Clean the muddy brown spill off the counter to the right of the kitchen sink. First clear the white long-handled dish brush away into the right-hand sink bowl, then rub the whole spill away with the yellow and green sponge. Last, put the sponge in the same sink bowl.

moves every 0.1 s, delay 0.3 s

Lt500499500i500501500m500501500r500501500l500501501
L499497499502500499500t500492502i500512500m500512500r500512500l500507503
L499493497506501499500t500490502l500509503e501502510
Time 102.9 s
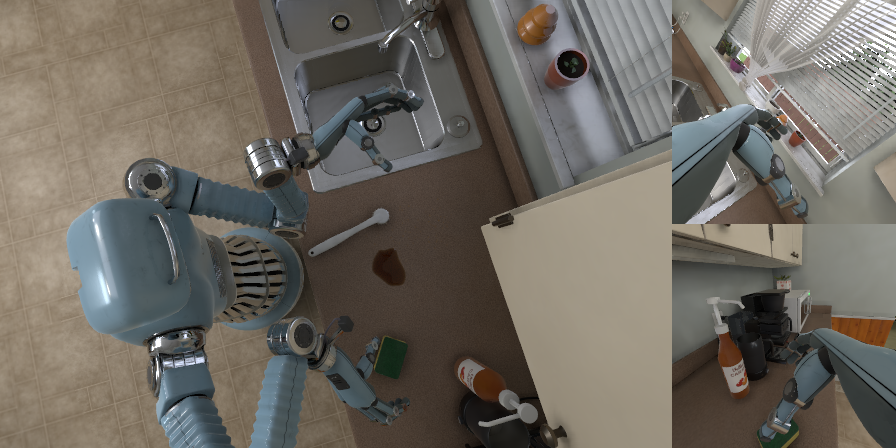C583 R525708198560576527540502408108t516523626i525655627m507655627r489656622l472656603e463654154 L527668312589518457458495410108t516477626i525345627m506345627r489344622l472344603e469733284

L498486493512501497500t500489500i500512500m500512500r500512500l500512501e502502524
L498478490518502495500t500489499i500512500m500512500r500512500l500511499e502501536
L497473485524503494500t500489499i500512500m500512500r500512500l500511499e501498548
L496470480528504493500i500505500m500505500r500505500l500504500e500493555
L496472477530504493500t500493499i500504500m500504500r500504500l500503500e498492545
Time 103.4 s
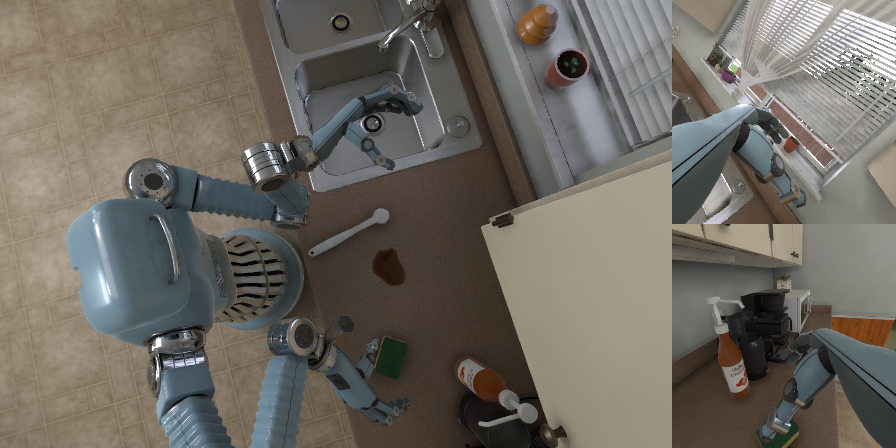C583 R525709198559576527540502408108t516523626i525655627m507655627r489656622l472656603e463654154 L526664310589520459457508410091t516466628i525358627m506358627r489358622l472357607e470734289

L497476474531504494500t500495500e498492532
L497481470532505495500t500499500i500502500m500501500
L497486467532505495500t500495500i500504500m500502500
L497492466532504495500t500498500i500502500m500501500
L497498466532504496500t500499500i500499500
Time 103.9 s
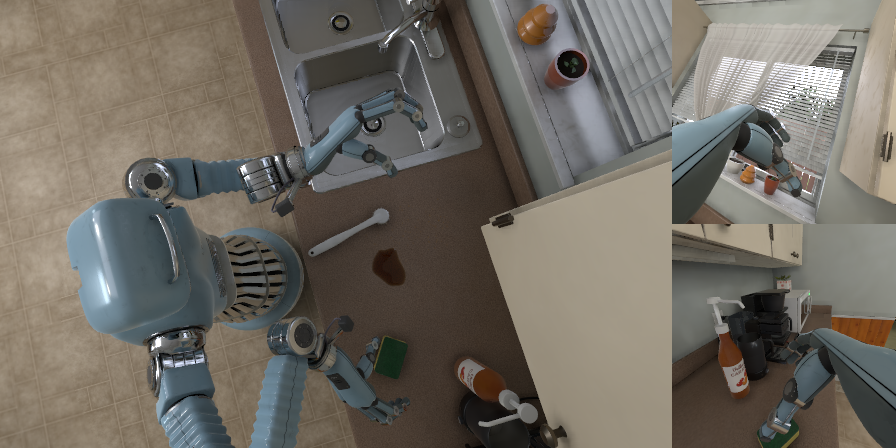C583 R525709198559576527540502408108t516523626i525655627m507655627r489656622l472656603e463654154 L525650298590531468456558432070t516455628i525369627m506368627r489368622l473365606e470730312

L498506465532505497500i500498500e491494527
L499512465532505498500e490493528
L500519467532505499500e489494527
L501526468532506499500e488494527
L501534470531506500500e486493528
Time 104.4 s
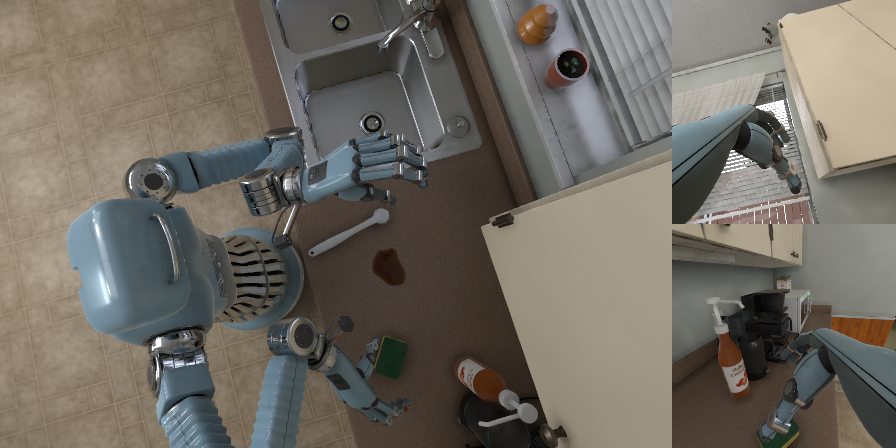C583 R525708198560576527540502408108t516523626i525655627m507655627r489656622l472656603e463654154 L524650280590540483457589482067t516453628i525369627m506369627r489368622l473366606e467727325

L501540473531506502500
L499546478531507503500
L498551483530508504500
L498555489528508505500
L497557494526508506500
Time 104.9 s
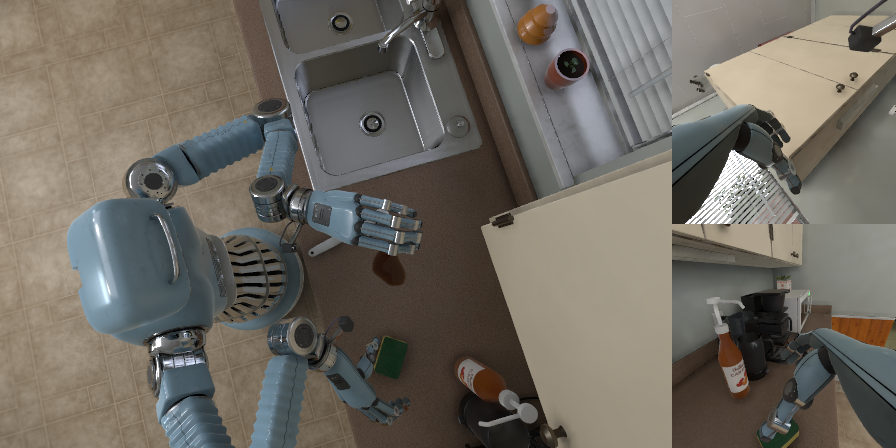C583 R525708198560576527540502408108t516523626i525655627m507655627r489656622l472656603e463654154 L525667265589545501458582539067t516453628i525369627m506369627r489368622l473366606e461722339

L495558499524507506500e479485525
L492558504523507507500e478483524
L490557509521507508500e477484523
L488555513518507509500
L486554517516506510500
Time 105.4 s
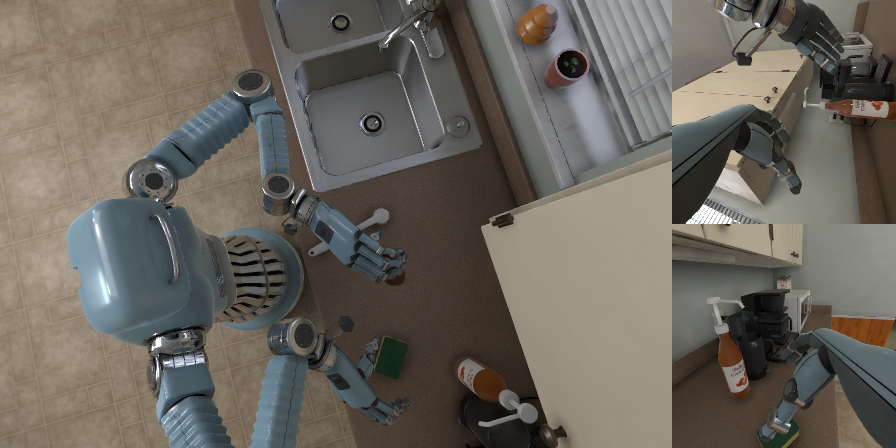C583 R525709198559576527540502408108t516523626i525655627m507655627r489656622l472656603e463654154 L523699262586549514460548579067t516453628i525369627m506369627r489368622l473366606e450717353

L484552520515506510500
L483547520513505510500
L484540519510504509500
L487530515507503507500
L491520510505502505500
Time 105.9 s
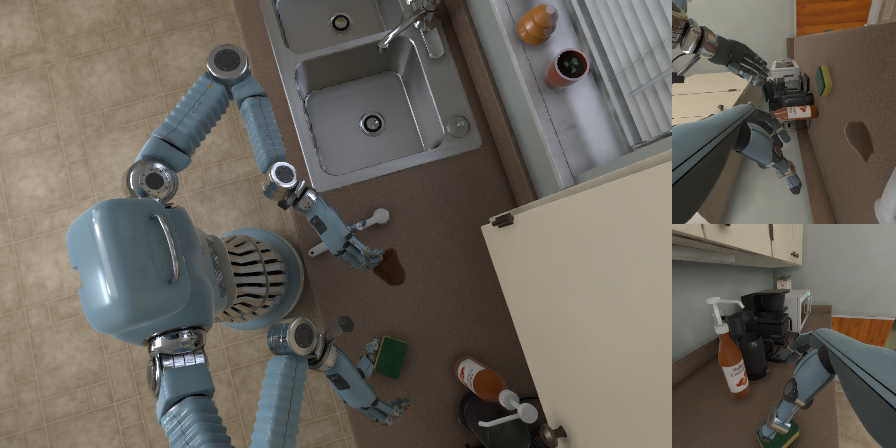C583 R525709198559576527540502408108t516523626i525655627m507655627r489656622l472656603e463654154 L515729271580557521466513593067t516453628i525369627m506369627r489368622l473366606e437709364

L495511505503501503500
hold
hold
hold
hold
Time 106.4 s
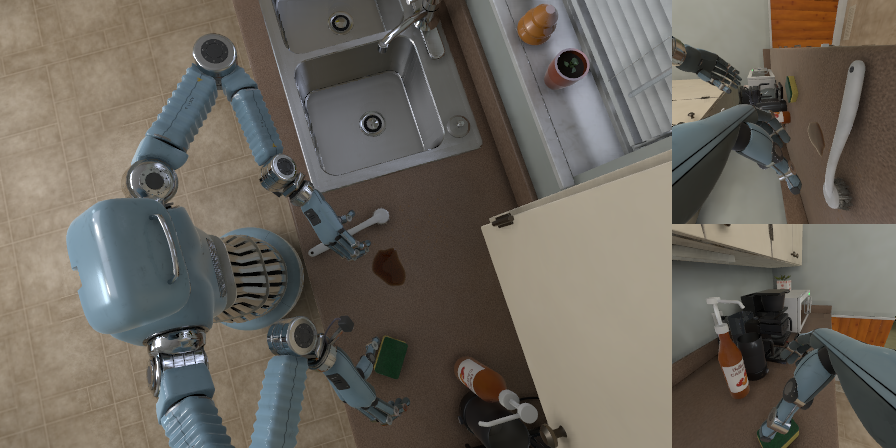C583 R525709198560576527540502408108t516523626i525655627m507655627r489656622l472656603e463654154 L510742277575561524470500595067t516453628i525369627m506369627r489368622l473366606e430705368

L501504501t500495500i500505500m500505500r500505500l500505500
L503509503
L506516506t500495500i500505500m500505500r500505500l500505500
L507522507t500495500i500505500m500505500r500505500l500505500
L507526508500501500500t500495500i500505500m500505500r500505500l500505500
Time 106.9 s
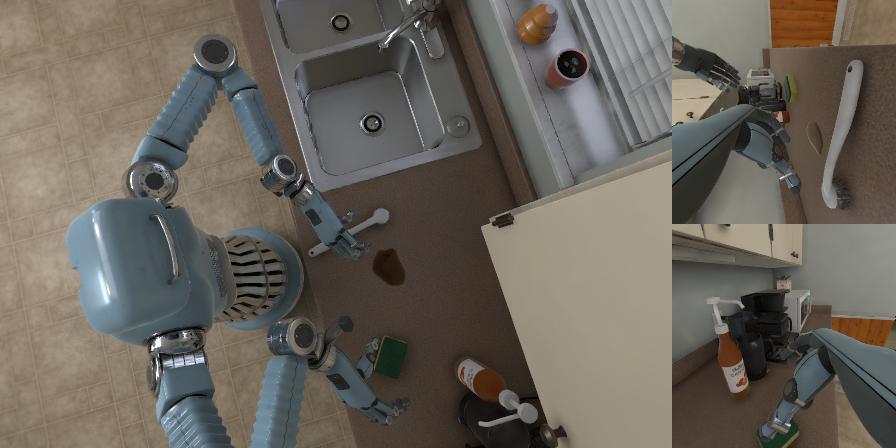C583 R525709198560576527540502408108t516523626i525655627m507655627r489656622l472656603e463654154 L510743277575562524470500595062t516451628i525372627m506372627r489371622l473368606e430705368

L507525507t500495500i500505500m500505500r500505500l500505500
L506520505t500496500i500505500m500505500r500505500l500505500
L504515503t500496499i500505500m500505500r500505500l500505500
L502510502t500496499i500505500m500505500r500505500l500505500
L501506501t500496499i500505500m500505500r500505500l500505500
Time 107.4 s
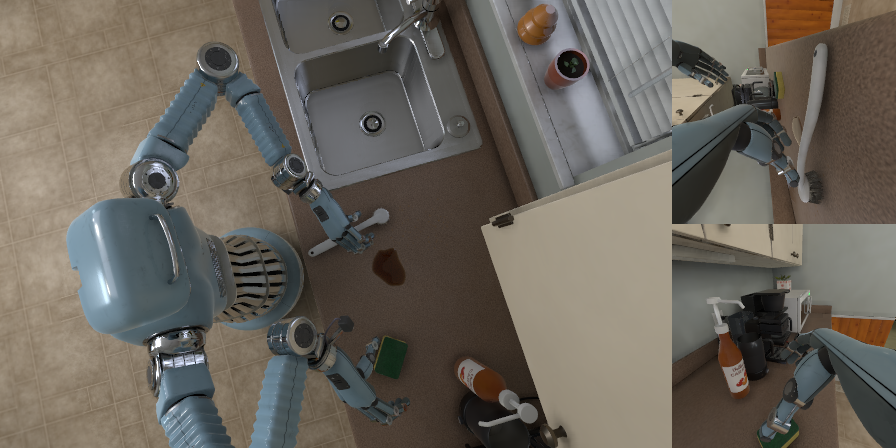C583 R525709198559576527540502408108t516523626i525655627m507655627r489656622l472656603e463654154 L514755281575562523471500596047t516443628i525379627m506379627r489378622l473376606e428712367

Lt500495499i500505500m500505500r500505500l500505500
L500501500t500495499i500505500m500505500r500505500l500505500
Lt500495499i500505500m500505500r500505500l500505500
Lt499495502i500505500m500505500r500505500l500505500
Lt499495500i500505500m500505500r500505500l500505500
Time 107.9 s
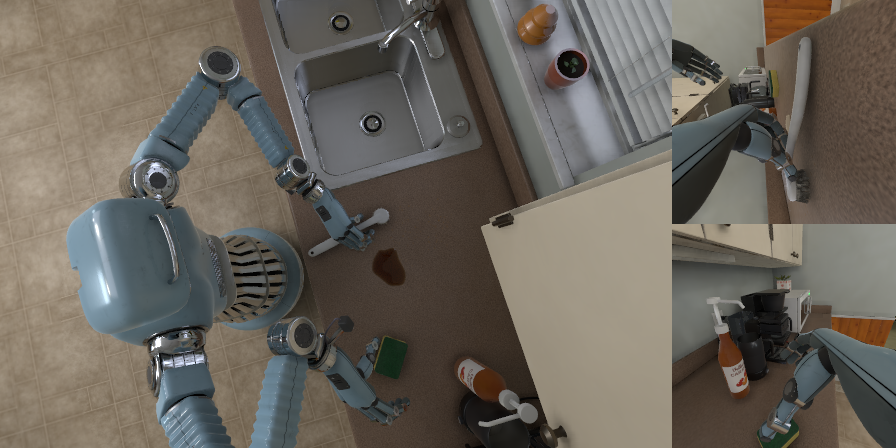C583 R525709198560576527540502408108t516523626i525655627m507655627r489656622l472656603e463654154 L515759282575562523470500596032t517436627i525387627m506387627r489386622l472384606e428715367

Lt500495500i500505500m500505500r500505500l500505500
Li500505500m500505500r500505500l500505500
Li500505500m500505500r500505500l500505500
Lt500502501i500499500m500505500r500505500l500505500
Lt500504501i500499500m500505500r500505500l500505500
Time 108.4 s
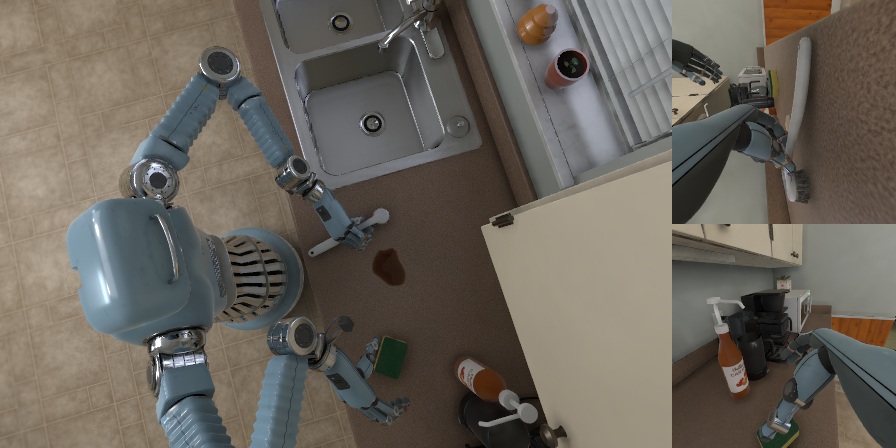C583 R525709198560576527540502408108t516523626i525655627m507655627r489656622l472656603e463654154 L515759282575562523470500596016t516428627i525395627m506395627r489394622l472392606e428716367

Lm500505500r500505500l500505500
L500499500t500496499i500501500m500499500l500502500
L499494501t500490497i500503499m500499499l500501500
L499488503t500488497i499505499m500500499
R499499500 L498479505i499505499m500504499
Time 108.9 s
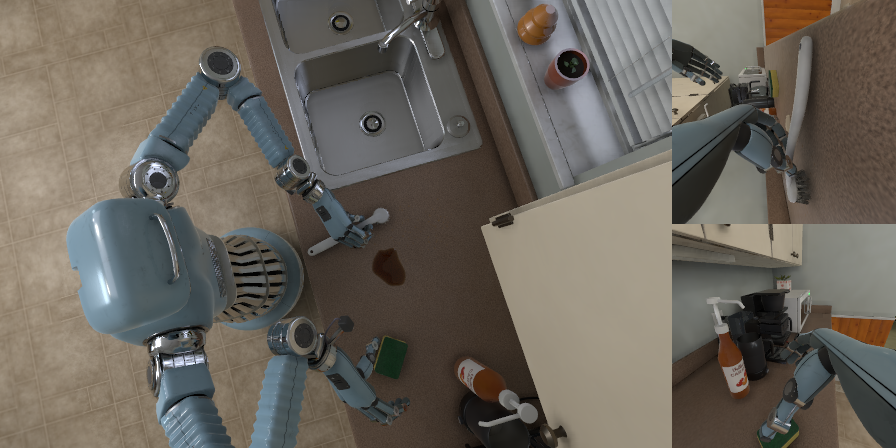C583 R525709198560576527540502408108t516523626i525655627m507655627r489656622l472656603e463654154 L515759282575562523470500596016t516431628i525395628m506402627r489402622l472400606e428716367

L498473506
L498476505m500505498
L499484503
L499492501
hold
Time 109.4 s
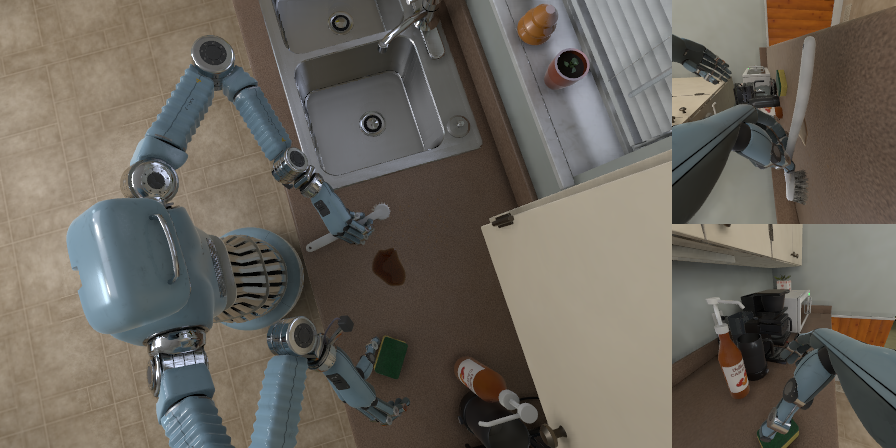C583 R525708198560576527540502408108t516523626i525655627m507655627r489656622l472656603e463654154 L515749284575562523470500596011t516425627i525396627m506398628r489403622l472400606e427708369

hold
L503499507500499500500
L506499515500497500500
L510499526500496499500
L514498537501494499500
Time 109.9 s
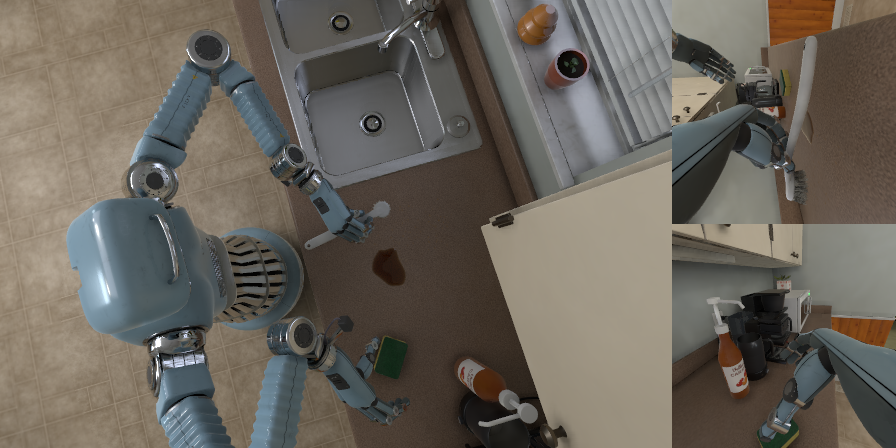C583 R525708198560576527540502408108t516523626i525655627m507655627r489656622l472656603e463654154 L514747285575562523470500596011t516425627i525396627m507398628r489403622l472400606e427704369

L518498547501492499500
L520497553500491499500
L521498556500491499500
L521498556501490499500
L521498556501490499500
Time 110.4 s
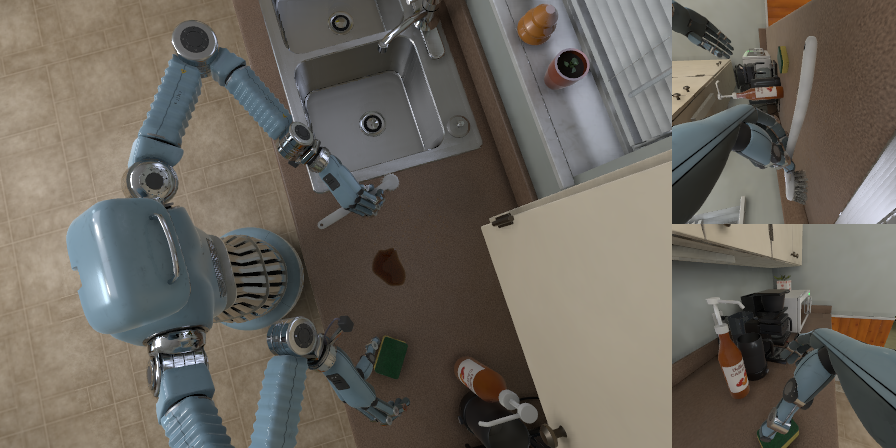C583 R525708198560576527540502408108t516523626i525655627m507655627r489656622l472656603e463654154 L522746304573561532460500592011t516425627i525396627m507398628r489403622l472400606e421699371

L521499555501491500500t502493498m500506498
L519503555501491500500
R500500500 L515510553502492501500
L511520551502493502500
L508526550502493503500
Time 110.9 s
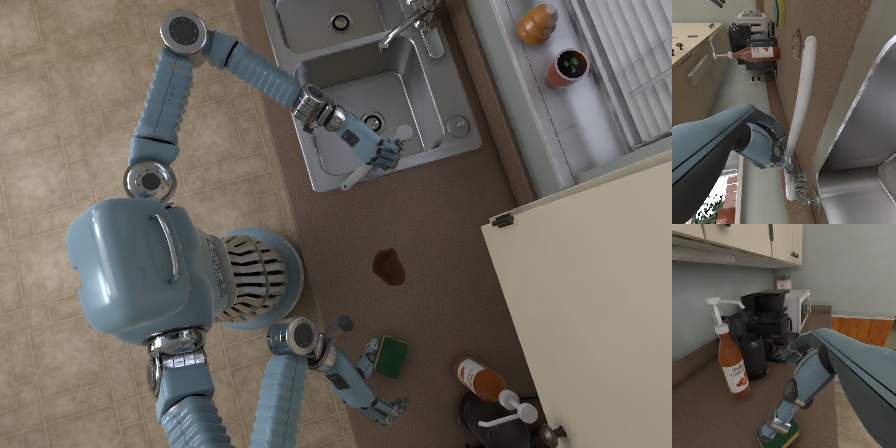C583 R525708198560576527540502408108t516523626i525655627m507655627r489656622l472656603e463654154 L533745336567559544445500584011t516425627i525396627m507398628r489403622l472400606e418691372

L505531550503494504500
L504533547503495504500
L504536542504495504500
L503540535504496504500
L502543524505497505500
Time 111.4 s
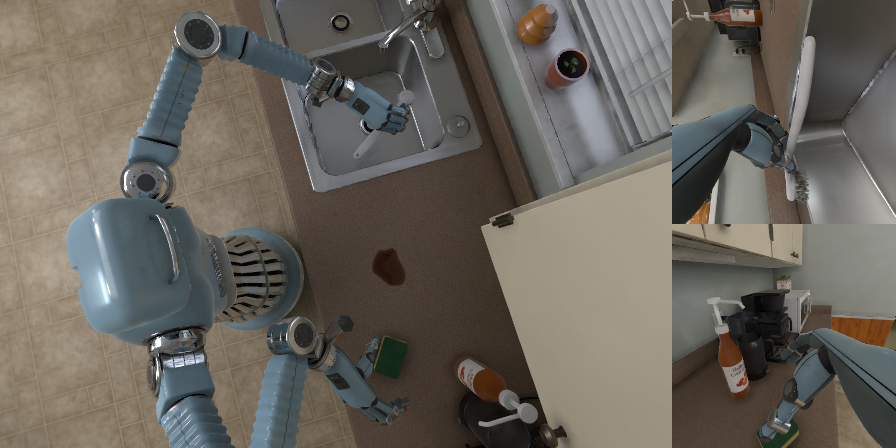C583 R525708199560576527540502408108t516523626i525655627m507655627r489656622l472656603e463654154 L538759364558561554436494576011t516425627i525396627m507398628r489403622l472400606e424688370

L501546515506498506500
L501546508506499505500
L501544504505500505500
L500539502504500504500
L500532501503500502500
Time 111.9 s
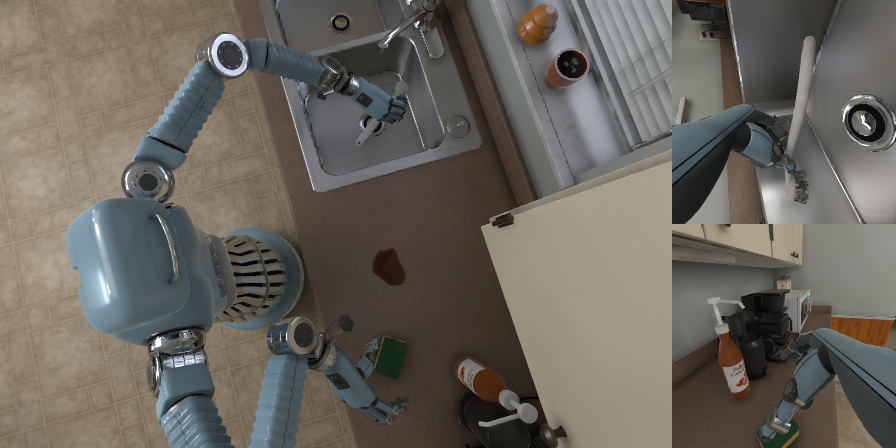C583 R525708199559576527540502408108t516523626i525655627m507655627r489656622l472656603e463654154 L539782379550560562433481572011t516425627i525396627m507398628r489403622l472400606e435698366

L499524500502499501500
L500516500
L500509500
L500505499
hold
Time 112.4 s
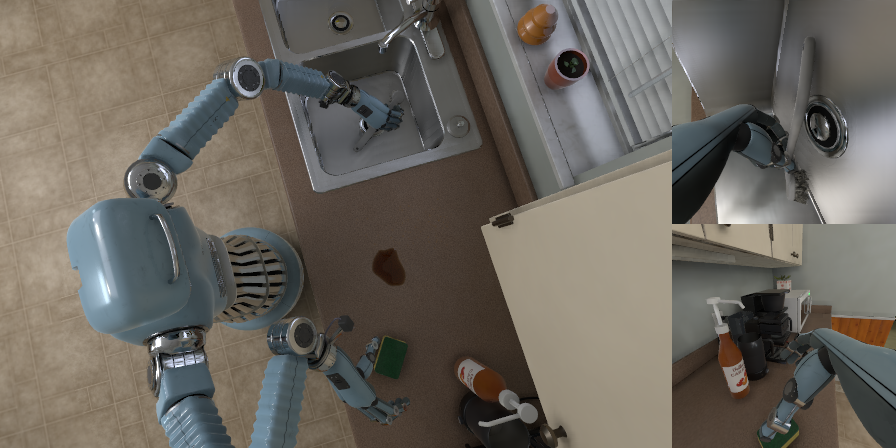C583 R525708199559576527540502408108t516523626i525655627m507655627r489656622l472656603e463654154 L540799381547559566434474570011t516425627i525396627m507398628r489403622l472400606e441712361

L499502500
hold
hold
L499500500t501497499i500502500m500503499
L499498499t500499500i500501500m500501500
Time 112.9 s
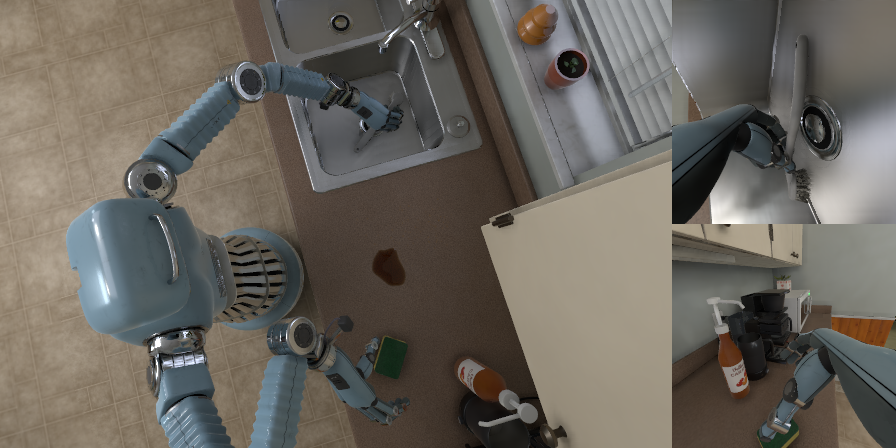C583 R525708198560576527540502408108t516523626i525655627m507655627r489656622l472656603e463654154 L540801381547559566434474570011t516425627i524396627m507399628r489403622l472400606e442714360

L500497499t500502500i500498500m500498500r500498500l500498500
L500498500t500505500i500496500m500495500r500495500l500495500
Lt500506502i500489500m500488500r500485500l500485500
Lt500519500i500477499m500484500r500476500l500481501
Lt500527500i500472500m500477501r500468500l499469501
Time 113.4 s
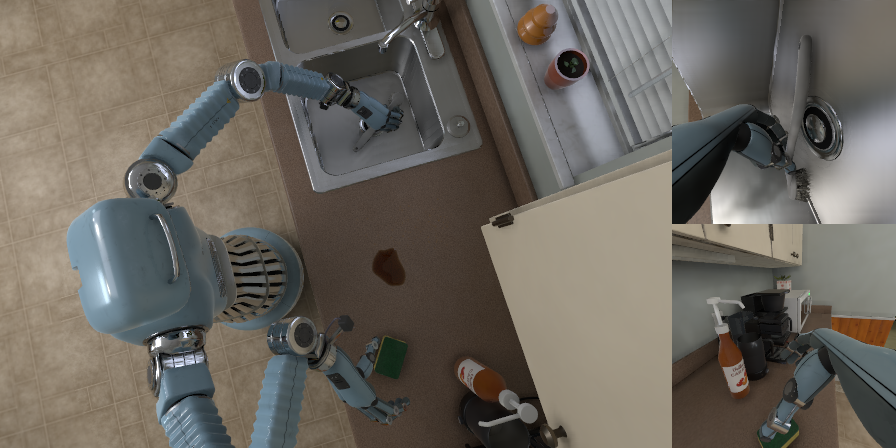C583 R525708199560576527540502408108t516523626i525655627m507655627r489656622l472656603e463654154 L540800381547559566434474570014t516427627i525395628m507398628r489402622l472399606e441714360

Lt500530499i500470499m500472501r500470502l500463500
Lt500528499i500477500m500468499r500475500l500468496
Lt500521497r500484498
Li500492500m499487498r500488498l502499500
Lt500506498l501500500
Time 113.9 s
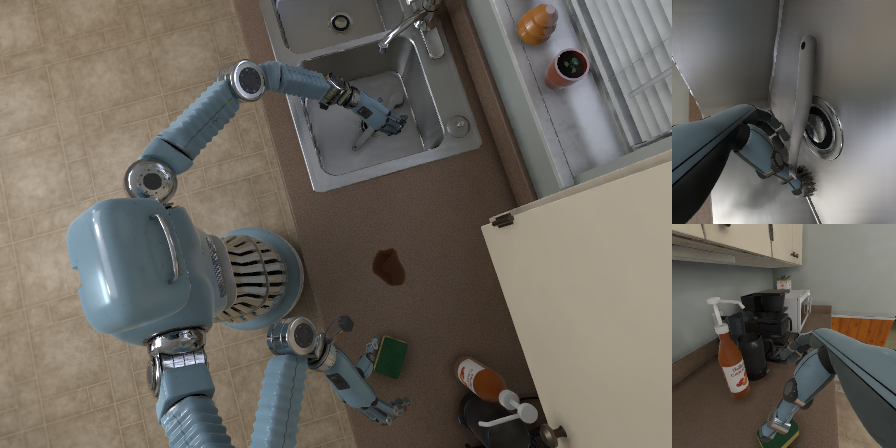C583 R525708198560576527540502408108t516523626i525655627m507655627r489656622l472656603e463654154 L540800381547559566434474570079t516458630i525359628m507366629r489363624l471355608e441714360

hold
Lt500501499
L500499500
L500496500
L500491500
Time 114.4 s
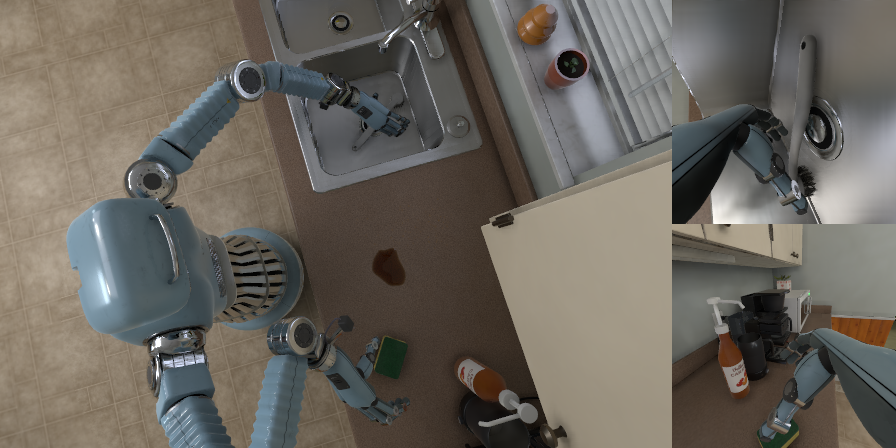C583 R525708198560576527540502408108t516523626i525655627m507655627r489656622l472656603e463654154 L540800381547559566434474570108t516474627i525348628m506348627r489347622l473346605e441714360

L499481499499501500500
L499472498498501499500
L498461496497500498500
L497452493496500496500
L497446489494500495500
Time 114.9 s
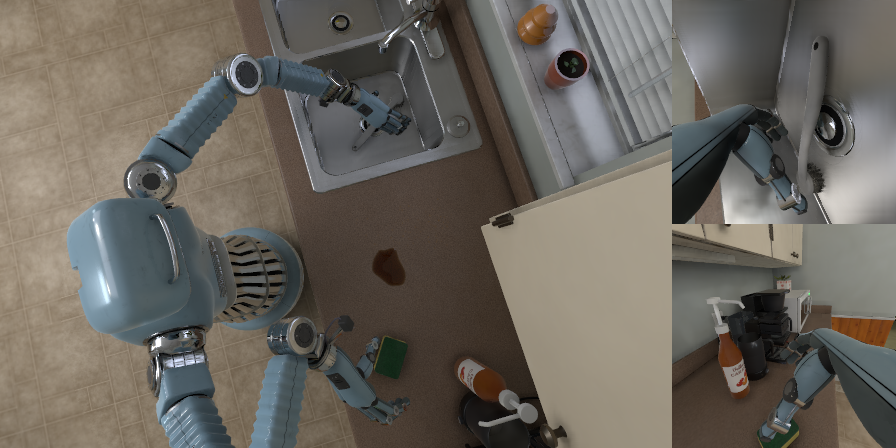C583 R525708199560576527540502408108t516523626i525655627m507655627r489656622l472656603e463654154 L540794381547559565434475571108t516474626i525348628m506348627r489347622l473346604e441710362

L497445485492499496500
L498449477490499497500
L499454468487499499500
L500460460485499501500
L501464454483498503500
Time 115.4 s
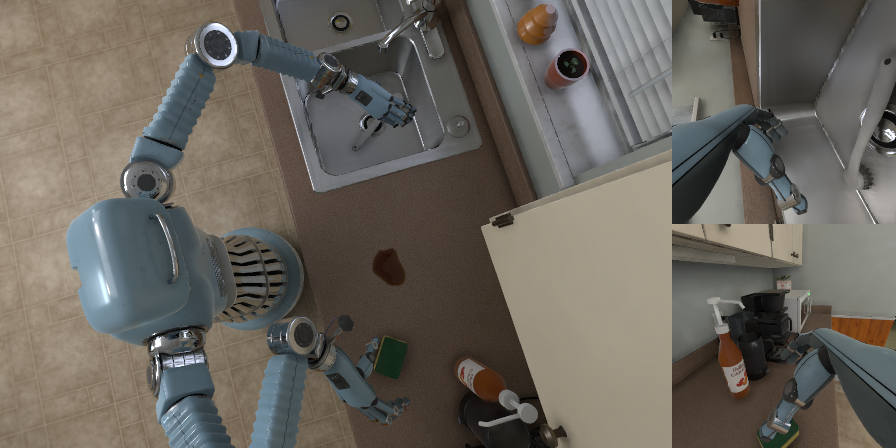C583 R525708199560576527540501408108t516523626i525655627m507655627r489656622l472656603e463654154 L538767374551563559432487572108t516474626i525348628m506348627r489347622l473346604e431692368

L502469450483498504500
L502472449483498504500
L501478447483498505500
L501485445483498506500
L500492443484499507500
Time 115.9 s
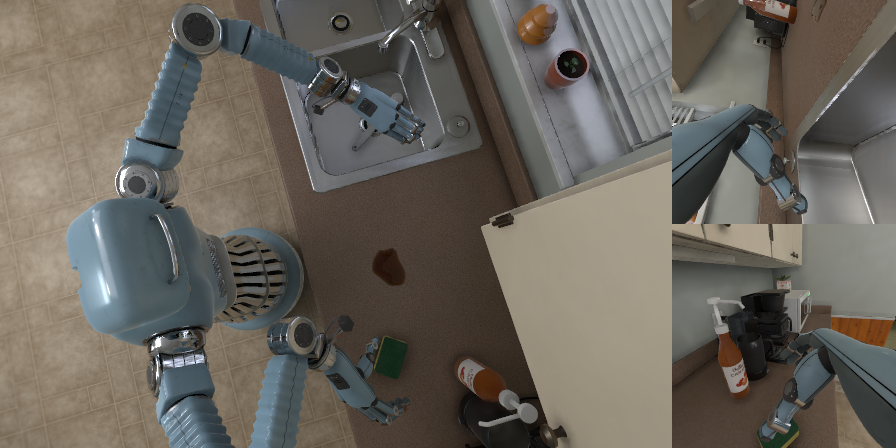C583 R525708198560576527540501408108t516523626i525655627m507655627r489656622l472656603e463654154 L538748349547579540429506571108t516474626i525348628m506348627r489347622l473346604e428677367

L500497443485499507500
L500499442485499507500
L500500442484499508500e517520497
L500500442484499508500
L500500442485499507500
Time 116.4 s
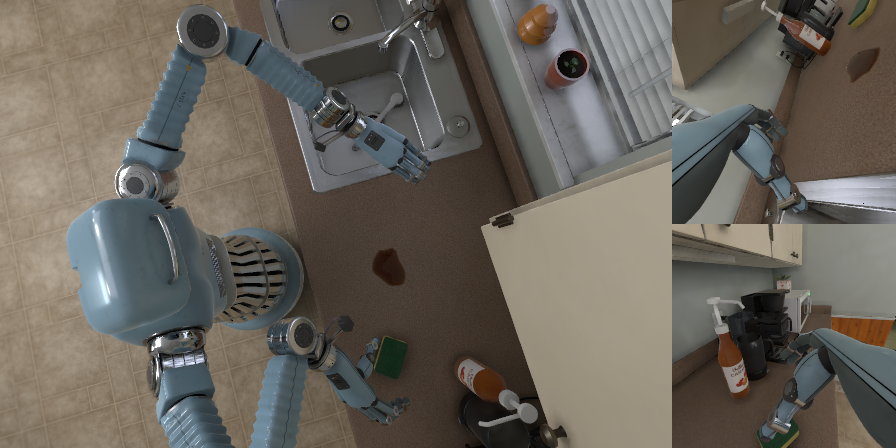C583 R525708198560576527540502408108t516523626i525655627m507655627r489656622l472656603e463654154 L538743317534593515425517564108t516474626i525348628m506348627r489347622l473346604e433673364

L499500442485499507500
L500500443485499507500
L500501443484499507500
L500501443484499507500
L500501443485499507500e524531479
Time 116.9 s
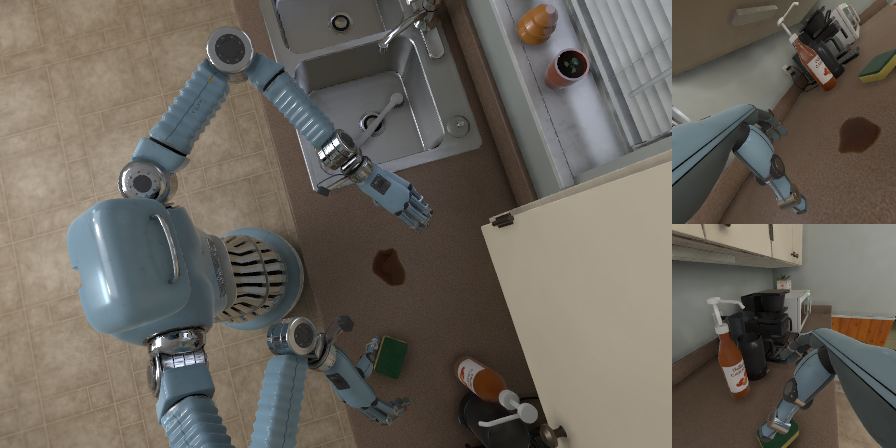C583 R525708199560576527540502408108t516523626i525655627m507655627r489656622l472656603e463654154 L537743284519597488420523556108t516474626i525348628m506348627r489347622l473346604e444687361

L500501442485499507500e523533475
L500501442484499507500e521537472
L499502442484498507500e519539468
L499503442485498507500e517539464
L500502442485499507500
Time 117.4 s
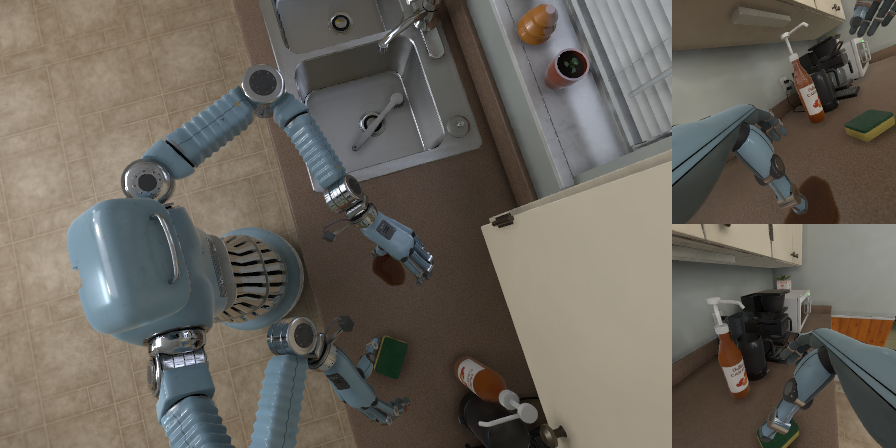C583 R525708198560576527540502408108t516523626i525655627m507655627r489656622l472656603e463654154 L537744251506592461416525547108t516474626i525348628m506348627r489347622l473346604e457704350

L500503442485499507500
L499503443485498507500
L499502448486498506500
L499502455488498505500
L499502467491499504500
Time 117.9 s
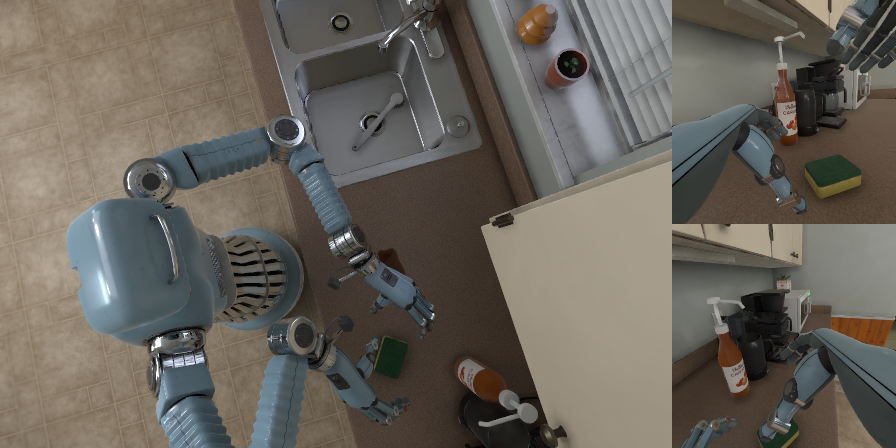C583 R525708198559576527540502408108t516523626i525655627m507655627r489656622l472656603e463654154 L536744218494577436411524538108t516474626i525348628m506348627r489347622l473346604e466723329

L499502479495500502500
L500501490
L500500497499499500500
hold
hold
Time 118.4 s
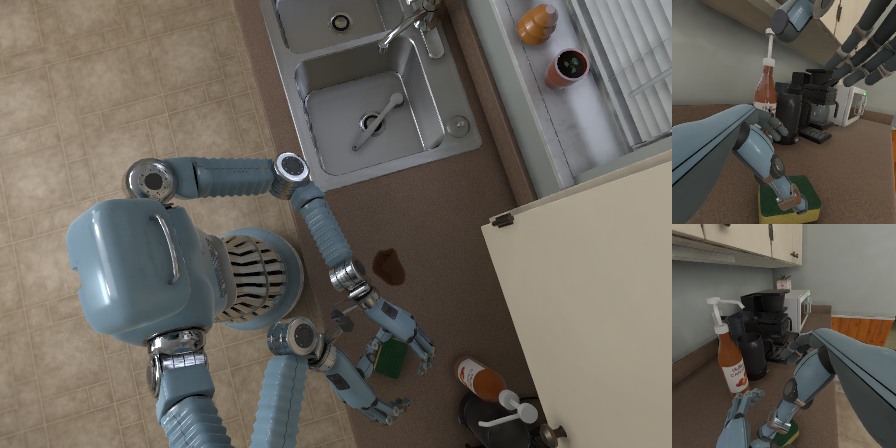C583 R525708198560576527540502408108t516523626i525655627m507655627r489656622l472656603e463654154 L535745198489564424408522532108t516474626i525348628m506348627r489347622l473346604e467736310

L499505499t500495500i500504500m500505500r500505500l500503502
L497512496t500493503i500512500m500512500r500512500l500514502
L496521492500499500500t500489501m500512500r500512500
L495527489t500487500i500511500m500512500r500512500l500510499e491517487
L496527490500499500500t500489499i500512500m500512500r500512500l500509498e491515488
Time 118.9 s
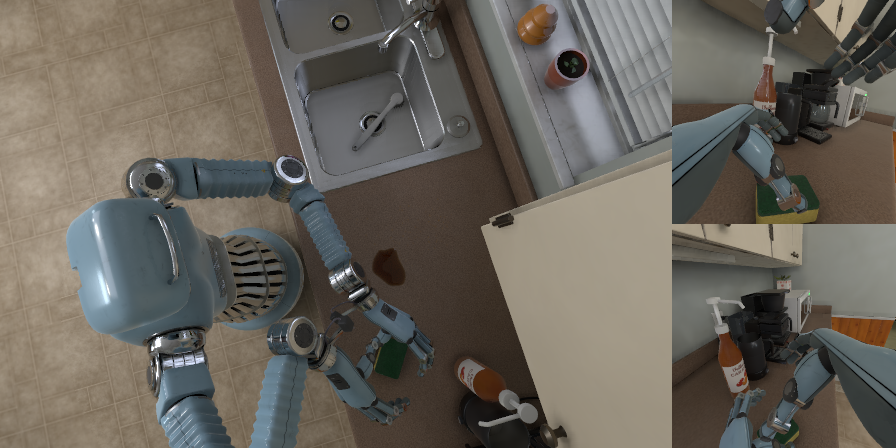C583 R525708198559576527540502408108t516523626i525655627m507655627r489656622l472656603e463654154 L535746198490564424408522531105t516472627i525350628m506350627r489350622l473348606e467737308

L497522492i500512500m500512500r500512500l500511499e492513489
L498515496i500512500m500512500r500512500l500511500e494509493
L498508498t500496498i500505500m500505500r500505500l499505500e497505497
L499503500t500495500i500505500m500505500r500505500l500504500e499502499
Lt500489500i500504500m500504500e499501500
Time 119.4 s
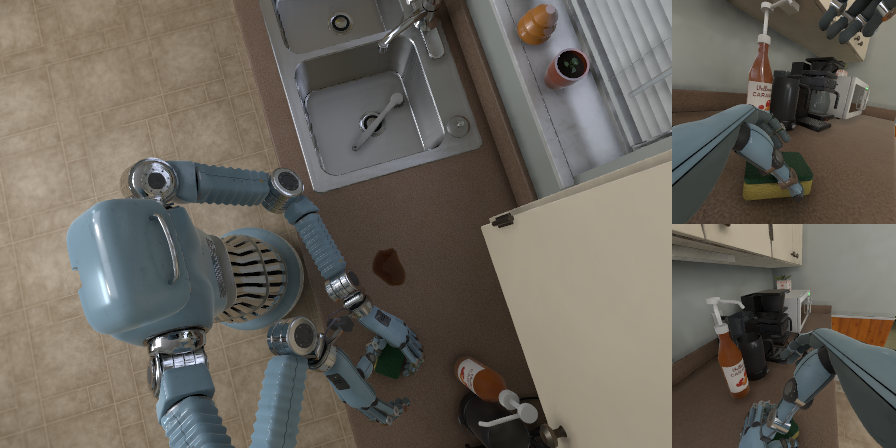C583 R525708198559576527540502408108t516523626i525655627m507655627r489656622l472656603e463654154 L533759193490564424407522530072t516459629i525370628m506371627r489371622l473369606e462745303

Lt500488500
Lt500499500i500501500m500501500r500506500l500504500
Lt500498500i500504500m500504500r500508500l500507500
Lt500495501i500507500m500506500r500508500l500507500
Lt500492500i500507499
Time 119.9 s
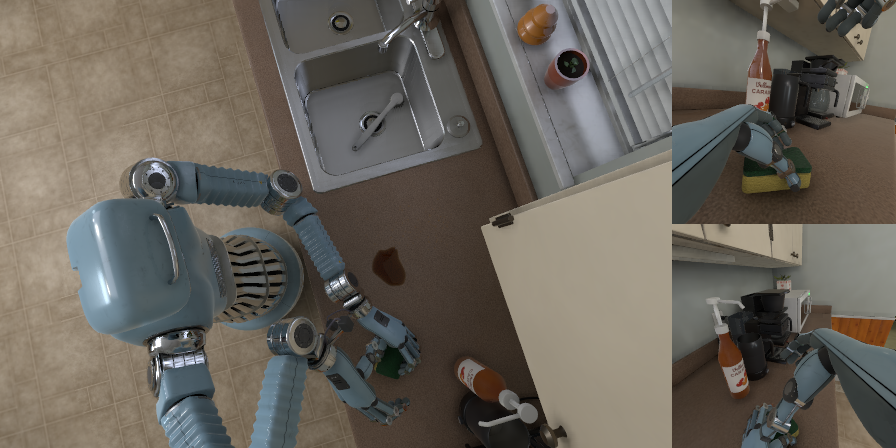C583 R525708198560576527540502408108t516523626i525655627m507655627r489656622l472656603e463654154 L533760192491564424407522530054t516448628i525378628m506376627r489376622l473375606e461746302

Li500505499r500504500
Lt499494500i500503500m500504500r500505500l500503500
Li500502500m500505500r500506500l500504500
Lt499497500l500504500
Lt499499499r500501500l500504500
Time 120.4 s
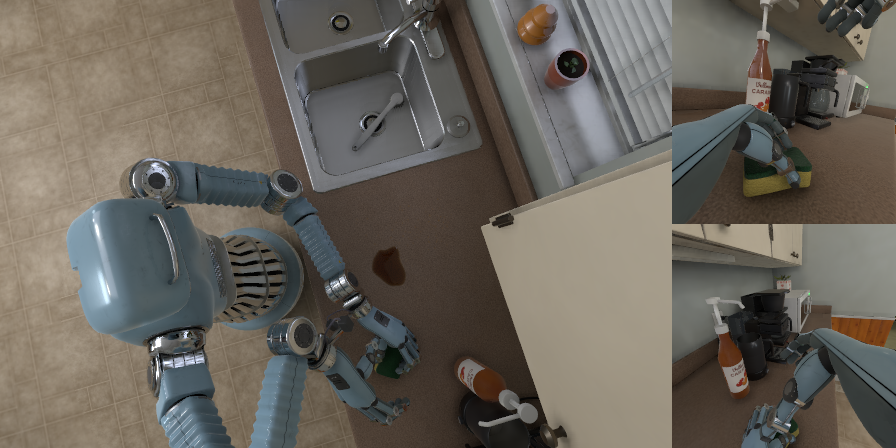C583 R525708198560576527540502408108t516523626i525655627m507655627r489656622l472656603e463654154 L533760192491564424407522530046t517445628i525386627m506380627r489383623l473381606e461746302

Lt499500499i500499500
hold
Ll500502500
L500500501r499500500
L500496502
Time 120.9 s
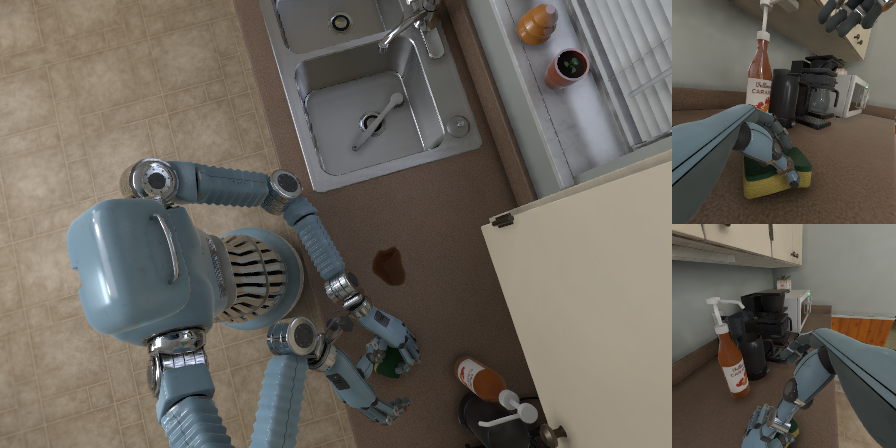C583 R525708198560576527540502408108t516523626i525655627m507655627r489656622l472656603e463654154 L533760192491564424407522530044t517445628i525387627m506383627r489384623l473385606e461746302

L499490503t499499500
L498481505
L498475506t499500500r501500500
L498478505
L498485503
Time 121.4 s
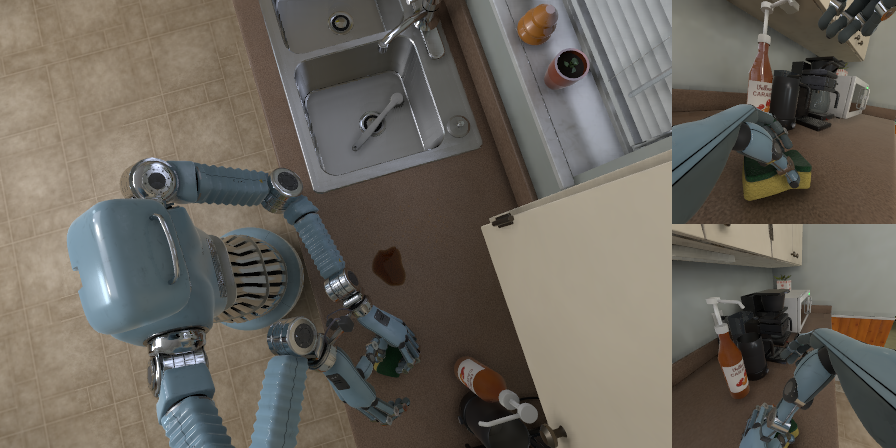C583 R525708198559576527540502408108t516523626i525655627m507655627r489656622l472656603e463654154 L533757193490564424407522530044t517445628i525386627m506384627r488384623l472386606e462746303

L499492501
hold
hold
hold
L501501508500499500500
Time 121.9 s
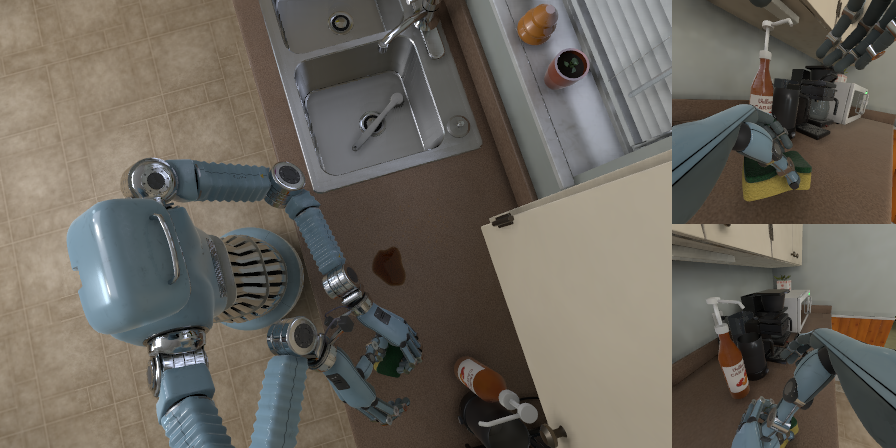C583 R525708198560576527540502408108t516523626i525655627m507655627r489656622l472656603e463654154 L532749195491564424407522530045t516447628i525386627m506384627r489383623l472386606e464743306

L503502517500498500500e498500513
L506504529500497500500e496499522
L508505539500497500500
L509506546500496500500
L510507548500496500500
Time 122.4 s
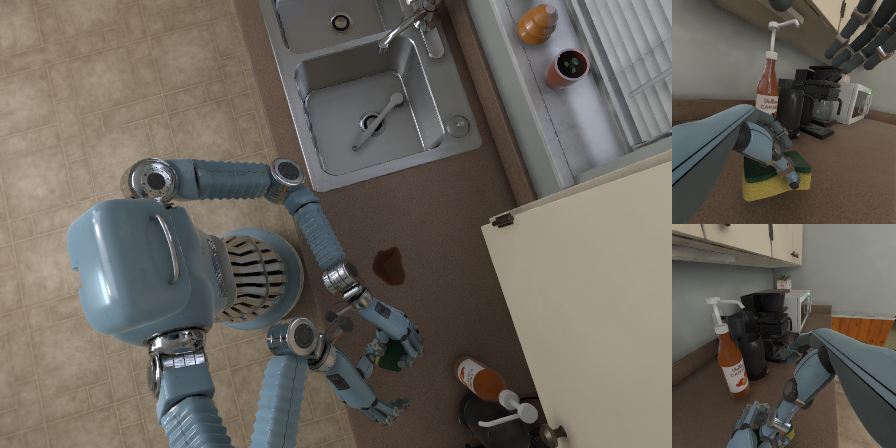C583 R525708198559576527540502408108t516523626i525655627m507655627r489656622l472656603e463654154 L534750200492564424407522528045t516447628i525386627m506384627r489383623l472386606e463743308

L511507548500496500500
L510507548500496500500
L509508545500496500500
L508509540500496500500
L506512531
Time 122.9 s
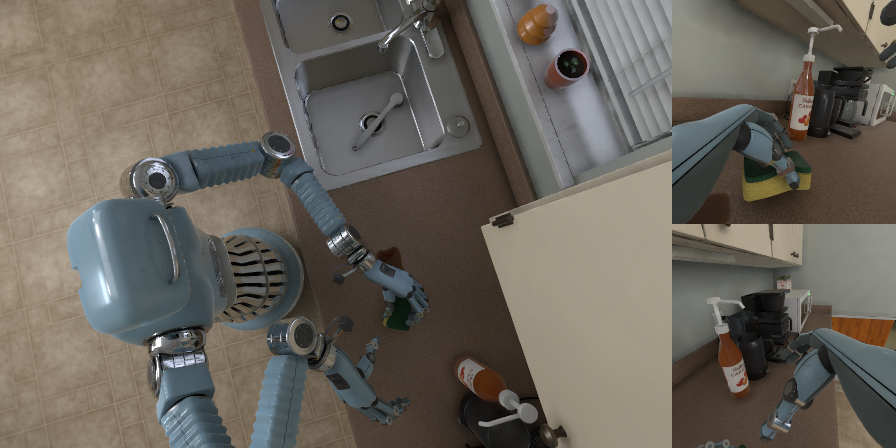C583 R525708198559576528540502408108t516523626i525655627m507655627r489656622l472656603e463654154 L540754226498564423405522521045t516447628i525386627m506384627r489383623l472386606e458742325

L502514523500499500500
L493511516e490500512
L482508511e484506512
L472505509e477512513
L465504508r499500500e472515514
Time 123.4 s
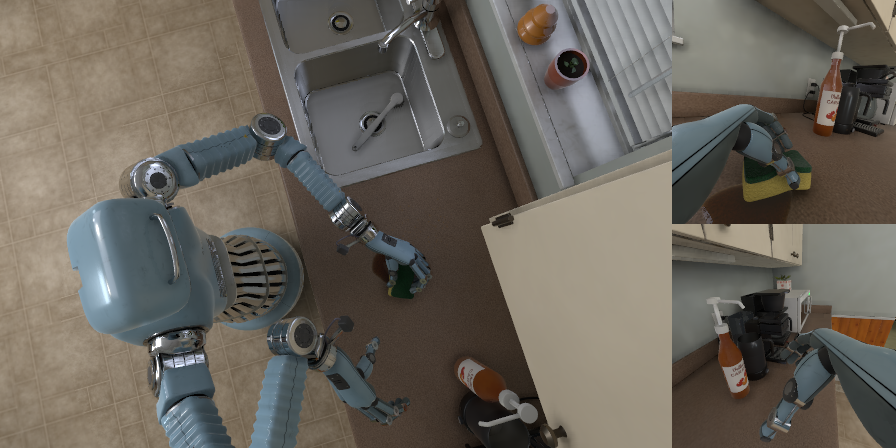C583 R525708198559576527540502408108t516523626i525655627m507655627r489656622l472656603e463654154 L542760243502564423404523516045t516447628i525386627m506384627r489383623l472386606e452740337

L466503509e472511514
L472502512e476505515
L488502514e488495514
L505503514
L522502509r501500500
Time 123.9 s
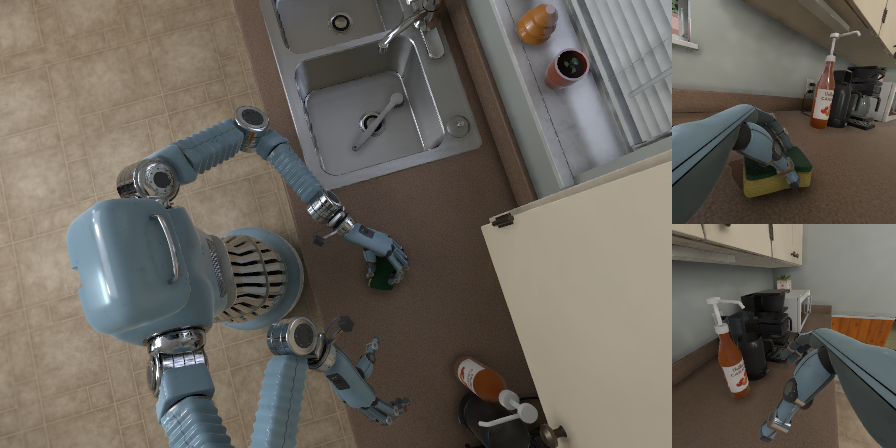C583 R525708198559576528540502408108t516523626i525655627m507655627r489656622l472656603e463654154 L527761249503564423404523516045t516447628i525386627m506383627r488382623l473386606e440745344

L532502502
L536502499
L534501500
L524501507
L511501514
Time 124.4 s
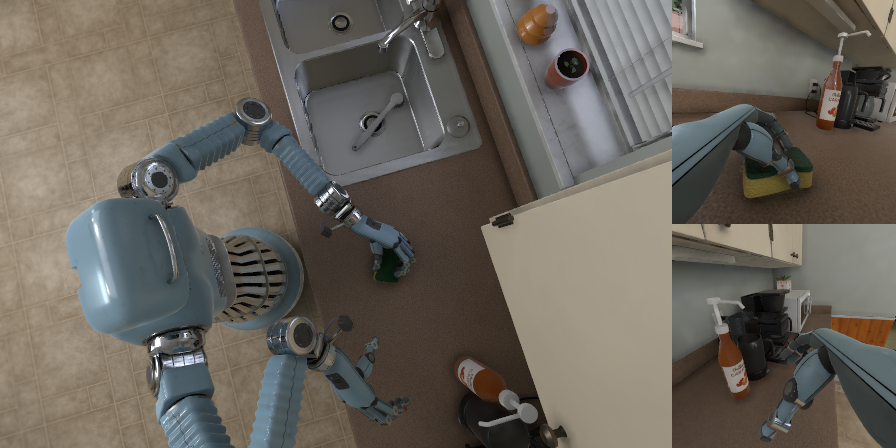C583 R525708199560575527540501408108t516523626i525655627m507655627r489656622l472656603e463654154 L535761253502564423404523517045t517447628i525386627m506383627r489382623l473387606e442739347

L493502516
L477502514
L467501511
L464500508
L471495510
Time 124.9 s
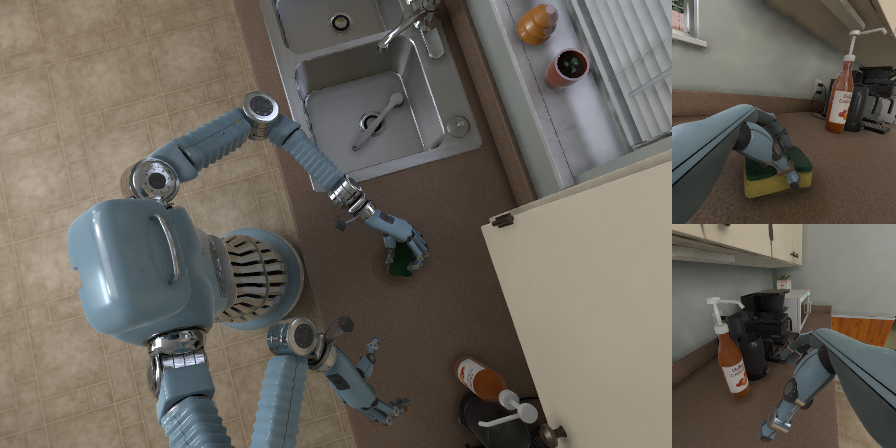C583 R525708198559576527540502408108t516523626i525655627m507655627r489656622l472656603e463654154 L540761258502564423404523516045t517447628i525386627m506383627r489381623l473386606e448732347

L482488516500499501500
L497484528499496502500
L508483539498494503500
L514486549497491504500
L517490555497489505500
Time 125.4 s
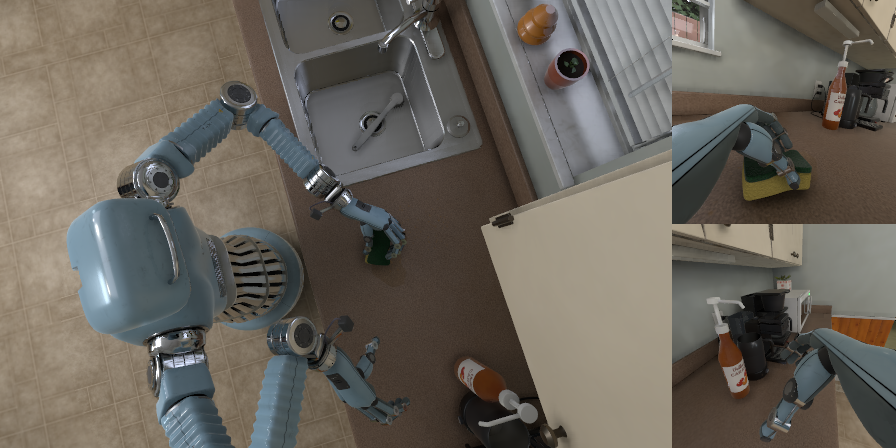C583 R525708199559576528540502408108t516523626i525655627m507655627r489656622l472656603e463654154 L527757266503564423403522514045t516447628i525386627m506384627r489381623l472386606e434735356

L518492557498488505500
L518492557498487504500e494475511
L518492558498487504500e494474510
L517492558498488505500e497473508
L517492557498488505500e500472506
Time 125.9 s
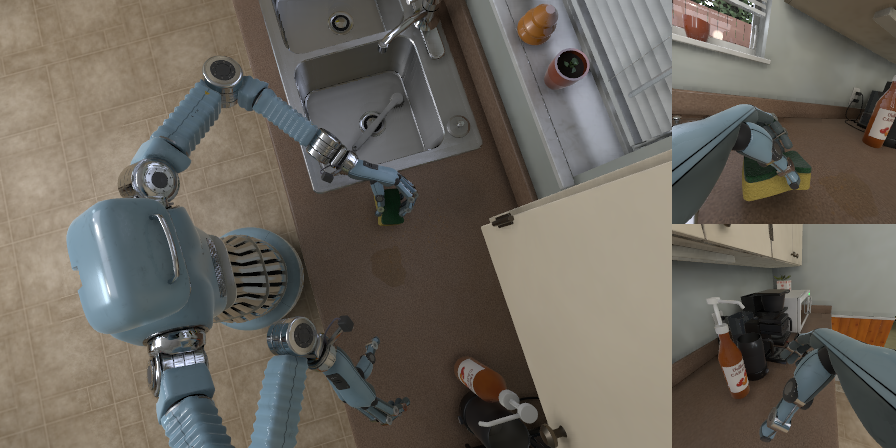C583 R525708199560576527540502408108t516523626i525655627m507655627r489656622l472656603e463654154 L536751294513561422401514494045t516447628i525386627m506384627r489381623l472386606e429722365

L518492556498487505500e502469504
L518492555498488504500e507467501
L516493551498489504500e511462498
L512494539499491503500e512468496
Re500500500 L508495525500494502500
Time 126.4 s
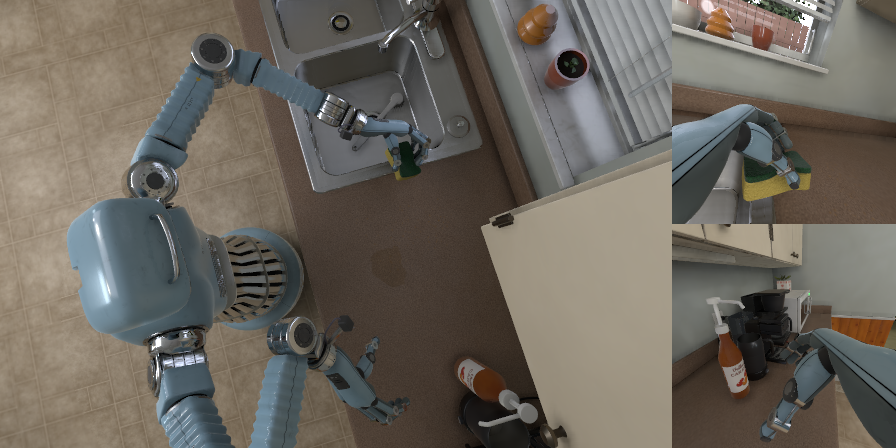C583 R525708199560575527540501408108t516523626i525655627m507655627r489656622l472656603e463654154 L546747326526559424404504471045t516447628i525386627m506384627r489381623l472386606e428706369

L504499513
L501502505500499501500
hold
hold
hold
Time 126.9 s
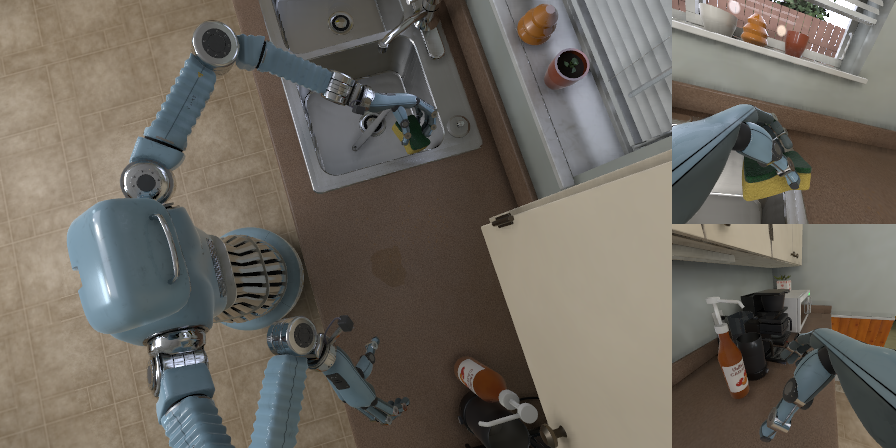C583 R525708199560576527540501408108t516523626i525655627m507655627r489656622l472656603e463654154 L552745341532559426408500460045t516447628i525386627m506384627r489381623l472386606e433691367

hold
L499506501501500501500
L498513504503500502500
L496525509505500504500
L495536513507500505500
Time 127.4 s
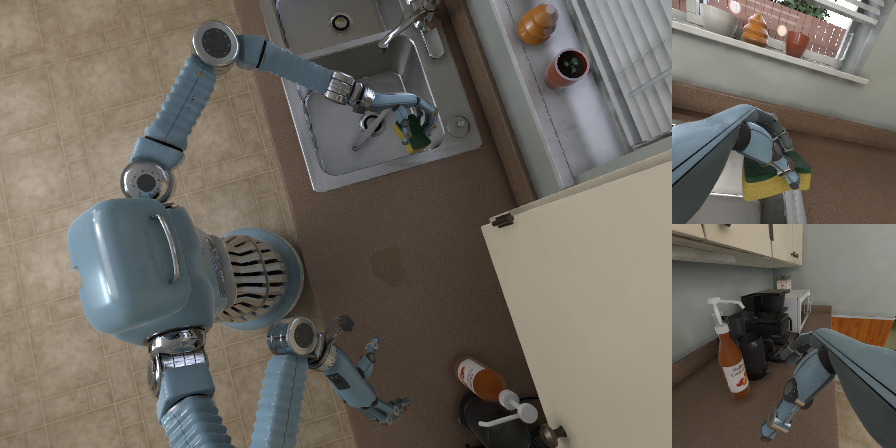C583 R525708199560576527540502408108t516523626i525655627m507655627r489656622l472656603e463654154 L551745341532559426408500460045t516447628i525386627m506384627r489381623l472386606e433691367

L495545515508500506500
L495551515509500507500
L497550513510500508500
L498549510511501508500
L501546507510501508500
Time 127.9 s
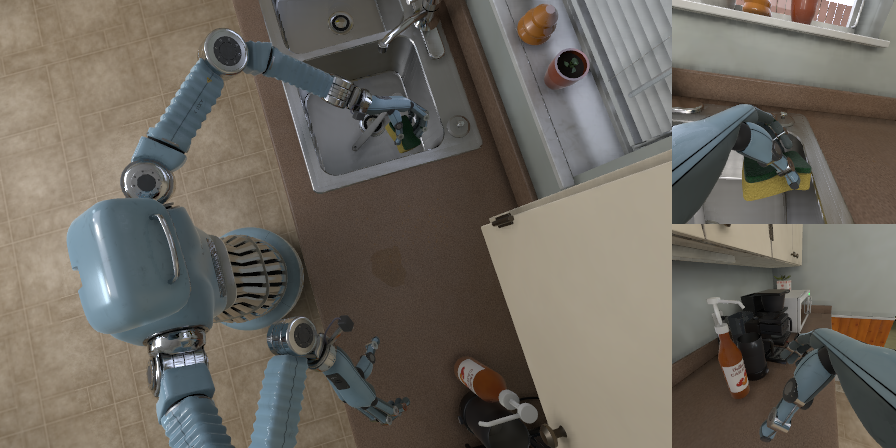C583 R525708199560576527540502408108t516523626i525655627m507655627r489656622l472656603e463654154 L549764347526570433408496460045t516447628i525386627m506384627r489381623l472386606e437694365

L502543505509500507500
L502536503507500505500
L500531503505500504500
L501522502
L501515501
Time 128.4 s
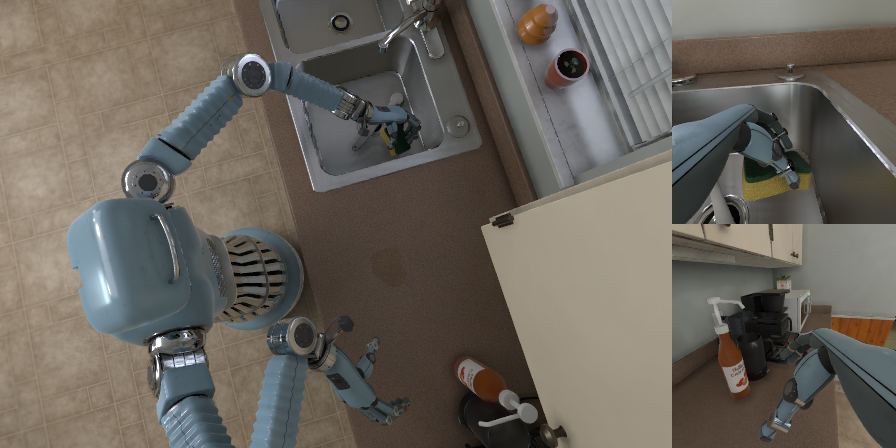C583 R525708198560576527540502408108t516523626i525655627m507655627r489656622l472656603e463654154 L548790352515583446409491460045t516447628i525386627m506384627r489381623l472386606e447703359

L500510501
L500506500
L500503500
hold
hold
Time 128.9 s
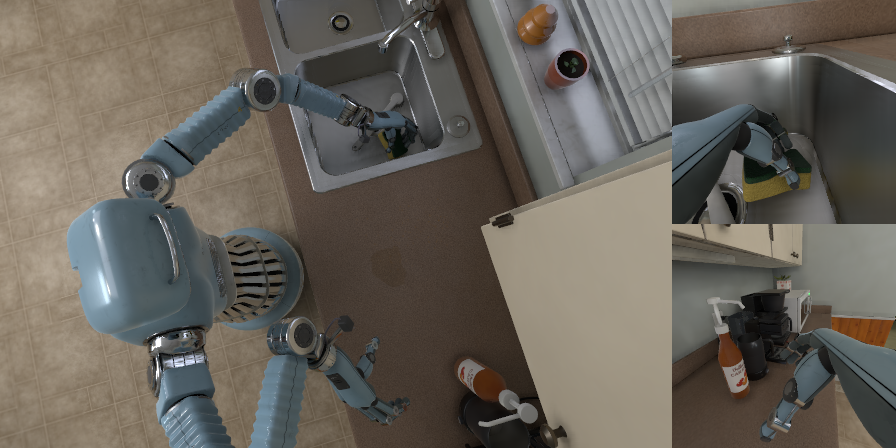C583 R525708199560576527540502408108t516523626i525655627m507655627r489656622l472656603e463654154 L548800353513585449409490460045t516447628i525386627m506384627r489381623l472386606e451710354

hold
Lt500501501i500496502m501498501r500497501l500498503
Lt500513502i500484503m501484503r500487501l500481506
Lt500524500i500466501m500476501r500473502l500463500
Lt500526498i500464499m500468499r500470500l500464493
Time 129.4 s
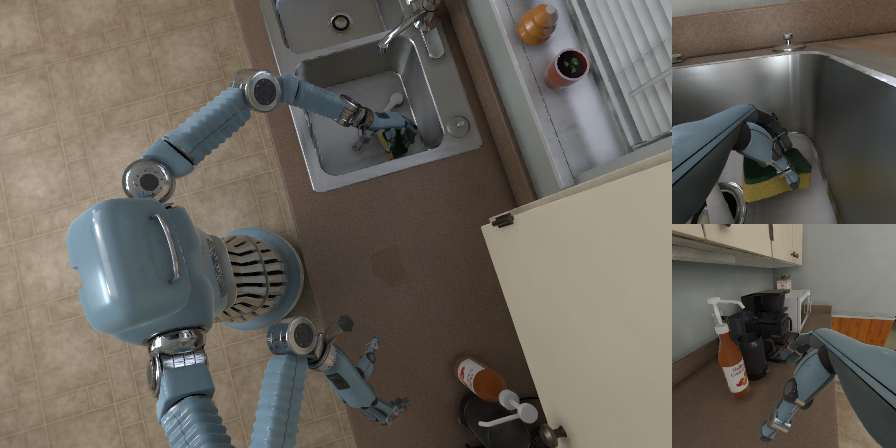C583 R525708199560576527540502408108t516523626i525655627m507655627r489656622l472656603e463654154 L548801353513585449409490460045t516447628i525386627m506384627r489381623l472386606e451711354

Lt500519497i500476497m500477497r500477498l501479492
Lt500511498m500485498r500488497
Lt500505499
Lt500503499
hold
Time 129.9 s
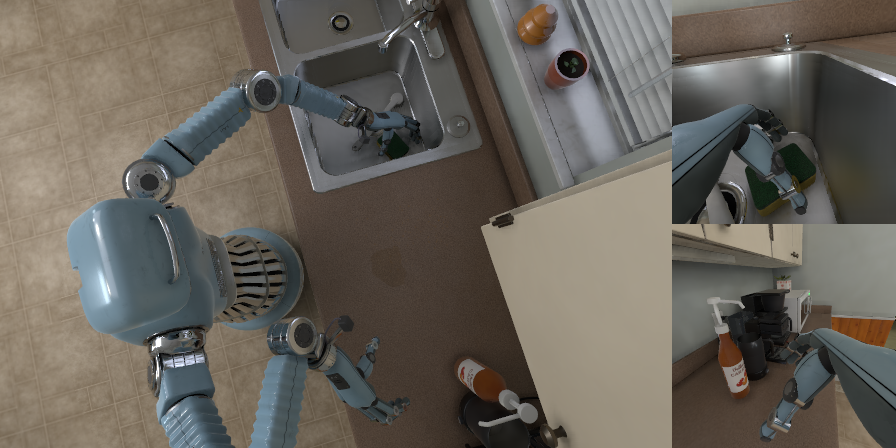C583 R525708199560576527540502408108t516523626i525655627m507655627r489656622l472656603e463654154 L548801353513585449409490460108t516475627i525346628m507348628r489347623l472345603e451711354

hold
Lt500499500
hold
hold
hold
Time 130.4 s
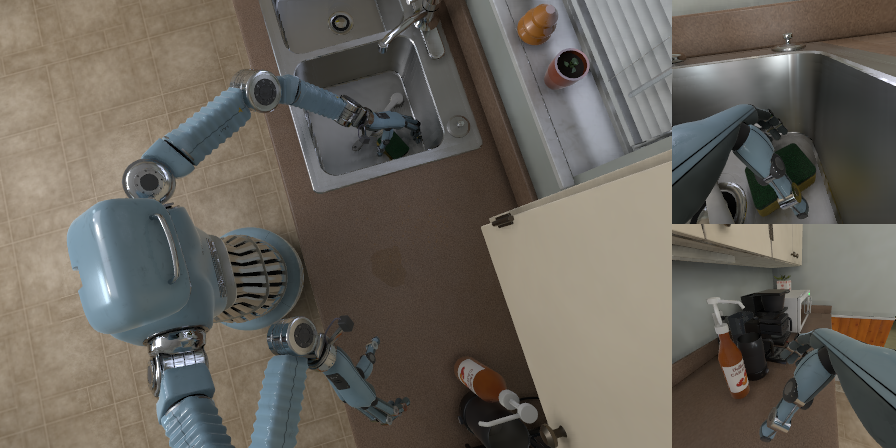C583 R525708199560576527540502408108t516523626i525655627m507655627r489656622l472656603e463654154 L548801353513585449409490460108t516478626i525345627m507345627r489344622l472345603e451711354

L500499500
hold
L500495500
L500489500
L499479499
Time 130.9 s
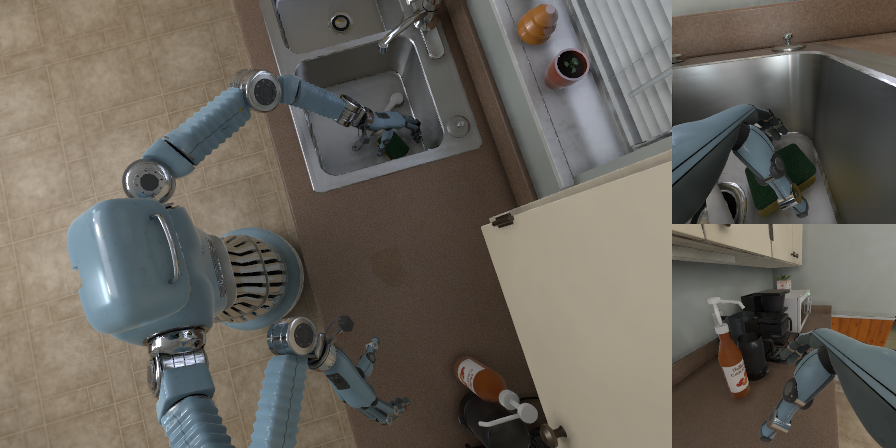C583 R525708199560576527540502408108t516523626i525655627m507655627r489656622l472656603e463654154 L548801353513585449409490460108t516477626i525345627m507345627r489344622l472345603e451711354

L498469497498500498500
L497459495495500496500
L496451493493499494500
L494445491491499493500
L488444491489500492500
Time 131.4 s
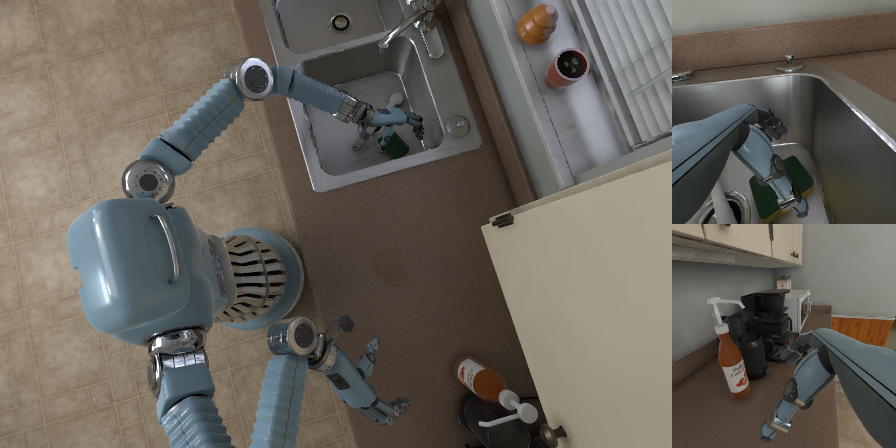C583 R525708198560576527540502408108t516523626i525655627m507655627r489656622l472656603e463654154 L548790352514584447409491460108t516477626i525345627m507345627r489344622l472345603e448706358

L482444491489500491500
L474448493489500492500
L469453495490500493500
L469459495491501494500
L474470495493501495500
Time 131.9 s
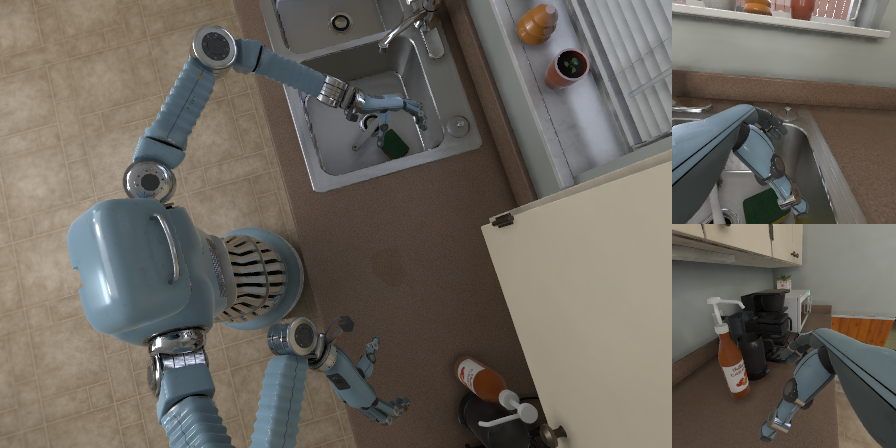C583 R525709198559576527540502408108t516523626i525655627m507655627r489656622l472656603e463654154 L543759348527571435409497459108t516477626i525345627m507345627r489344622l472345603e430697368

L482480496494500496500
L490491497
L496496498
hold
hold
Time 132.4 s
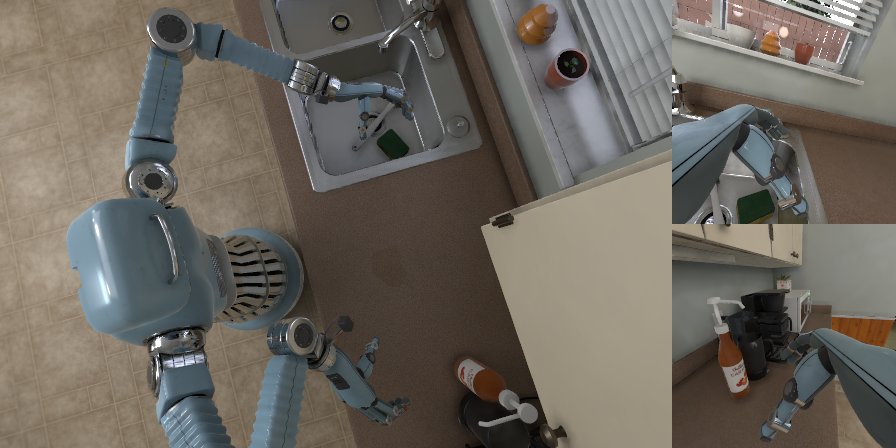C583 R525708199559576527540502408108t516523626i525655627m507655627r489656622l472656603e463654154 L530741346533559427409500459108t516477626i525345627m507345627r489344622l472345603e411691373

hold
hold
hold
hold
hold
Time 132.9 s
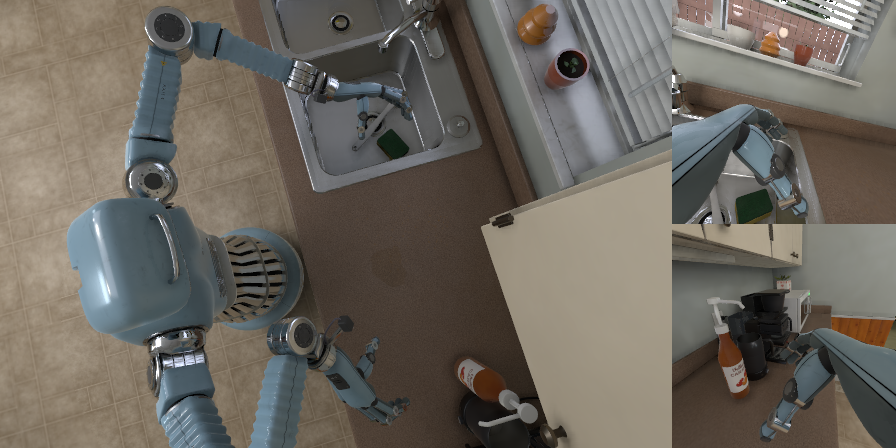C583 R525708198560576527540502408108t516523626i525655627m507655627r489656622l472656603e463654154 L529741346533559426409500459108t516477626i525345627m507345627r489344622l472345603e410690373

hold
L500500500
hold
hold
hold
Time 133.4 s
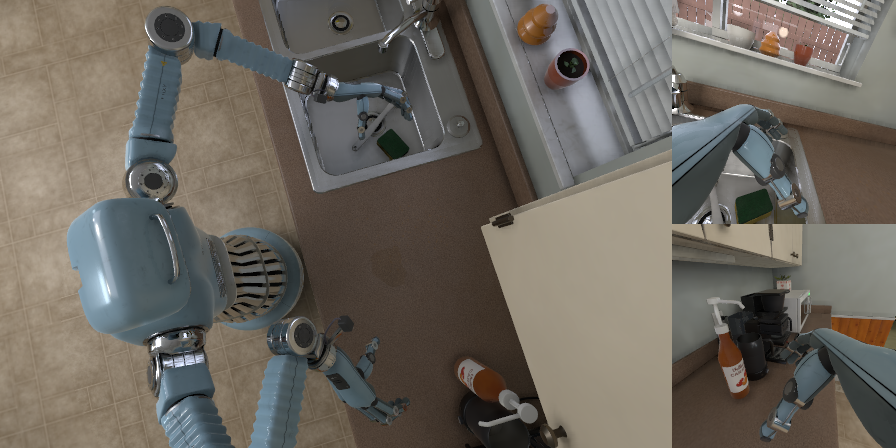C583 R525708198560576527540502408108t516523626i525655627m507655627r489656622l472656603e463654154 L529741346533559426409500459108t516477626i525345627m507345627r489344622l472345603e410690373

hold
hold
hold
hold
hold
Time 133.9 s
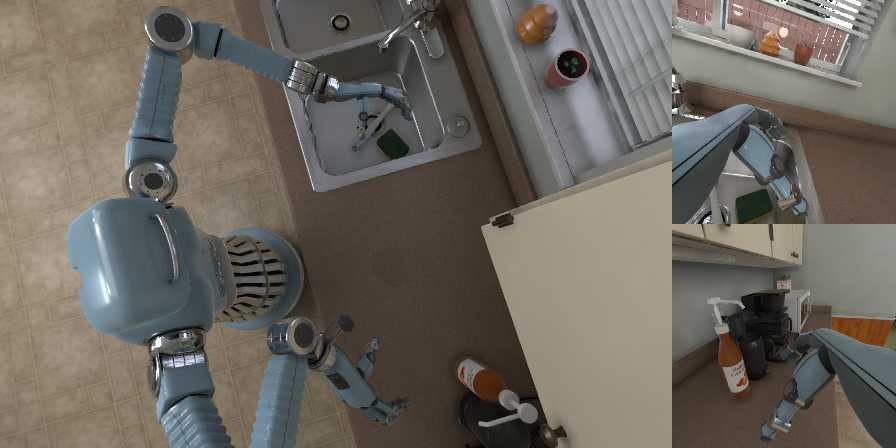C583 R525708199560576527540502408108t516523626i525655627m507655627r489656622l472656603e463654154 L529741346533559426409500459108t516477626i525345627m507345627r489344622l472345603e410690373

hold
hold
hold
hold
hold
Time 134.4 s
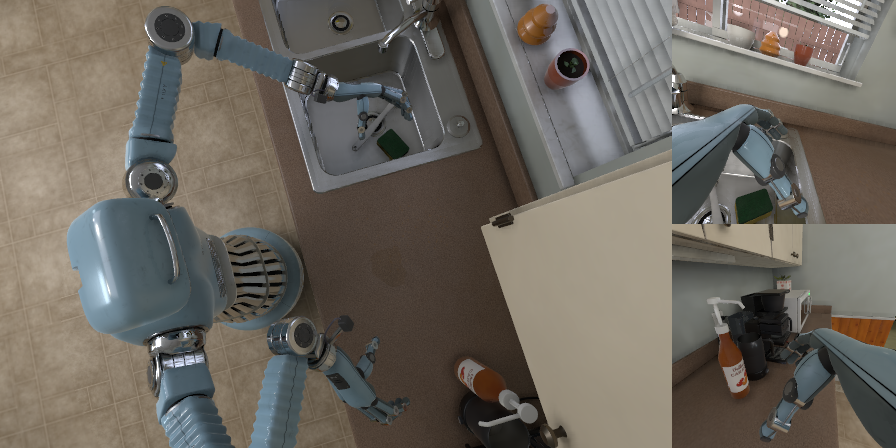C583 R525708199560576527540502408108t516523626i525655627m507655627r489656622l472656603e463654154 L529741346533559426409500459108t516477626i525345627m507345627r489344622l472345603e410690373

done
